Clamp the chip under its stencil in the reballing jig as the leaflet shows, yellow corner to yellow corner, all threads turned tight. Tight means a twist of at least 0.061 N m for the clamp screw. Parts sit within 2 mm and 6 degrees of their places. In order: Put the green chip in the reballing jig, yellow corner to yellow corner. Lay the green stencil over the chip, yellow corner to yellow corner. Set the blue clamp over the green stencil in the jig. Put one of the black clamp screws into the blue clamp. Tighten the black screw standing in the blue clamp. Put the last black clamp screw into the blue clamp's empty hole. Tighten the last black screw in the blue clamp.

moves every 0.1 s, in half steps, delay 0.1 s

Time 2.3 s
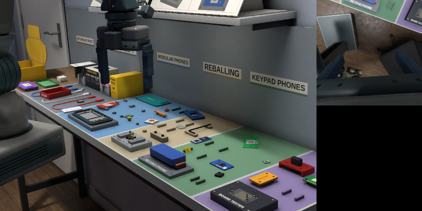C517 R479561491500600499583499444110e409468532

hold
R500504500
R500512500e500512500
R500526500e499528502
R499536502e499540502
R499546502e500542500
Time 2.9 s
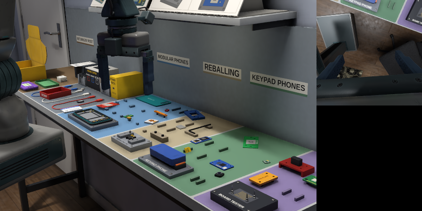C517 R479565491500600499583500445110e409471532

R500552500e504542498
R501548498e504542498
R500540500e500542500
R500542500e500542500
R500542500e500542500
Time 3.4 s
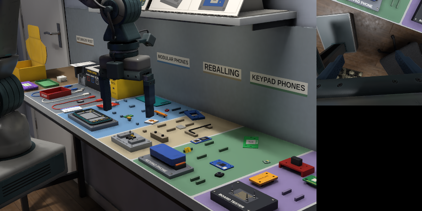C517 R479578491500600499583500444110e409483532

R500542500e500542500
R500540500e500542500
R500540500e500542500
R500540500e500542500
R500540500e500542500
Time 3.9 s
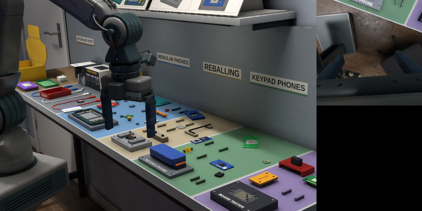C517 R479589491500600499583500444110e409494532

R500540500e498542499
R500540500e498542499
R500534500e497540500
R500524500e496536502
R500512500e498520503
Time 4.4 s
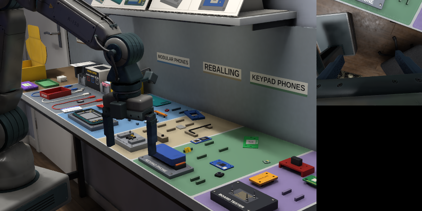C517 R479600491500600499583499444110e409506532

hold
hold
hold
hold
R506502502500502500486
R515502507501504498473
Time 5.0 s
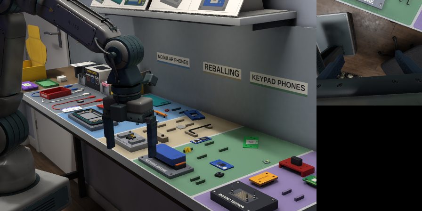C517 R479600491500600499583499444110e409508532

R528500512501508498500
R542500518503514500486
R558502523504518498500
R573500527505522497486
R585500534505526497500
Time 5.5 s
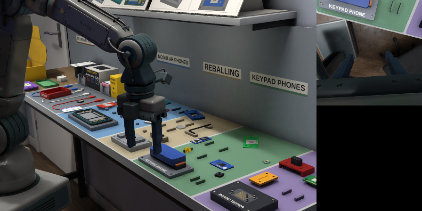C517 R489601495501600501577500436069e415510531

R595502537505530494487
R600502538505532494500
R600500538505532494486
R601500539505532494500
R600500538503530492500
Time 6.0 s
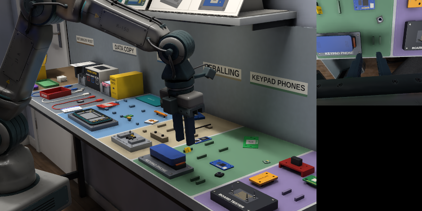C517 R515600504507600505556500417028e432517531

R601500537505530491500
R601500537505532491500
R601500537503532492500
R598502537501530493500
R591506534501528493500
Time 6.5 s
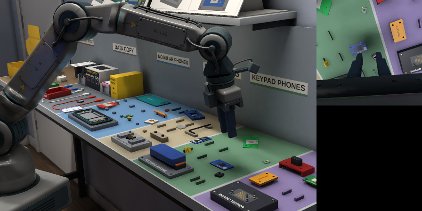C517 R543600514515599505529500404028e450530534

R579508529502524491500
R562510521501520493500
R548510517501516496500
R534512512501510496500
R521516506500506497500
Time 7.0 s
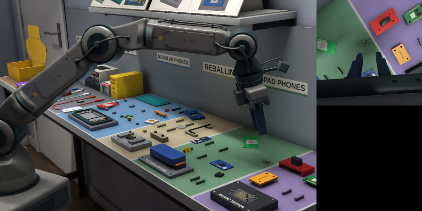C517 R563603521521598502508500400028e464545537

R509514502
R502514501
R498508499
hold
hold
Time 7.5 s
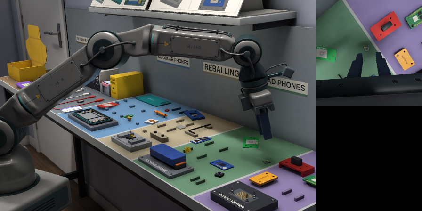C517 R565606522522597501505500400028e466547538

R505514504500492500500
R508530509500486500500
R511548511500484500500
R510556510500486500500
R505550507500492500500
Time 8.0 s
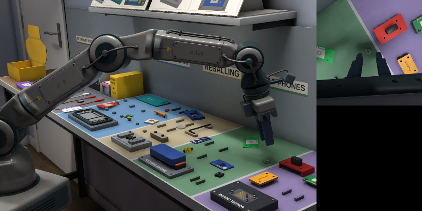C517 R567612523522597503514500401028e468550537

R502538501
R499518502
hold
hold
R500500500
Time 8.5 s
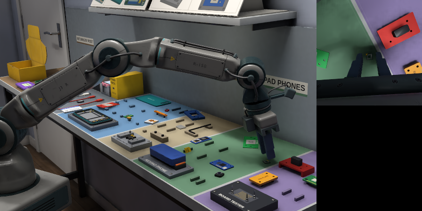C517 R568621524522597504517500402028e469552537

hold
R500502500
R499504502501498498500
R499510502
R500510500500500500500
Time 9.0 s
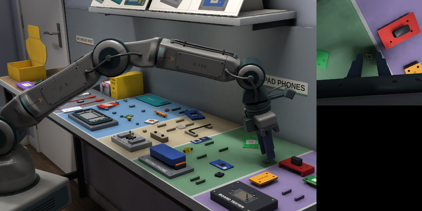C517 R568621524522597504518500402028e469552537

R500512500
R500510500
R500510500
R500508500
R500506500
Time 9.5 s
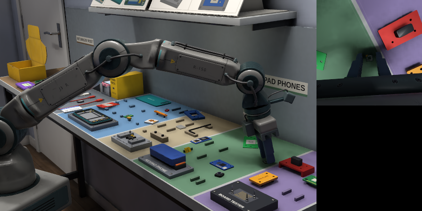C517 R568624524522597504518500402028e469553537

R500504500
R500504500
hold
hold
R499502502500500500486
hold
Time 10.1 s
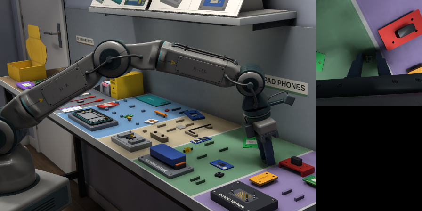C517 R568625524522597504518500402028e469553537

hold
R500502500
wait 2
R500488500
R499472502
R495454503
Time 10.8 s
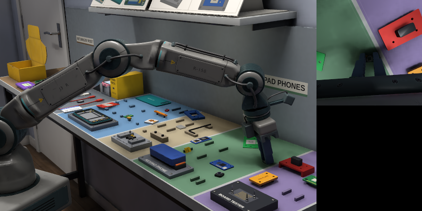C517 R568624524522597504518500402016e469553537

R488446506500498500500
R473450512500496500500
R460462519500494500500
R446480526500494500500
R434494532500492500500
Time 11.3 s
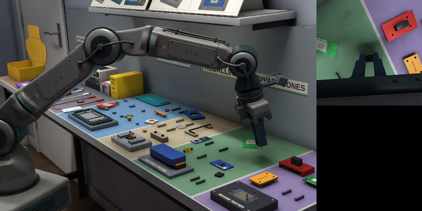C517 R562612527523597505521500402016e463543539

R418500540499490502500
R408498545499488502500
R403498548502488501500
R399500547502488501500
R398500549500488500500
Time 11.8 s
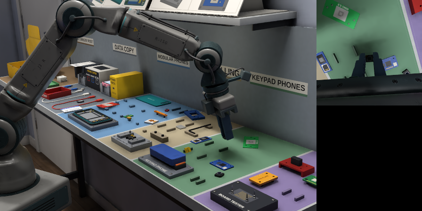C517 R540612538522597507530500405016e445525544

R398500549499488502500
R399500547499488502500
R399500547500488503500
R398500549500488503500
R400500549500486500500
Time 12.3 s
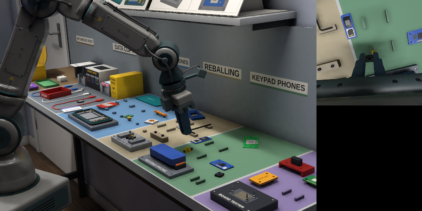C517 R513612552521597509541500409016e423512546

R402500547500486500500
R404500544500488503500
R415500540500490503500
R429500535500492500500
R442500528500494500500
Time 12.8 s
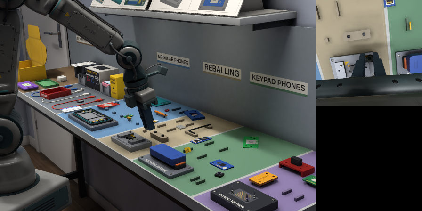C517 R487612565520597512551500414016e403507545

R455498521502494501500
R470500515
R483502509499498502500
R492504504
R497508500
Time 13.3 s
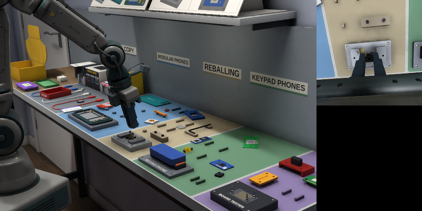C517 R476612571519597512555500416016e394506544

R500506500
hold
hold
hold
R500496500
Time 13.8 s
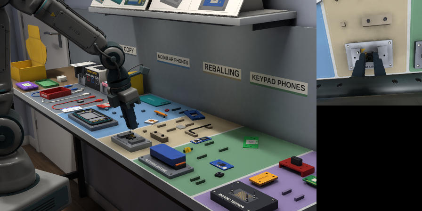C517 R476613571519597512555500416016e395506544

R500490500
R500488500
R500492500
R500504500
R498518499
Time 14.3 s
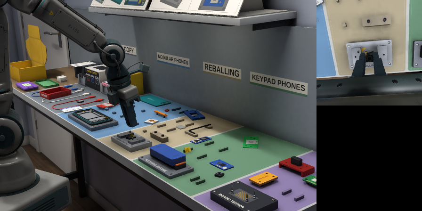C517 R476611571519597512555500416016e394505544

R497524500
R497524500
R498514499
hold
R500500500
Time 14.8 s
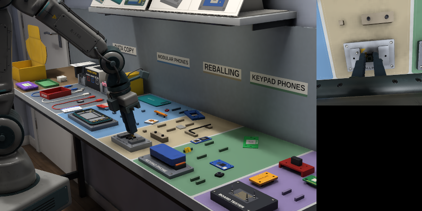C517 R475616571519597512555500416016e396506545

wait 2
R500502500
R500506500
R498510499
R498510499
R500510500
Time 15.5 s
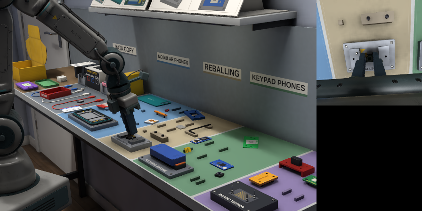C517 R475617571519597512555500416016e397506545

R500512500
R500508500
R500504500
R500502500
R500504500
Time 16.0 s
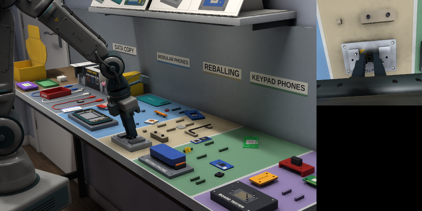C517 R475619571519597512555500416016e399506545

hold
R500500500
hold
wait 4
R500500500500500500505
hold
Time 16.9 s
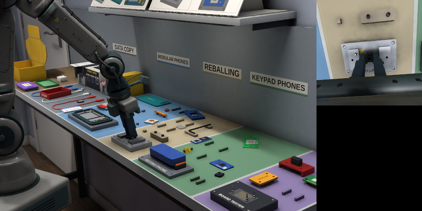C517 R475620571519597512555500416016e399506546

hold
hold
R500486500
R503472500
R507468501501498498500
R516472500500496500518
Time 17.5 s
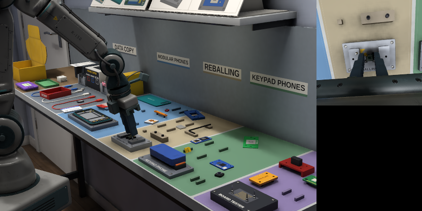C517 R475617571519597512555500416021e397506545

R530482498500492500500
R544494496500490500527
R562500496500486500500
R578500495500482500500
R592500494500478500500
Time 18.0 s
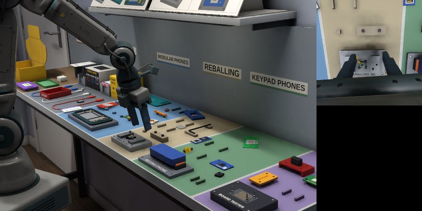C517 R485613570518597514562500421056e403507546

R600502493501474498500
R605502493501474498500
R606500492500474500500
R606500492500474500500
R606500495501474498500
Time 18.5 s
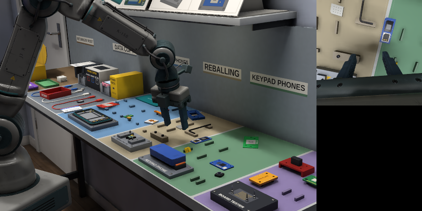C517 R512613568514597518578500438056e427514549

R606500495501476498500
R606500492501476498500
R606506492501474498500
R603510492501474498500
R596510494500478497500
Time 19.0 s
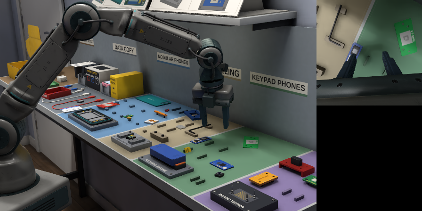C517 R541613565509597521591501459056e452531547

R585506496500480497500
R568504495501484498500
R553506494501488498500
R535506497500492497500
R522510502500496497500
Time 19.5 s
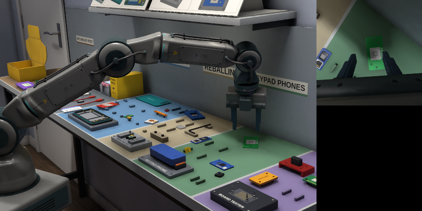C517 R562616563505597522597501475056e471556546

R510516500
R503524500
R500516500500500500500
hold
R500500500
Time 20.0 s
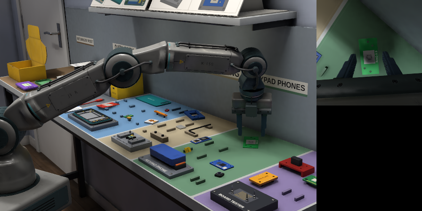C517 R565620563505597522597500477056e474561546

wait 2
R498504499
R497506498
R498508499
R500508500
R499512502
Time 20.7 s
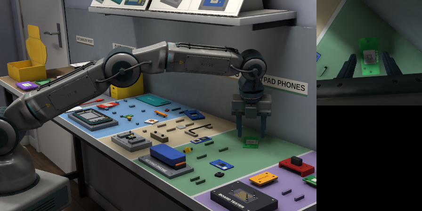C517 R564621562505597522597500477056e473561546

R499512502
R500510500
R500510500
R500508500
R500506500
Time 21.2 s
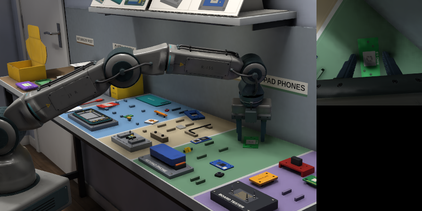C517 R564625563505597522597500477056e473561546

R500506500
R500506500
hold
hold
R500508500500500500486
hold
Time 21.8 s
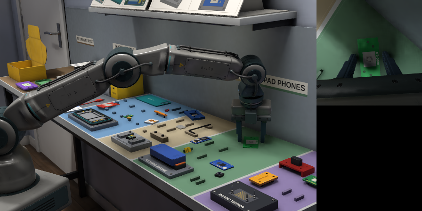C517 R564625563506597522597499477056e473561546

hold
hold
hold
hold
R500494500
R500478500
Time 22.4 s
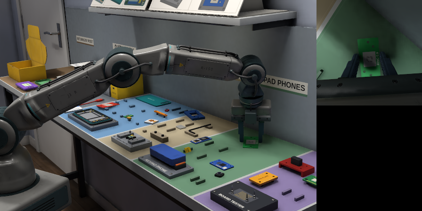C517 R564625563506597522597500477044e473561545

R494460501500506500500
R484452500500512500500
R470462502500522500500
R458476505499532502500
R439484506499546502500
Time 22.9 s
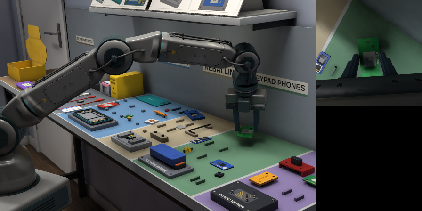C517 R560616563508597521594500465044e469552546

R425490505500558500500
R411488503500568500500
R402490504499574502500
R397494505499578502500
R392498504500578503500
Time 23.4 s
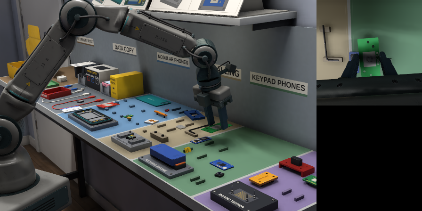C517 R537613565520597513557499418044e446527552

R392500504500580503500
R394502503499580502500
R392502504499580502500
R392500504499580502500
R392500504499578502500
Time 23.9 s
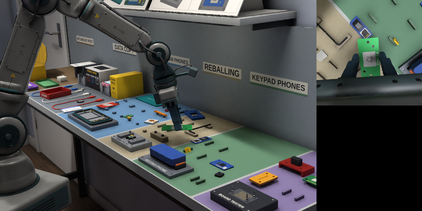C517 R508613567524597497485501401044e420513559

R394502505500578503500
R403500503500572503500
R416500503498562503500
R431500504498552503500
R446500503499540502500
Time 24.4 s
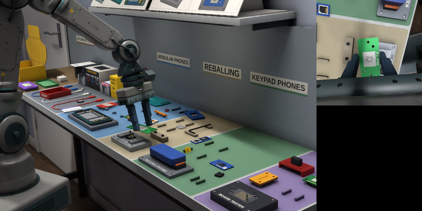C517 R482613568516597484428500430044e403508556

R463504501500528500500
R477510500500516500500
R490512503
R497510500500502503500
R500506500
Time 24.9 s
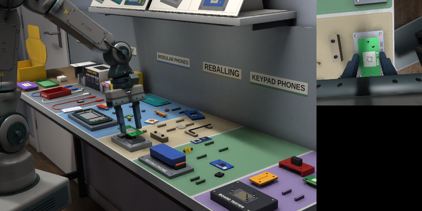C517 R475615569513597481417500445044e400507554

R503502500500500500500
hold
R500500500
hold
R499504502498500499500
R500508500
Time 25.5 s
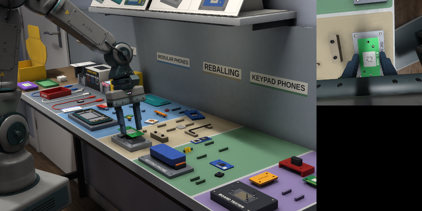C517 R475615569513597481417500445044e401507555

R500508500
R498506499
R500504500
R500504500
R500506500
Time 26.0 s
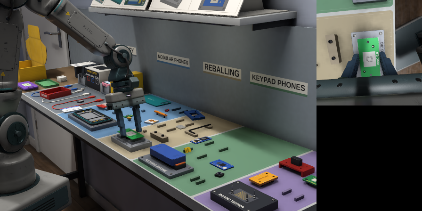C517 R475617569513597480417500445044e401507556

R500510500
R500510500
R500506500
hold
R500502500
hold
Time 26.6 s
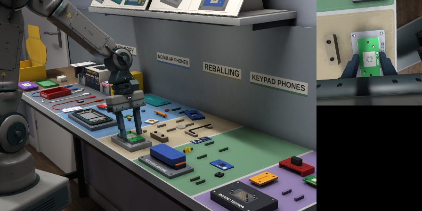C517 R475619569513597480417500445044e402508557

hold
R500500500500500500508
hold
hold
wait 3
R500488500
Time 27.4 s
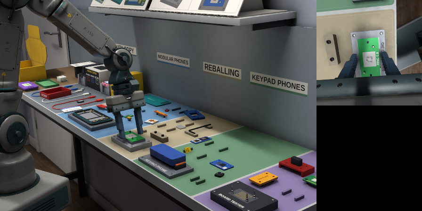C517 R475619569513597480417500445052e402508557

R500474500
R503468505498496499500
R513472513498492499514
R523484526498486499500
R534494537498478499513
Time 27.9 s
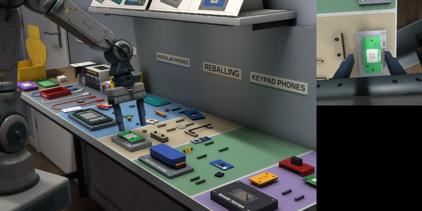C517 R477613571514597480419500441066e400507554

R546500552498470499500
R556500565500464497514
R564500574498458496500
R569500580498454496513
R572502583498454496500
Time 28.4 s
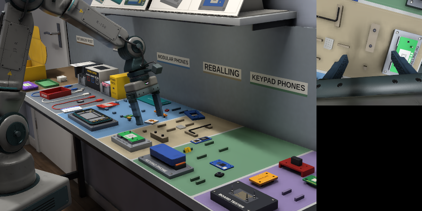C517 R491613587522596484442500418105e408511565

R571500584500454497500
R570500583501452496500
R571500581499452494500
R571502584499454494500
R570506583501454496500
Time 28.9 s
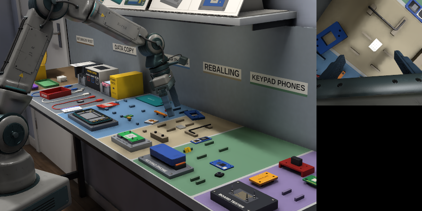C517 R511613610530595494484499401106e421519577

R563506578501456496500
R558506571502460494500
R547510560502468497500
R538510545502476497500
R526510528502482497500
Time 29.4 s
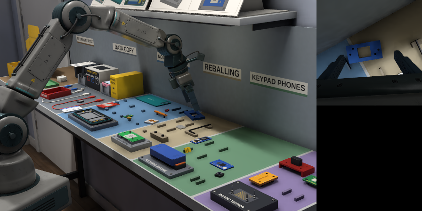C517 R527615629533594506520500402106e435529583

R515510517501490498500
R507518508500496500500
R502526504
R500518500
hold
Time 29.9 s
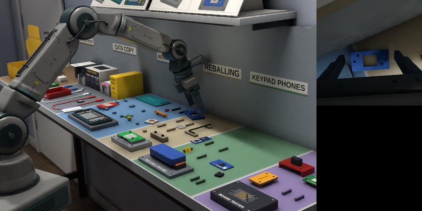C517 R530620632533594509526500404106e440534585

hold
hold
R500504500
R497508500
R497516500
R500520500
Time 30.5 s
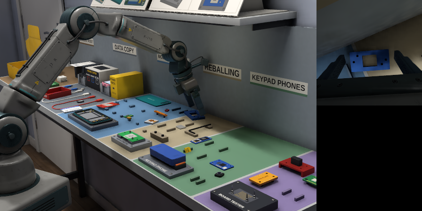C517 R530621632533594509526500404106e440534585

R501516498
R500510500
hold
hold
R500500500500498500483
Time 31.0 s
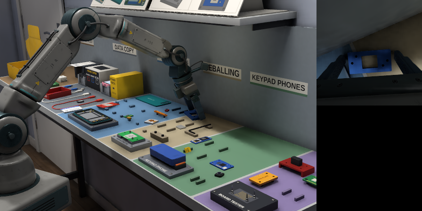C517 R530624632533594509526500404106e441535586

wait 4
R500498500500500500496
hold
hold
hold
R500476500
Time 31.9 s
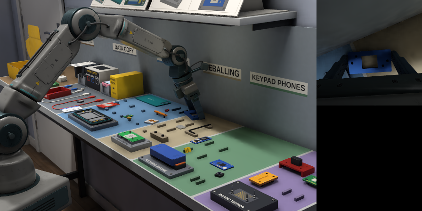C517 R530624632533594509527500404092e441535586

R498456499
R495454493
R490468487
R479480475500496500500
R469486462500494500500
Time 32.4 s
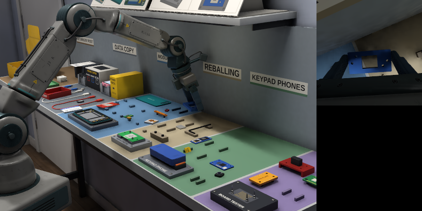C517 R528615630533594509528500404092e438532583

R457486448500492500500
R447486438500492500500
R437490428500490500500
R433496424500488500500
R431498420499488502500
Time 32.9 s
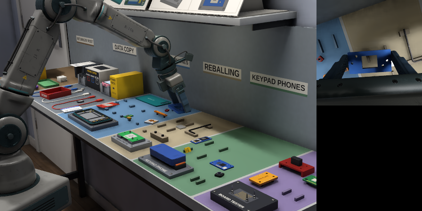C517 R514613614533594513536500407092e427519571

R431498420499490502500
R432500421500490500500
R432500421500488500500
R431500420499488502500
R432498421499488502500
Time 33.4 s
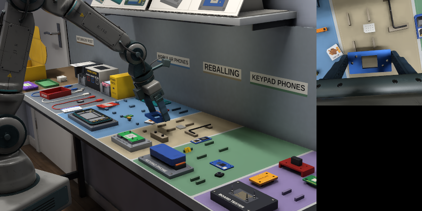C517 R495613593531594516546500411092e411509555

R437498428499490502500
R444500433499490502500
R452500444500492500500
R462500457502494501500
R477500471
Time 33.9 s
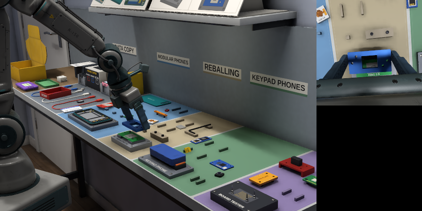C517 R479612575530594519554500416092e395506544

R488502483499498502500
R493506492
R497510498
R500508500
hold
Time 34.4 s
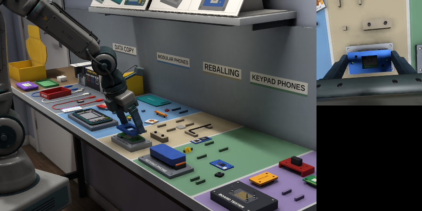C517 R476614572528594519555500416092e392505543

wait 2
R500500500
R500504500500498500500
R500508500
R500510500
R500508500
R500506500
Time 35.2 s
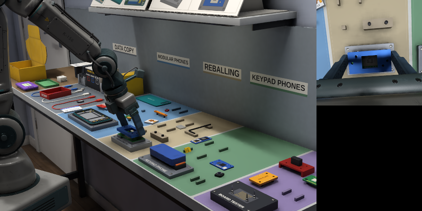C517 R476616572528594519556500417092e393505543

hold
R498504499
R498504499
R500506500
R500508500
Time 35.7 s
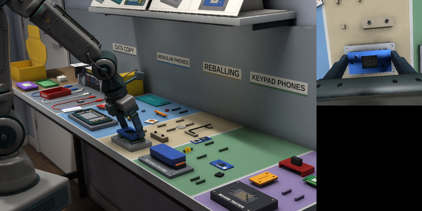C517 R476617572528594519556500417092e394506544

R500506500
R500504500
hold
hold
R500500500
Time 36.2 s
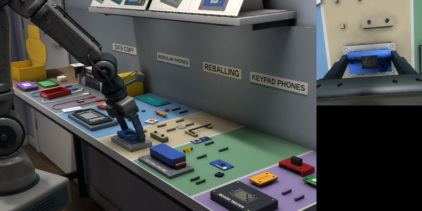C517 R476618572528594519556500417092e395506544

hold
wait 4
R500500500502500501510
R500500500502500501508
hold
hold
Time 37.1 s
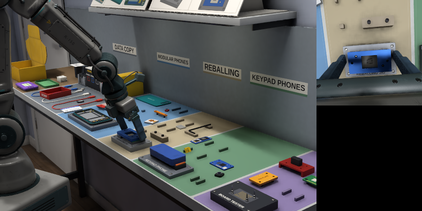C517 R476618572528594520556501417101e395506544

hold
hold
R500492500
R500484500
R500482500
R502484501499496502500
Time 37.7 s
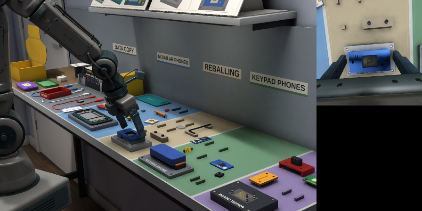C517 R476616572528594520556501417100e394505543

R509490507495480503500
R519496515491460508460
R531502525484432513500
R545502530478408515460
R551504532472396513460
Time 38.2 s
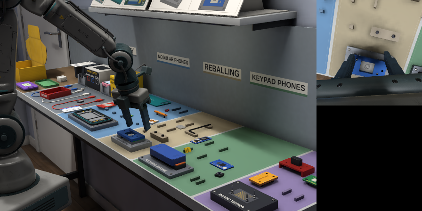C517 R481614576513597518584499445052e401506547

R552504528471398508467
R541508522476420501500
R529512515483446499500
R515514507491472498500
R504514501
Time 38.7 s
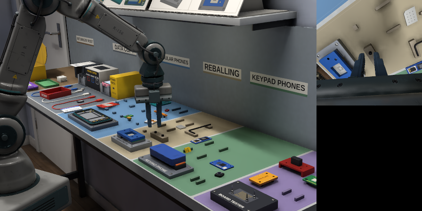C517 R493617581500600500599500516019e421513556

R498508499
hold
R500500500
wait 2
R500504500
R501508498
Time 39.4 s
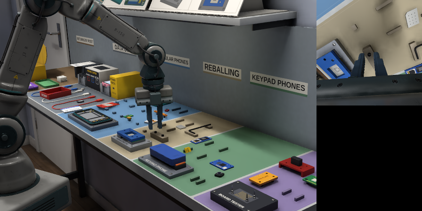C517 R493618581500600500599500516019e422513557

R501512498
R498514499
R500510500
R500506500
hold
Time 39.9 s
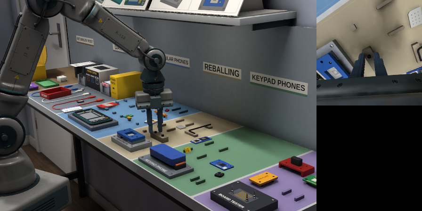C517 R493621581500600500599500516019e423514558

hold
R500500500500500500488
hold
hold
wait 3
R500482500
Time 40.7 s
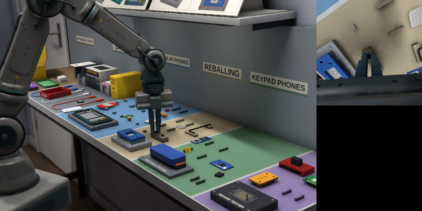C517 R493621581500600500599500516007e423514558

R500464500
R500454500
R499458502500498500500
R491474498500486500500
R480492497500470500500
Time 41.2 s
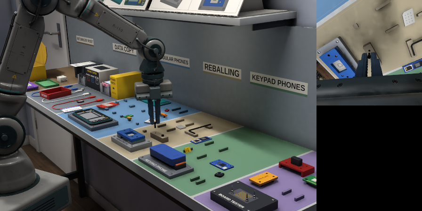C517 R493613581500600500599500517007e419512556

R464500494500444500500
R448500495500420500500
R439498490502408501500
R436500490502404501500
R438500492500406500500
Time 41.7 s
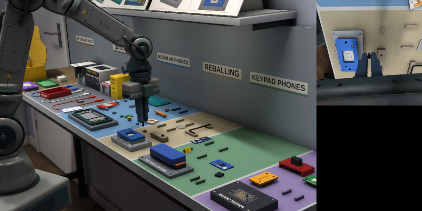C517 R482612580500600500573500568007e411509551

R442500493500412500500
R458500495500434500500
R474500497500458500500
R487500497502480501500
hold
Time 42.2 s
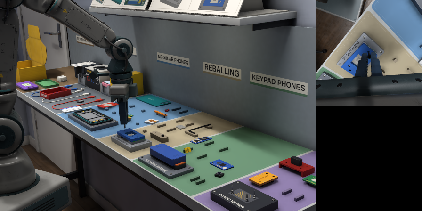C517 R469612578500600500512500599007e400506548

R501500498500500500500
hold
hold
R503504500
R506508499
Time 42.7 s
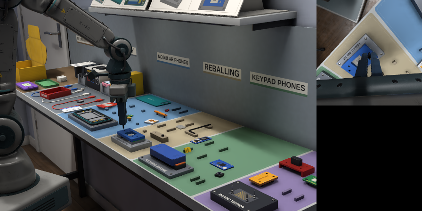C517 R468612578500600500510500600007e400506547

R506508499
R503506500
R500506500
R500508500
R500510500
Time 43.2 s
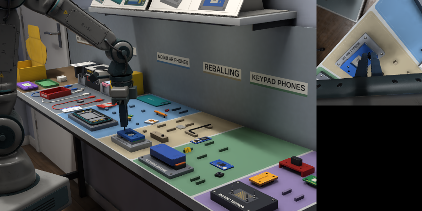C517 R469614578500600500510500600007e402507548

R500510500
R500508500
hold
R500502500
R500504500
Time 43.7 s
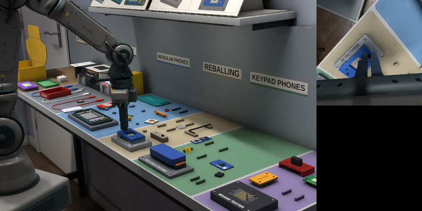C517 R469616578500600500510500600007e403507548

hold
R500500500
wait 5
R501500498500550500500
R501500498499600502500
R501500498499616502500
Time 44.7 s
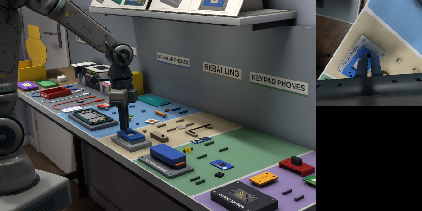C517 R469616578500600500535500594007e403507549

R501500498500618500500
R501500498498618499500
R501500498497618500500
R501500498499620502500
R501500498500620500500
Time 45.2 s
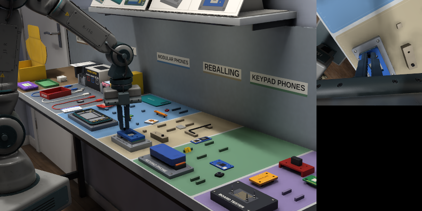C517 R469616578500600500599500510007e403507549

R501500498498618499500
R501500498497618500500
R501500498499618502500
R501500498500618500500
R501500498498618499500
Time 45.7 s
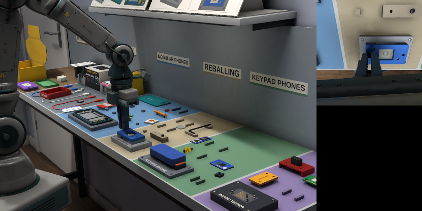C517 R469616578499600500553501415007e403507550

R501500498498618499500
R501500498500618500500
R501500498500618500500
R500500497499620502500
R500500497499620502500
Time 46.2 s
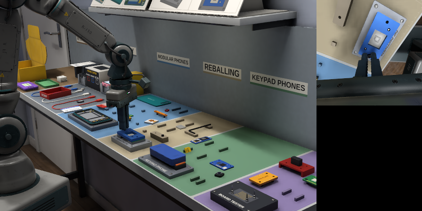C517 R469616578500600501447501415007e402507550

R500500497497618500500
R500500497497618500500
R500500497499618502500
R500500497500618500500
R501500498498618499500
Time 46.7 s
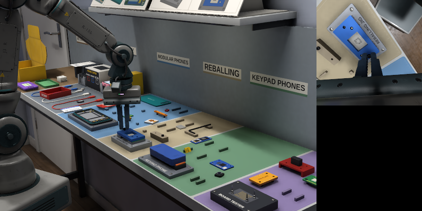C517 R469616578500600501401500511007e402507551

R501500498497614500500
R501500498499592502500
R501500498500564500506
R501500498500532500500
hold
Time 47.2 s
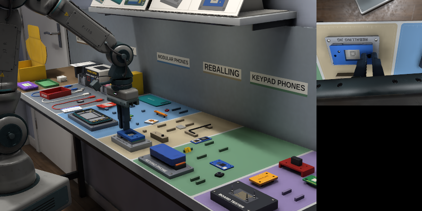C517 R469616578500600500441500581013e402507551

hold
R499500502498500499500
hold
R500500500500500500500
hold
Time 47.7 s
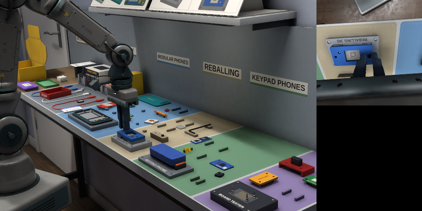C517 R469616578500600500442500582013e402507551

hold
R497500500500450500500
R497500500500400500500
R500498500500384500500
R500500500502382501500
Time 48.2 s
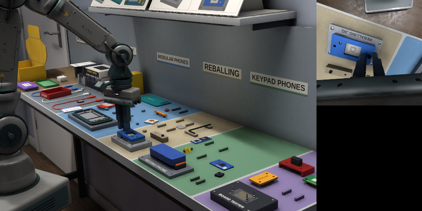C517 R469616578500600500411500546013e402507551

R500500500502382501500
R498500499501382498500
R500500500501382498500
R500500500500382500500
R500500500500380500500
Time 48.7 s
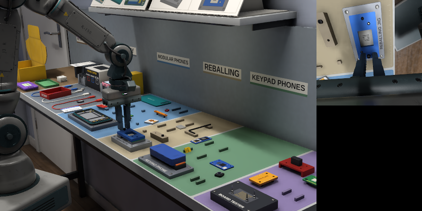C517 R469616578500600500419500441013e402507550

R498500499500380500500
R498500499500382500500
R500500500500382500500
R501500498502382501500
R501500498500382500500
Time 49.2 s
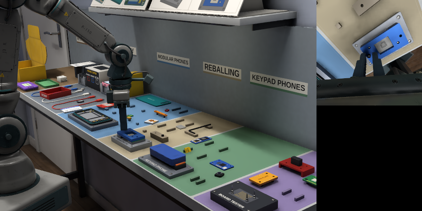C517 R468616578500600500519500402013e402507550

R502500501500382500500
R500500500500382500500
R500500500500382500500
R500500500501382498500
R500500500503382500500
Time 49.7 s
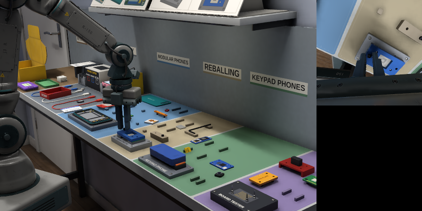C517 R469616578500600500596500473013e402507550

R500500500500380500500
R500500500500380500500
R500500500500382500500
R500500500501382498500
R500500500501386498500
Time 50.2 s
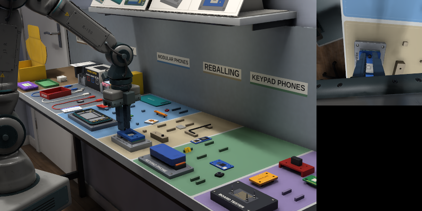C517 R469616578500600500566500575013e403507549

R500500500500410500500
R500500500500438500494
R500500500500468500500
R500500497500490500500
hold
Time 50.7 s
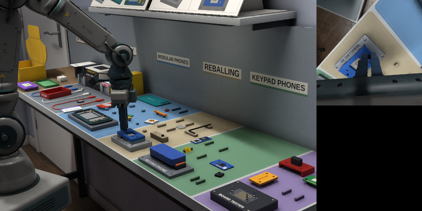C517 R469616578500600500510500600007e403507549

R500500497500500500497
hold
hold
R498500499499552502500
R498500499499602502500
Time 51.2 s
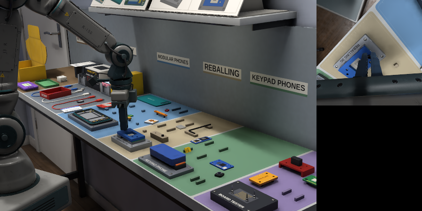C517 R469616578500600500514500599007e403507549

R500500497499618502500
R500500497500618500500
R500500497497620500500
R500500497497620500500
R500500497499620502500
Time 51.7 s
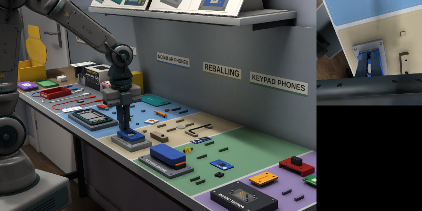C517 R469616578500600500595500532007e402507549

R500500497499620502500
R500500497499620502500
R500500497499618502500
R500500497499618502500
R498500499497620500500
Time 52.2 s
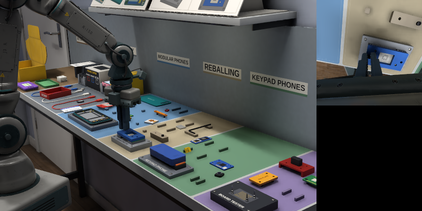C517 R469616578500600501571500429007e402507550

R498500499497620500500
R498500499500620500500
R498500499500620500500
R498500499499618502500
R498500499499618502500
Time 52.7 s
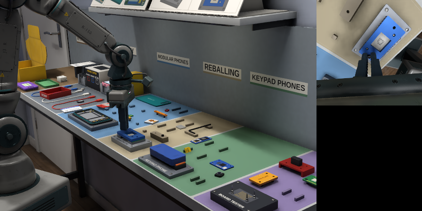C517 R469616578501600500466500406007e402507550

R498500499499618502500
R498500499500618500500
R498500499500618500500
R498500499499618502500
R498500499499618502500
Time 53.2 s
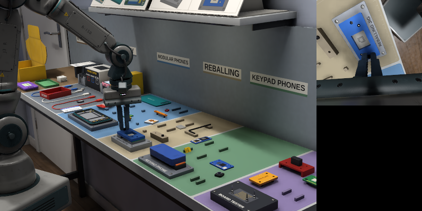C517 R469616578500600500401500489007e402507551

R498500499500618500500
R498500499500614500500
R500500500499592502500
R500500500499564502507
R500500500500532500500
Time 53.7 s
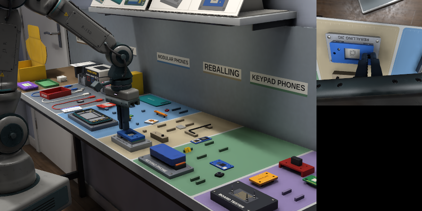C517 R469616578500600500435500576007e402507552

R500500500500510500500
hold
hold
hold
R501498498500450500500
R501498498500400500500
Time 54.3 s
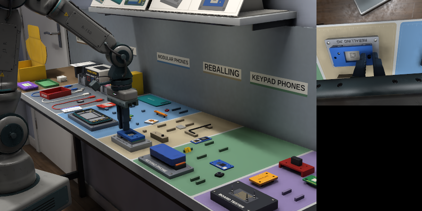C517 R469616578500600500442500582014e402507552

R500500500500384500500
R500500500501382498500
R500500500501382498500
R498500499500382500500
R500500500500382500500
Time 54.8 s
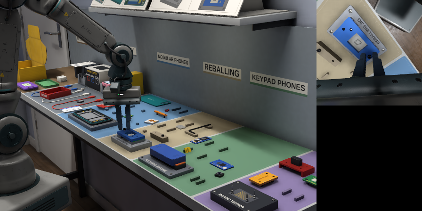C517 R469616578500600500400500493014e402507551

R500500500502380501500
R500500500502380501500
R500500500500382500500
R500500500501382498500
R500500500501382498500
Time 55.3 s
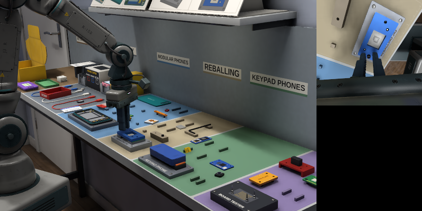C517 R469616578500600500464500407014e402507551

R500500500500382500500
R500500500500382500500
R500500500500382500500
R500500500500382500500
R500500500500382500500
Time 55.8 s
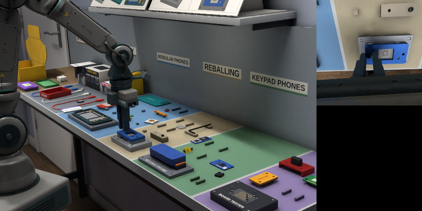C517 R469616578500600500568500426014e402507550

R500500500500382500500
R500500500501380498500
R500500500501380498500
R500500500500382500500
R500500500500382500500
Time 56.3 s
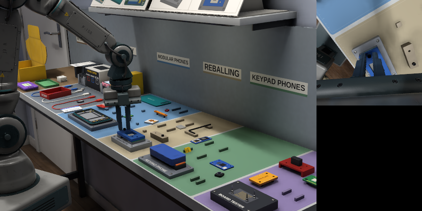C517 R469616578500600500596500529014e402507550

R500500500500382500500
R500500500500386500500
R500500500500410500500
R500500500502438501493
R500498500502466501500
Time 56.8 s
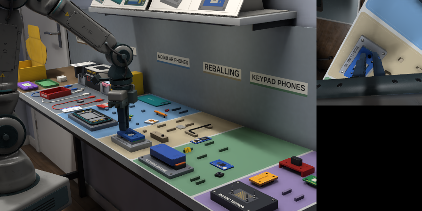C517 R469616578500600500524500597014e403507550

hold
hold
hold
R501500498498502499497
hold
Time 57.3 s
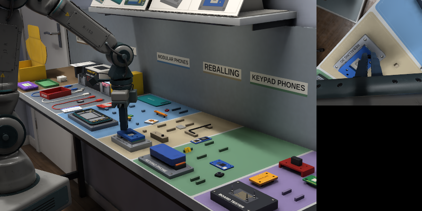C517 R469616578499600500510500600007e403507549

R501500498500500500500
hold
hold
R501500498500550500500
R501500498498600499500
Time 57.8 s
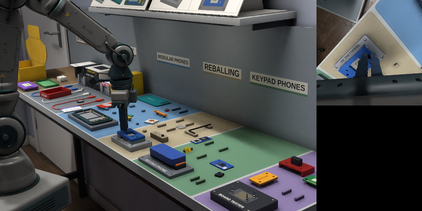C517 R469616578500600500510500600007e403507550

R501500498498618499500
R500500497500620500500
R500500497499620502500
R500500497499620502500
R500500497497620500500
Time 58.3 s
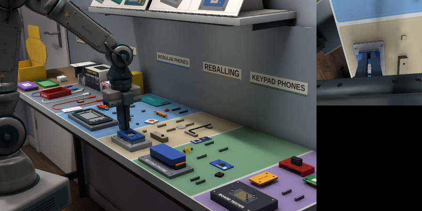C517 R469616578500600501590500543007e402507550

R500500497497620500500
R500500497499620502500
R500500497499620502500
R500500497499620502500
R500500497499620502500
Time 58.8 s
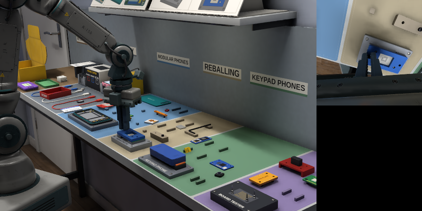C517 R469616578500600500578500437007e402507550

R500500497499620502500
R500500497497620500500
R498500499497620500500
R498500499499620502500
R498500499500620500500
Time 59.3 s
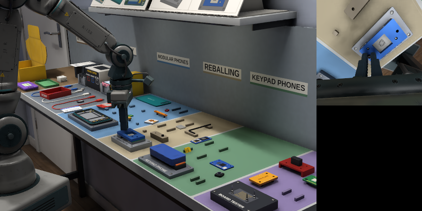C517 R469616578500600500478500403007e402507551

R498500499500618500500
R498500499499618502500
R498500499499618502500
R498500499499618502500
R498500499500618500500
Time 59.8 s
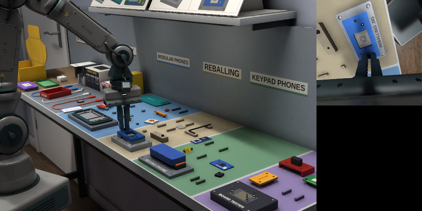C517 R469616578500600500402500478007e402507552

R501500498497618500500
R501500498499614502500
R501500498500592500500
R501500498500564500507
R501500498498532499500
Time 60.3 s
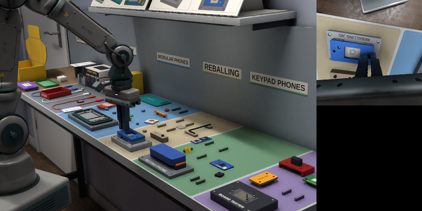C517 R469616578500600500431500572007e402507552

R500500500498510499500
hold
hold
hold
R500500500500450500500
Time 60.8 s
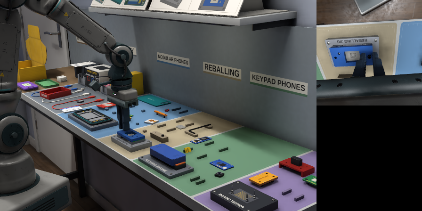C517 R469616578500600500443500582014e401507552

R500500500502400501500
R501500498502384501500
R501500498500382500500
R500500500501382498500
R500498500501382498500
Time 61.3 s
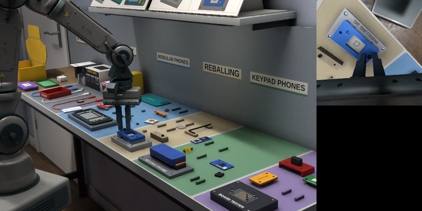C517 R469616578500600500400500503014e402507552

R500498500500382500500
R500500500500382500500
R500502500500382500500
R498500499500382500500
R500500500502380501500
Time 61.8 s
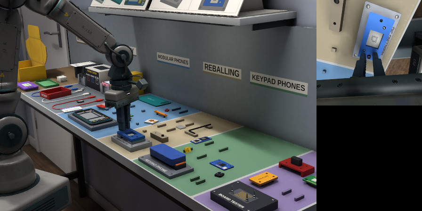C517 R469616578500600500453500412014e402507551

R500500500502380501500
R500500500500382500500
R500500500501382498500
R500500500501382498500
R500500500500382500500
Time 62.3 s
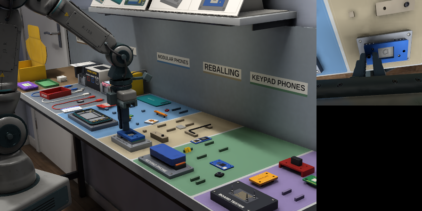C517 R469616578500600500559500419014e402507551

R500500500500382500500
R500500500500382500500
R500500500500382500500
R500498500500382500500
R500500500501382498500
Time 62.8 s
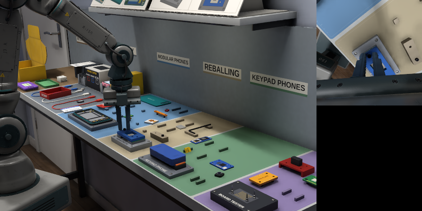C517 R469616578500600500598500518014e403507550

R500500500503380500500
R500500500500380500500
R500500500500386500500
R500500500500410500500
R500500500500438500493
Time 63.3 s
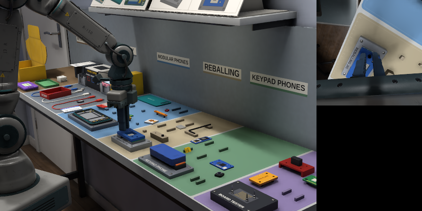C517 R469616578500600500530500595014e403507550

R500500500500468500500
hold
hold
R501500498500500500500
R501500498500500500497
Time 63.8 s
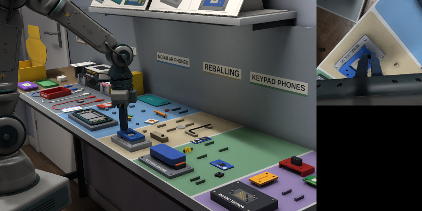C517 R469616578500600500510500599007e403507550

hold
hold
R501500498500550500500
R501500498500600500500
R501500498498618499500
R500500497498620499500
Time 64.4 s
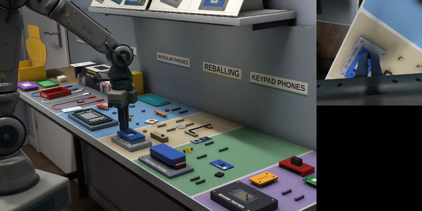C517 R469616578500600500544500590007e403507550

R500500497499620502500
R500500497499620502500
R500500497499620502500
R500500497497620500500
R500500497497620500500
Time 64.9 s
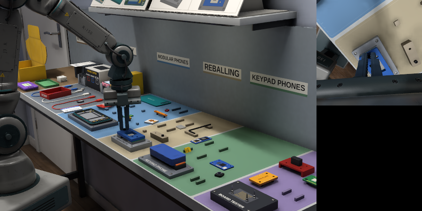C517 R469616578500600501600500500007e402507550

R500500497499620502500
R500500497500620500500
R500500497499620502500
R500500497499620502500
R500500497499620502500
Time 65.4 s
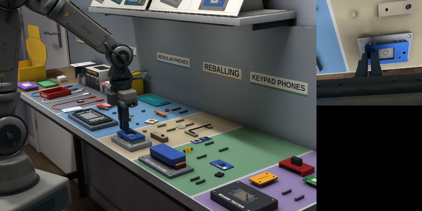C517 R469617578500600501543500410007e402507551

R498500499497620500500
R498500499497620500500
R498500499499620502500
R498500499500618500500
R498500499500618500500
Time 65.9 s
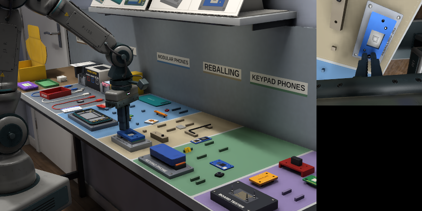C517 R469617578500600500437500422007e402507551

R498500499499618502500
R498500499499618502500
R500500497499618502500
R501500498500620500500
R501500498498616499500
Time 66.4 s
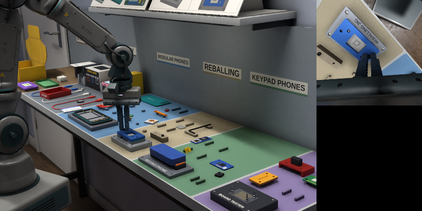C517 R469617578500600500402500522007e402507552

R500500500497592500500
R500500500499562502507
R501500498500532500500
hold
hold
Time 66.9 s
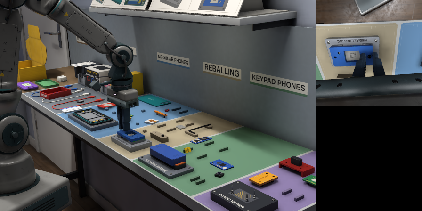C517 R469617578500600500442500582014e402507553

R499500502
hold
hold
hold
R500500500500452500500
R500500500500404500500
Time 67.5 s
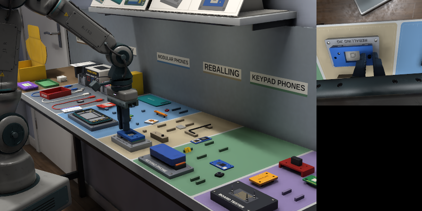C517 R469617578500600500442500582014e402507553

R501500498500388500500
R500498500502386501500
R500498500502386501500
R500500500501386498500
R500500500501386498500
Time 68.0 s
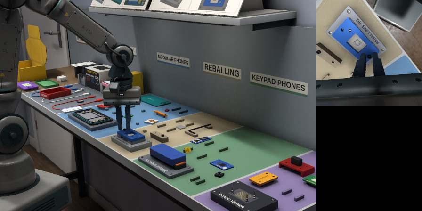C517 R469616578500600500400500496014e402507552

R500500500500384500500
R500500500500384500500
R500500500500386500500
R500500500502386501500
R500500500502386501500
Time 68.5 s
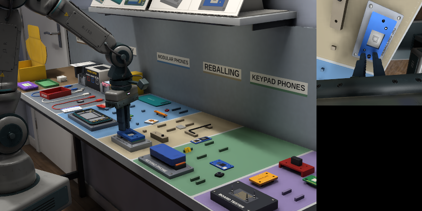C517 R469616578500600500457500410014e402507551

R500500500500386500500
R498500499501386498500
R500500500501386498500
R500500500500386500500
R500500500500384500500
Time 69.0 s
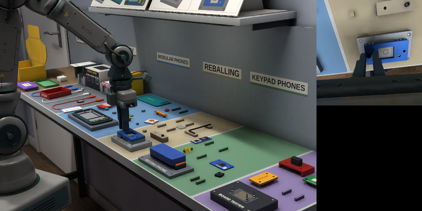C517 R469617578500600500559500420014e402507551

R500500500500384500500
R500500500500386500500
R500500500500386500500
R500500500501386498500
R500500500501390498500
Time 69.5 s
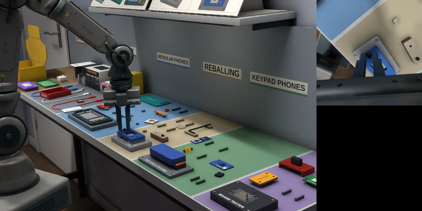C517 R469617578500600500599500515014e403507550

R500500500500412500500
R500500500500438500487
R501500498500468500500
R500500500500490500500
hold
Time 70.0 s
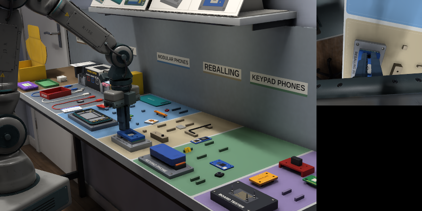C517 R469617578500600500565500576007e403507550

hold
hold
R498500499500544500500
R498500499499590502500
R498500499499608502500
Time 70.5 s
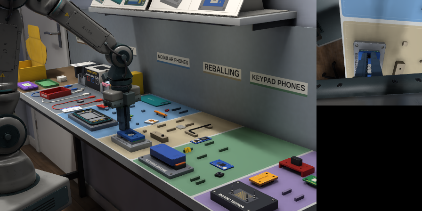C517 R469617578500600500580500560007e402507550

R498500499500608500500
R498500499500608500500
R500500500499608502500
R500500500499606502500
R500500500500606500500
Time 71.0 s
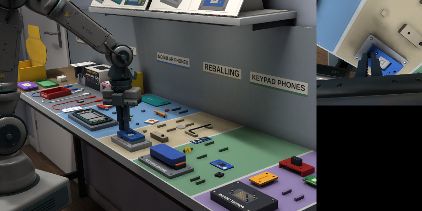C517 R469617578500600500593500463007e402507551

R500500500500608500500
R500500500500608500500
R501500498500608500500
R501500498500608500500
R501500498500608500500
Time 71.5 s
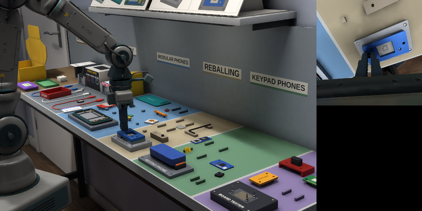C517 R469617578500600500517500402007e402507551

R501500498499606502500
R501500498499606502500
R501500498500608500500
R501500498498608499500
R501500498497604500500
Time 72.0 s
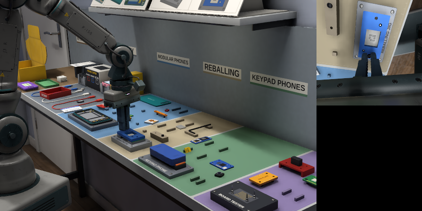C517 R469617578500600501426500433007e402507552

R500500497500582500500
R500500497500558500500
R500500497500538500500
R500500500500486500500
hold
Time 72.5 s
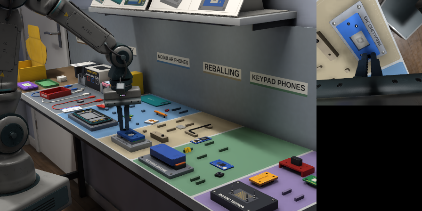C517 R469617578500600501401500483007e402507552

hold
hold
hold
R500500500500508500500
R500500500500514500500
R500500500500510500500
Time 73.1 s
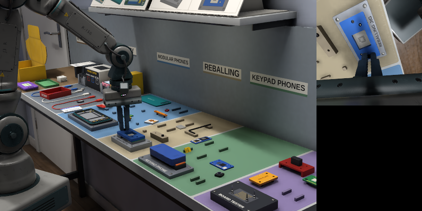C517 R469617578500600501403500475007e402507552

hold
hold
R500500500500502500513
hold
hold
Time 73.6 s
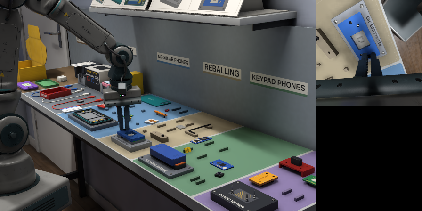C517 R469617578500600501402500479007e402507552

hold
hold
hold
hold
hold
R500492500
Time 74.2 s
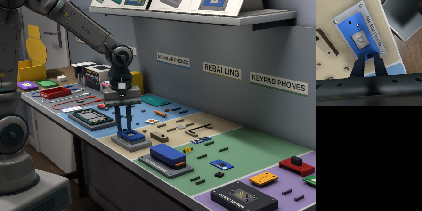C517 R469617578500600501402500480020e402507552

R501488498500498500500
R506490499500488500500
R512496497500476500500
R524500496500452500500
R535500494500430500500
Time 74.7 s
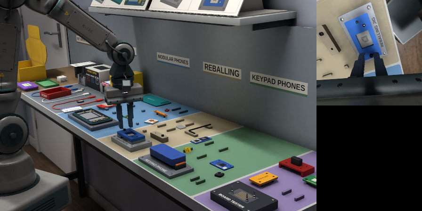C517 R471615578500600501406500466020e402507552

R546502493500410500500
R553500491500396500500
R556500491500390500500
R556500491501390498500
R556500491501390498500
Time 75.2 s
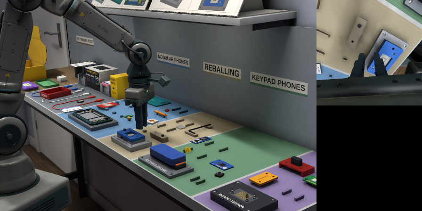C517 R484615575499600500469500405020e411509556

R553500491501392498500
R547502492500404500500
R541502494500418500500
R529506495501442498500
R518512496501464498500
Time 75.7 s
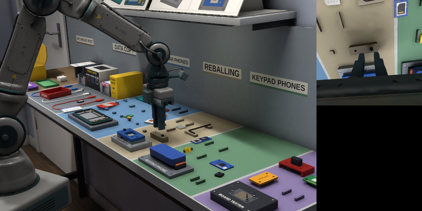C517 R497615573499600500554500416020e422513557

R507514498
R502514501498496499500
hold
R500502500500500500500
hold
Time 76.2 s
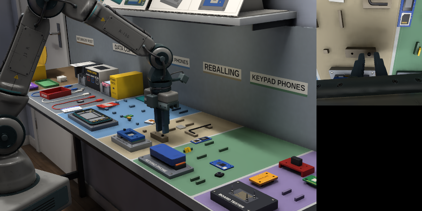C517 R498618573500600500563500422020e424514557

hold
R499504502
R500508500
R500512500
R500512500
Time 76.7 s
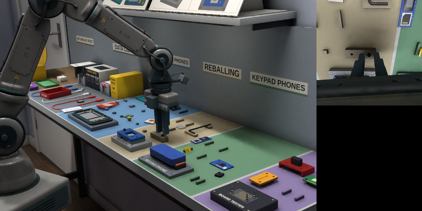C517 R498619573500600500563500422020e425515557

R500510500
R500506500
hold
hold
R500500500500500500488
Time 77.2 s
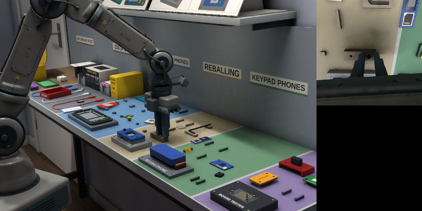C517 R498621573500600500563500422020e426515557

hold
R500502500
R500502500500500500497
hold
hold
R500482500
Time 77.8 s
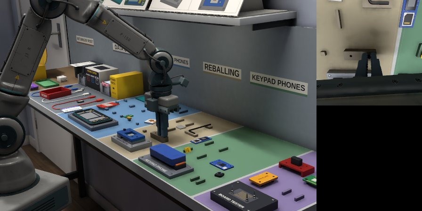C517 R498621573500600500563500422007e426515557

R500464500
R500454500
R500458500500498500500
R497474498500488500500
R491490495500474500500
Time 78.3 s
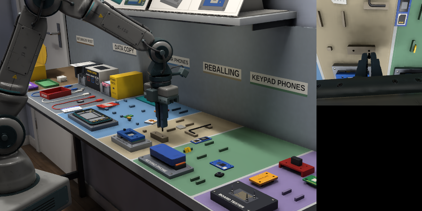C517 R498613573500600500563500422007e422513556

R483500492500452500500
R477502487500428500500
R471500482500406500500
R465498480500394500500
R464500481502388501500
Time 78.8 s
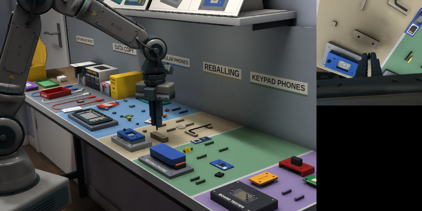C517 R493612570500600500594500467007e418511552

R464500481502386501500
R465500480501386498500
R465500480501388498500
R466500481500398500500
R473500486500414500500
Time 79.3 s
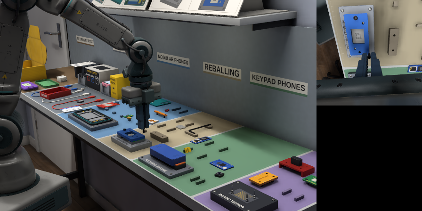C517 R483612565500600500575500566007e410508547

R482500491500440500500
R489498494500464500500
R495500496500484500500
hold
hold
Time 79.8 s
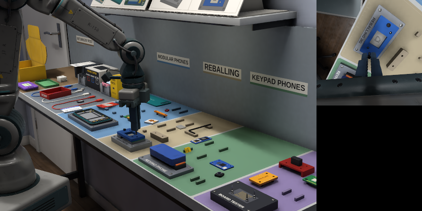C517 R479612562500600500534500594007e405507546

hold
R500502500500500497500
R500506500497500490500
R500508500496500486500
R500508500
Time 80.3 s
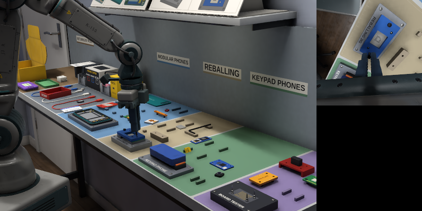C517 R479613562505600498534500594007e404507546

R500508500
R501508498
R500508500498500499500
R500510500
R500508500500500500500
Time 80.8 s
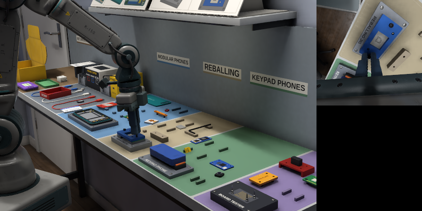C517 R479615562508600497534500594007e404507546

R500506500
R498504499500500500506
R500500500500500500500
hold
hold
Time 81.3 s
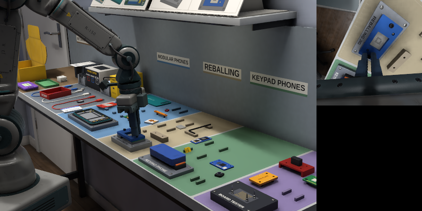C517 R479616562508600497534500594007e404507546

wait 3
R498500499
hold
R498502499
hold
R497504498
hold
hold
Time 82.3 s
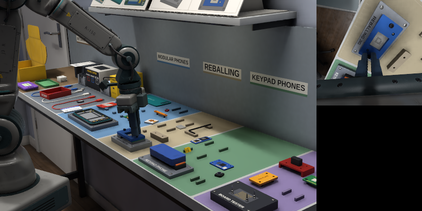C517 R479616562508600497534500594007e404507546

R498500499
hold
hold
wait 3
R498500499503500510500
R498500499505500517500
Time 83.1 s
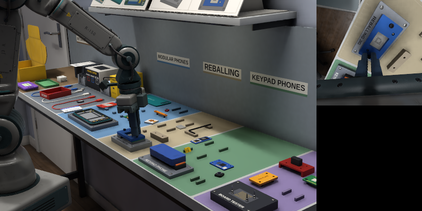C517 R479616562508600497534500594007e404507546

R500500497503500512500
hold
hold
R500500497500500500510
R500500497500500500506
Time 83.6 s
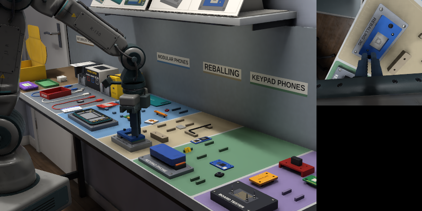C517 R479616562500600500533500594007e408508546

hold
R500502500
R501504498500500500494
hold
hold
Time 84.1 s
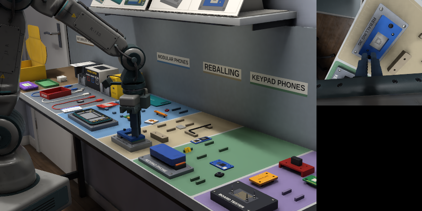C517 R479616562500600500533500594007e408508546

hold
R499502494497550500497
R498502496497600500505
R499502494499618502500
R499502494499618502500
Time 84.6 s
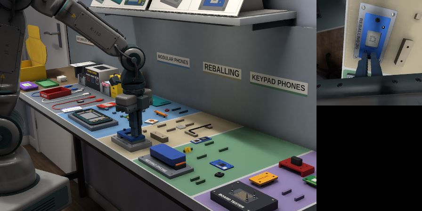C517 R479616562500600500573499569007e408508546

R499502494499618502500
R498502493499620502500
R498502493498620503500
R497502495498618503500
R497502495498618503500
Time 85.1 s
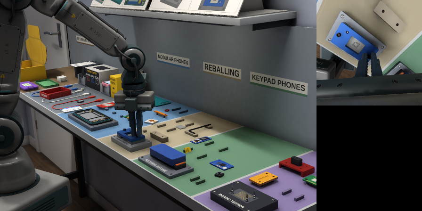C517 R479616562500600501594500466007e408508547

R497502495499620502500
R498502496499620502500
R498502496498620503500
R498502496498618503500
R498502496499618502500
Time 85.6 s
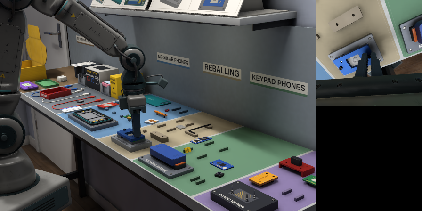C517 R479616562500600500511500401007e407508549

R498502496499620502500
R498502496499620502500
R498502496499618502500
R498502496499618502500
R498502496499620502500
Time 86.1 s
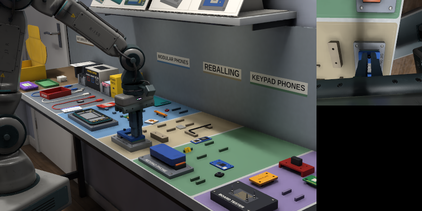C517 R479616562500600501416501446007e407508550

R498502496499620502500
R498502496499618502500
R498502496499618502500
R498502496498620503500
R498502496498616503500
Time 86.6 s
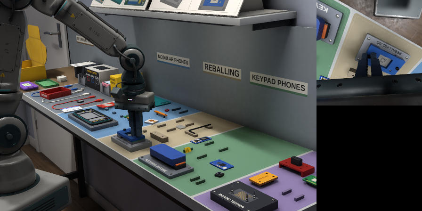C517 R479616562501600501414500551007e407508551

R498502496497592500500
R498502496497564500510
R498502496499534502506
hold
hold
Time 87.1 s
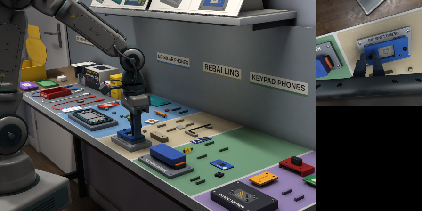C517 R479617562500600500460500592013e407508553

hold
hold
R500500500500450500500
R500500500501402498500
R502500501501384498500
R502500501500382500500
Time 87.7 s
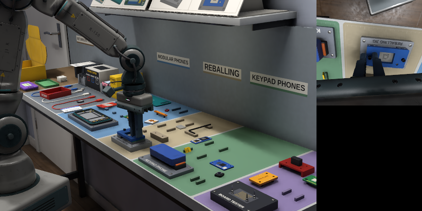C517 R479617562500600500423500564013e407508552

R502500501500382500500
R500500500500382500500
R499500502501382498500
R499500502502382501500
R499500502500380500500
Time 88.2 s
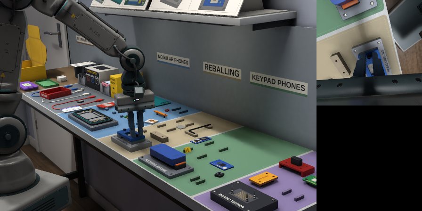C517 R479617562501600500409500459013e407508551

R502500501500380500500
R500500500500382500500
R500500500502382501500
R497500500503382500500
R499500502501382498500
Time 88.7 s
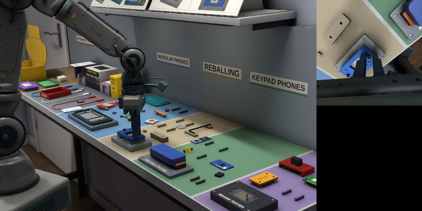C517 R479617562500600500498500400013e408508550

R500500500500382500500
R501500498500382500500
R498500499501382498500
R498500499501382498500
R500500500500382500500
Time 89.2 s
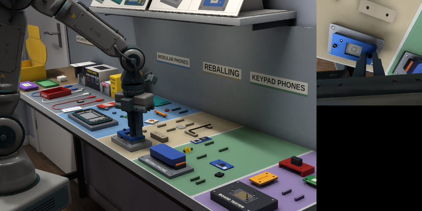C517 R479617562500600501589500454013e408508548

R500500500500380500500
R500500500501382498500
R500500500501382498500
R500500500500382500500
R500500500500386500500
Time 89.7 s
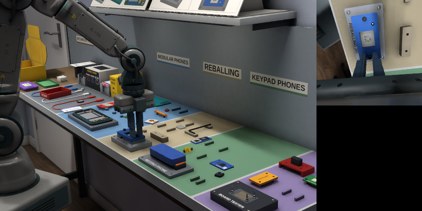C517 R479617562500600500580500560013e408508547

R500500500500408500500
R501500498501438498494
R500500500501468498500
R500500497500490500500
hold
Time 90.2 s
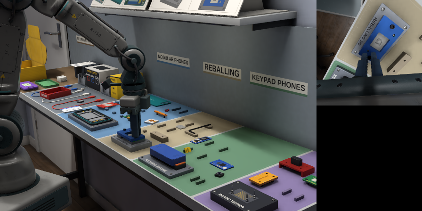C517 R479617562500600500530500595008e408508547

R498500499500500500497
R498500499500502500504
hold
hold
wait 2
R500500497499550502500
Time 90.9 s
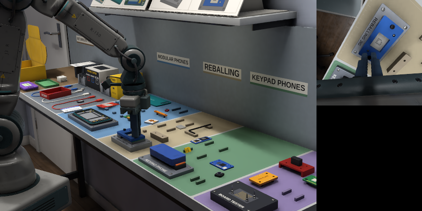C517 R479617562500600500530500595007e408508547

R500500497499600502500
R500500497499618502500
R500500497499620502500
R500500497499620502500
R498500496497620500500
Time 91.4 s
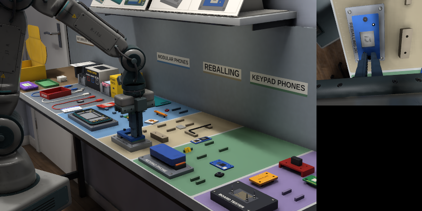C517 R479617563500600501589500545007e408508548

R497500498499622502500
R497500498499622502500
R497500498499620502500
R497500498499620502500e502500497
R497500498500622503500
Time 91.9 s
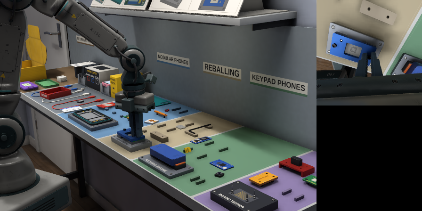C517 R479617562501600500579499439007e408508549

R497500498500622503500
R496500499499620502500
R496500499499620502500
R496500499500620503500
R496500499500620503500
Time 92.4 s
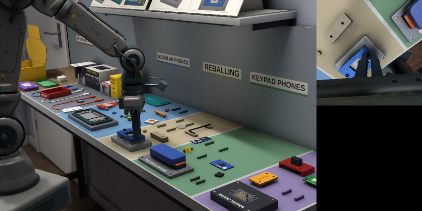C517 R479617562501600500480500402007e408508549

R496500499500622503500
R496500499499622502500
R496500499499620502500
R497500500499620502500
R497500500500620500500
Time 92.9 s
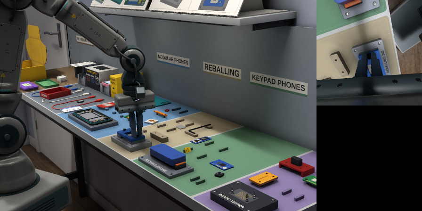C517 R479617562501600500403501475007e407508550

R497500500500620500500
R497500500500620500500
R497500500500616503500
R497500500500592503500
R497500500500562500510
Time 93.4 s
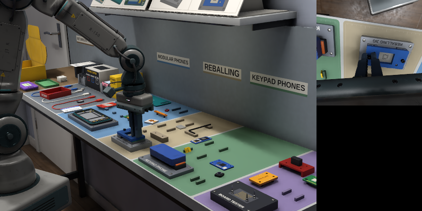C517 R479617562500600500435500576007e407508552

R498500499500532500506
R500498500
hold
R502500501500500500500
R500500500
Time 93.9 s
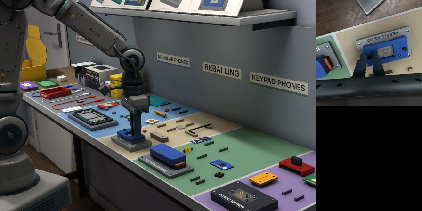C517 R479617562500600500460500592013e407508552

R500500500
hold
hold
R500500500500450500500
R500500500500400500500
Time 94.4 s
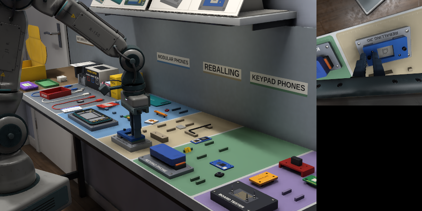C517 R479617562500600500461500592013e407508552

R501500498500384500500
R500500500501382498500
R500500500501382498500
R500500500500382500500
R500500500500382500500
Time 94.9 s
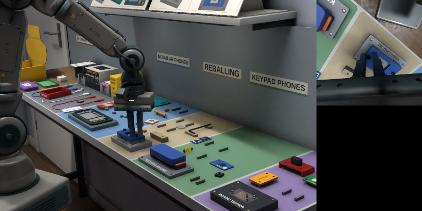C517 R479617562500600500401500513013e407508551

R500500500500382500500
R500500500500382500500
R502500501502382501500
R500500500502380501500
R500500500501380498500
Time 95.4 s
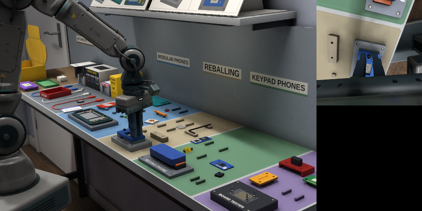C517 R479617562500600500445500417013e408508550

R500500500501382498500
R500500500500382500500
R500500500500382500500
R500500500500382500500
R500498500500382500500
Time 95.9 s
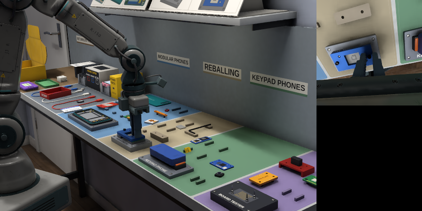C517 R479617562500600500551500414013e408508549

R500500500500382500500
R500500500501382498500
R500500500501382498500
R500500500500382500500
R500500500500382500500
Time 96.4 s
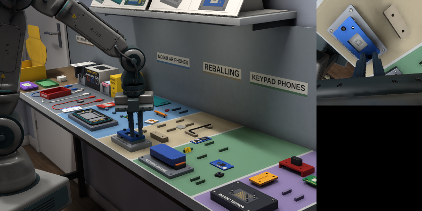C517 R479617562500600500600500508013e408508548

R500500500500380500500
R500500500500386500500
R500500500502410501500
R500500500503438500493
R500500500501466498500
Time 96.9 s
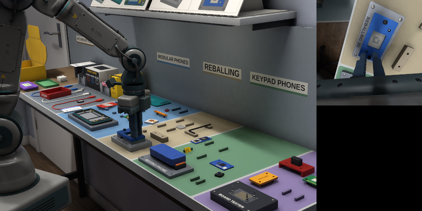C517 R479617562499600500544501590013e409508547

hold
hold
hold
hold
R498500499499550502500
R498500499499600502500
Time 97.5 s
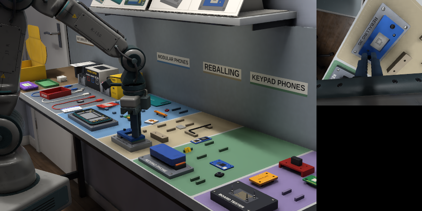C517 R479617562500600500530500595008e408508547

R498500499500618500500
R498500499500620500500
R498500499499620502500
R498500499499618502500
R498500499499618502500
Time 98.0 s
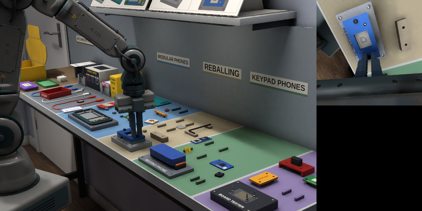C517 R479617562500600500597500523007e408508548

R497500498499620502500
R497500498499620502500
R497500498499620502500
R497500498500620503500
R497500498500618503500
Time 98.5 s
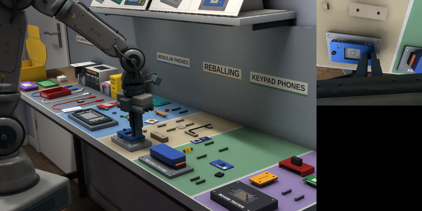C517 R479617562501600500563500422007e408508549

R496500499499618502500
R497500500499620502500
R497500500499620502500e500500497
R497500500499620502500
R497500500500618503500
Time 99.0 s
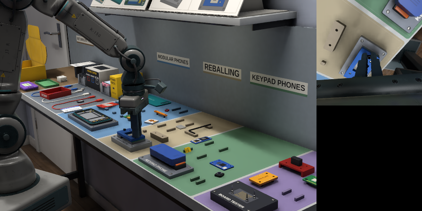C517 R479617562501600500458500409007e408508550

R497500500502618501500
R497500500500620500500
R497500500499620502500
R497500500499618502500
R497500500499618502500
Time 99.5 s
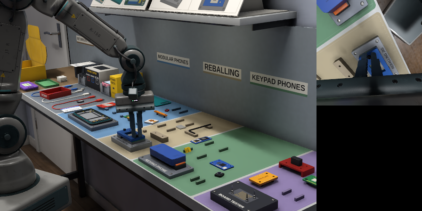C517 R479617562501600500400501499007e407508551

R498500499500620500500
R498500499500614500500
R498500499500590500500
R498500499499562502506
R498500499499534502500
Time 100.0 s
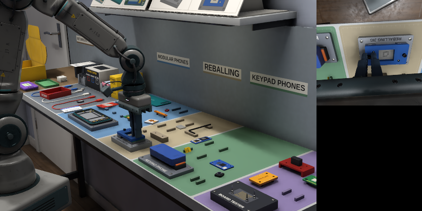C517 R479617562501600500447500585007e407508552

hold
hold
R502498501500450500500
R502500501501400498500
R500500500503382500500
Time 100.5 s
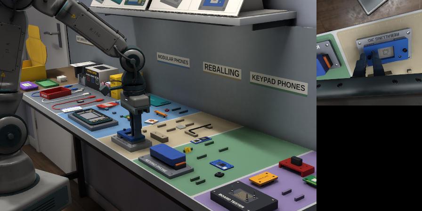C517 R479617562500600499448501585013e407508552

R498500499502382501500
R500500500500382500500
R500500500501382498500
R500500500501382498500
R500500500500380500500
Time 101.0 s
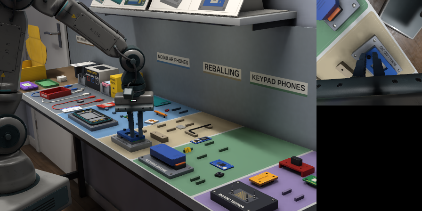C517 R479617562500600500400500491013e407508551

R500500500500380500500
R500500500500382500500
R500500500500382500500
R499500502500382500500
R500500500500382500500
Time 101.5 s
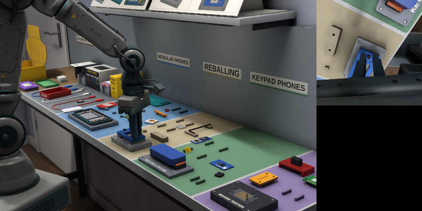C517 R479617562500600500465500406013e408508550

R500500500500382500500
R500500500500382500500
R500500500503382500500
R500498500503382500500
R500500500500382500500
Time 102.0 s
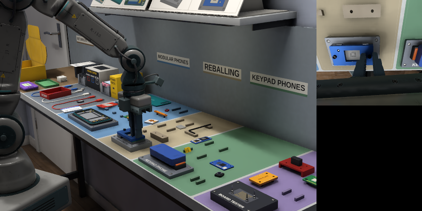C517 R479617562500600500569500427013e408508548

R500500500498382499500
R500500500500380500500
R500500500501380498500
R500500500501382498500
R500500500500382500500
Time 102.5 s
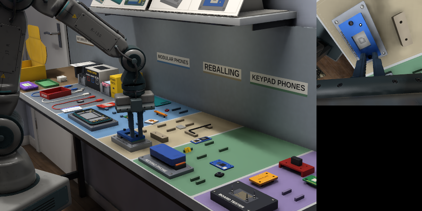C517 R479617562500600500595500531013e408508547

R500500500500386500500
R500500500500410500500
R500498500500438500493
R500500500500468500500
R501500498500490500500
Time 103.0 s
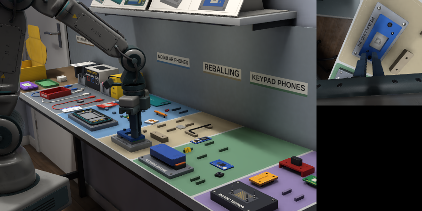C517 R479617562500600499535501594007e409508547

hold
hold
hold
R501500498500550500500
R501500498500600500500
R501500498500618500500
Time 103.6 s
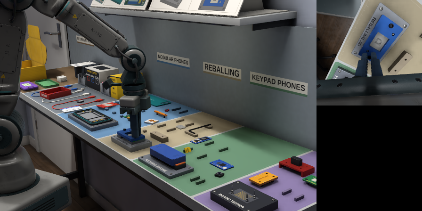C517 R479617562500600500543500590007e409508547

R500500497500620500500
R500500497497620500500
R498500499499620502500
R498500499499620502500
R497500498499620502500
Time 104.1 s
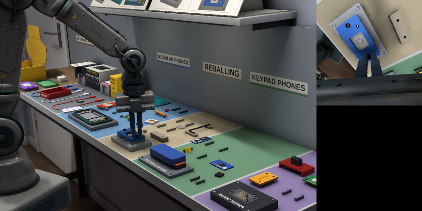C517 R479617562500600501600500501007e408508548

R497500498499620502500
R497500498499620502500
R497500498499620502500
R497500498499620502500
R497500498499620502500
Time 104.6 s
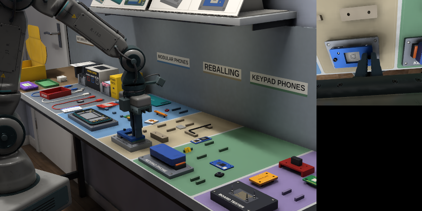C517 R479617562501600500545500411007e408508549

R496500499500620503500
R496500499500620503500
R496500499499620502500
R496500499499620502500
R497500500500620503500e501500498
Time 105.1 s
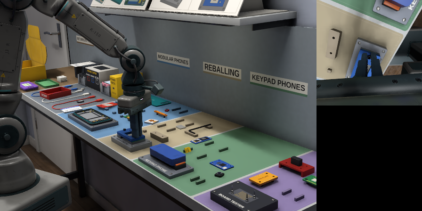C517 R479617562501600500439501421007e407508550

R497500500500620503500
R497500500499620502500
R497500500499620502500
R497500500500620500500
R499500502500618500500
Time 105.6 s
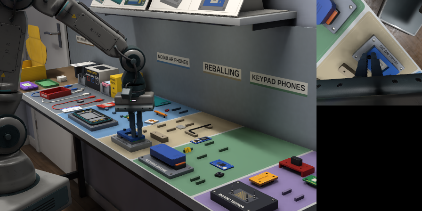C517 R479617562500600500402500521007e408508551

R499500502499614502500
R500500500499590502500
R500500500500562500506
R500500500500534500500
hold
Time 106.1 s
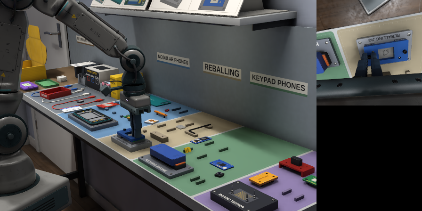C517 R479617562500600500456500590009e407508553

hold
hold
hold
R500500500500450500500
R500500500501402498500
R500500500501386498500
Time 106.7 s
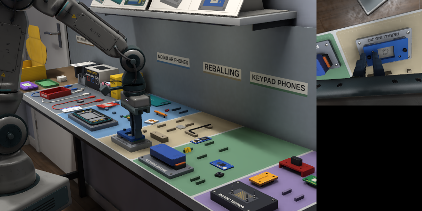C517 R479617562500600500448500585013e408508553

R500500500500386500500
R500500500500386500500
R500500500500384500500
R498500499500384500500
R500500500502384501500
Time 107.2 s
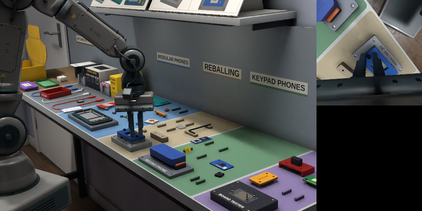C517 R479617562500600500400500494013e407508551

R500500500502384501500
R500500500501386498500
R500500500501386498500
R500500500500384500500
R500500500500384500500
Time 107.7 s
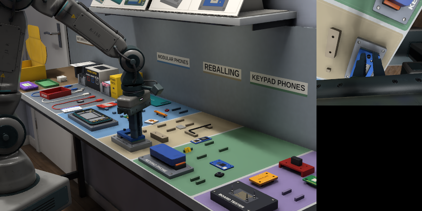C517 R479617562501600500459500409013e408508550

R500500500500384500500
R500500500500384500500
R500500500500386500500
R500500500500386500500
R500500500500384500500
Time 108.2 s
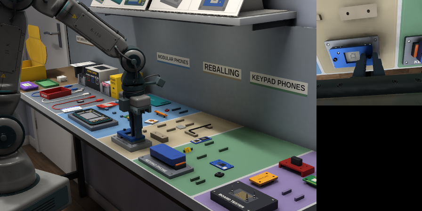C517 R479617562500600500562500422013e408508549

R500500500501384498500
R500500500503386500500
R500498500500384500500
R500500500500388500500
R500500500500412500500
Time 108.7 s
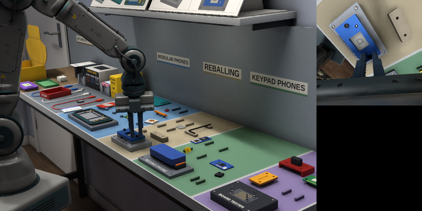C517 R479617562500600500598500519013e408508548

R500500500500438500487
R500500500500466500500
hold
hold
hold
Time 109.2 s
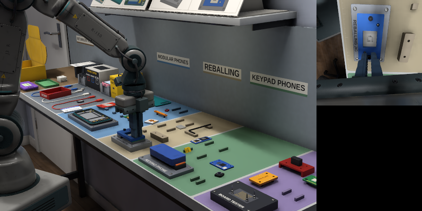C517 R479617562500600500576500564007e409508547

hold
R498500499500546500500
R498500499500592500500
R498500499500610500500
R498500499499610502500
R498500499499610502500
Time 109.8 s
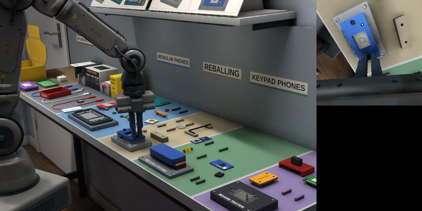C517 R479617562500600500599500516007e408508548

R498500499499610502500
R498500499499610502500
R497500498499612502500
R497500498500612500500
R497500498500610500500
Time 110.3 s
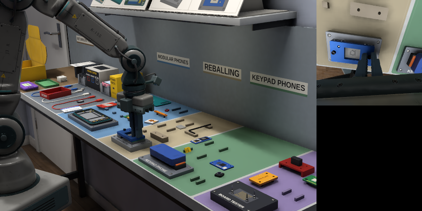C517 R479617562500600500565500424007e408508549

R496500499500610503500
R496500499500610503500
R497500500499610502500
R497500500499610502500
R497500500500610503500
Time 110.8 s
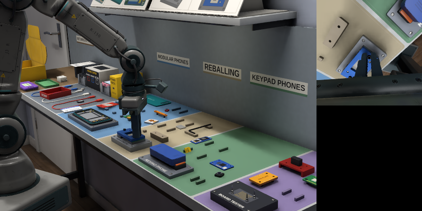C517 R479617562501600500469500405007e408508550

R497500500502610501500
R497500500500610500500e500500497
R497500500499606502500
R497500500499586502500
R497500500500562500500
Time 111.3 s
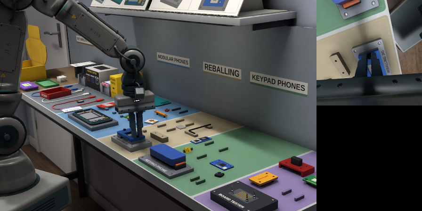C517 R479617562501600500403500476007e408508550

R497500500500552500500
R497500500502550501500
R497500500500550503500
R498500499499548502500
R497500500500538500500
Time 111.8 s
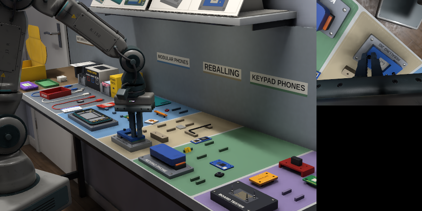C517 R479617562500600500404500527008e408508551

R497500500500524500500
R497500500500518500500
R497500500499516502500
R497500500499516502500
R499500502500518500500
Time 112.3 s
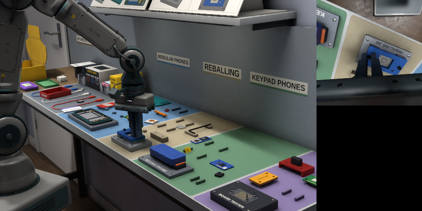C517 R479617562501600500414501550007e407508552

R499500502500530500500
R499500502502542501500
R498500499502548501500
R498500499500548500500
R500500500499550502500
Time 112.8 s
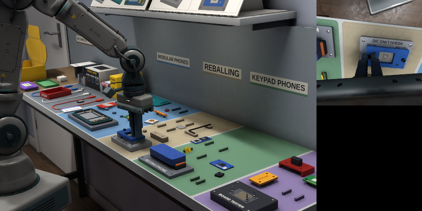C517 R479617562500600500433500575007e407508552

R500500500499546502500
R500500500500528500500
hold
R500500500500496500500
hold
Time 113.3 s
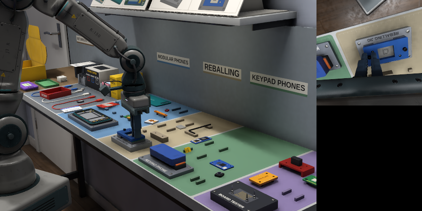C517 R479617562500600500459500591007e407508553

hold
hold
hold
R500500500500508500500
R500500500500514500500
R500500500500510500500
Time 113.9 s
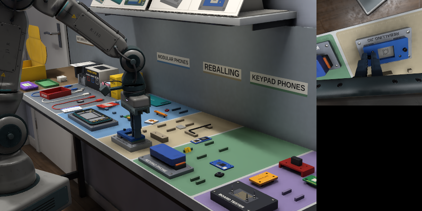C517 R479617562500600500459500591007e407508553

hold
hold
R500500500500500500510
R500500500500500500506
hold
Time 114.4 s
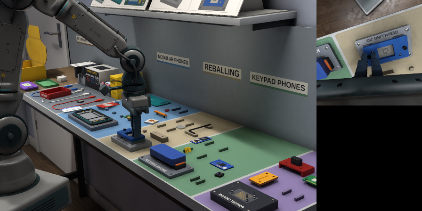C517 R479617562500600500463500593018e407508553

hold
hold
hold
R500500500500458500500
R500500500500416500500
R501500498500402500500
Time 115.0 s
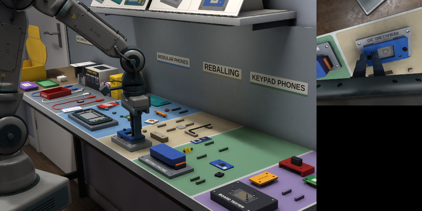C517 R479617562500600500452500588013e408508553

R500500500500402500500
R500500500500400500500
R500500500500402500500
R500500500500420500500
R500500500502442501487
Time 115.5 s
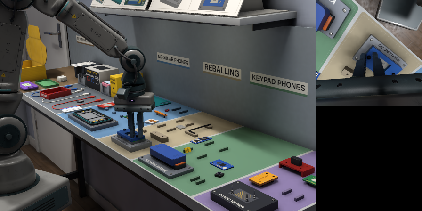C517 R479617562500600499401500514013e408508551

R500500500502468501500
R498500499500490500500
hold
hold
hold
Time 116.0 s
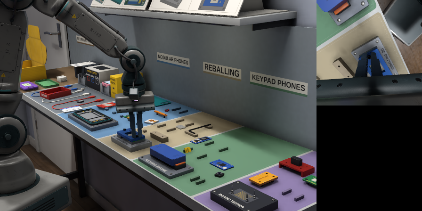C517 R479617562500600499401500486007e408508551

R498500499500522500500
R498500499500546500500
R497500500500554500500
R497500500499554502500
R497500500499554502500
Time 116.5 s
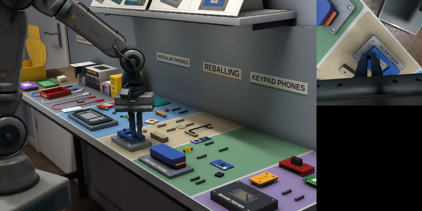C517 R479617562501600499401501517008e407508551

R497500500502552501500
R499500502500538500500
R500498500500524500500
R500498500500518500500
R500498500500518500500
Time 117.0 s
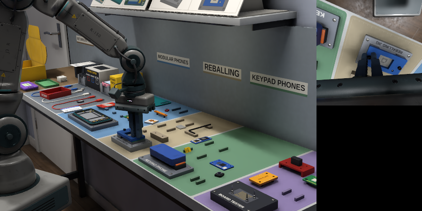C517 R479617562500600499414500551007e408508552

R500500500500518500500
R500500500500520500500
R500498500500532500500
R500498500500546500500
R500498500500552500500
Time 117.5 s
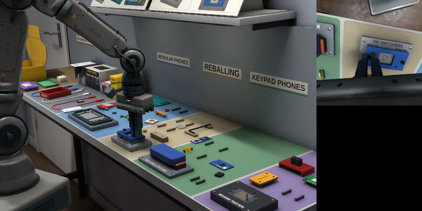C517 R479617562500600500429500570007e408508552

R500500500500548500500
R500500500500530500500
hold
R500500500500502500500
hold
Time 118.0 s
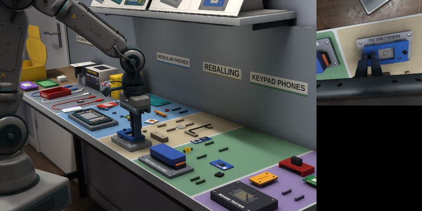C517 R479617562500600500451500587007e407508553

R500500500500502500500
R500500500500512500500
R500500500500520500500
R500500500500514500500
hold
hold
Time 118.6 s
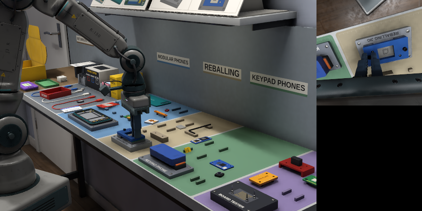C517 R479617562500600500460500592007e407508553

R500500500500500500512
hold
hold
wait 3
R500482500
R500462500500500500540
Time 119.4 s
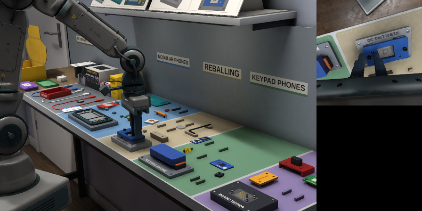C517 R479617562500600500460500592019e407508553

R498442499500500500540
R500432500499500502520
R500438500
R500456500
R500478500
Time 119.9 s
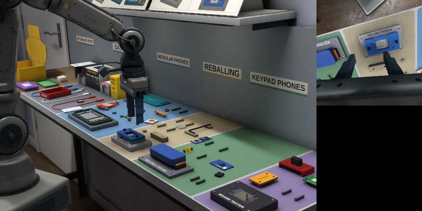C517 R479603562499600499460500592060e401506548

hold
hold
R500500500
hold
hold
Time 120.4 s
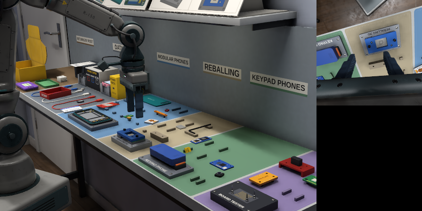C517 R479600562499600499460500592060e400506547

hold
hold
hold
hold
hold
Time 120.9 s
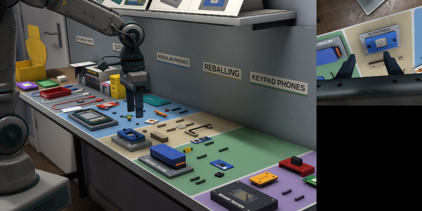C517 R479600562499600499460500592060e400506547

done
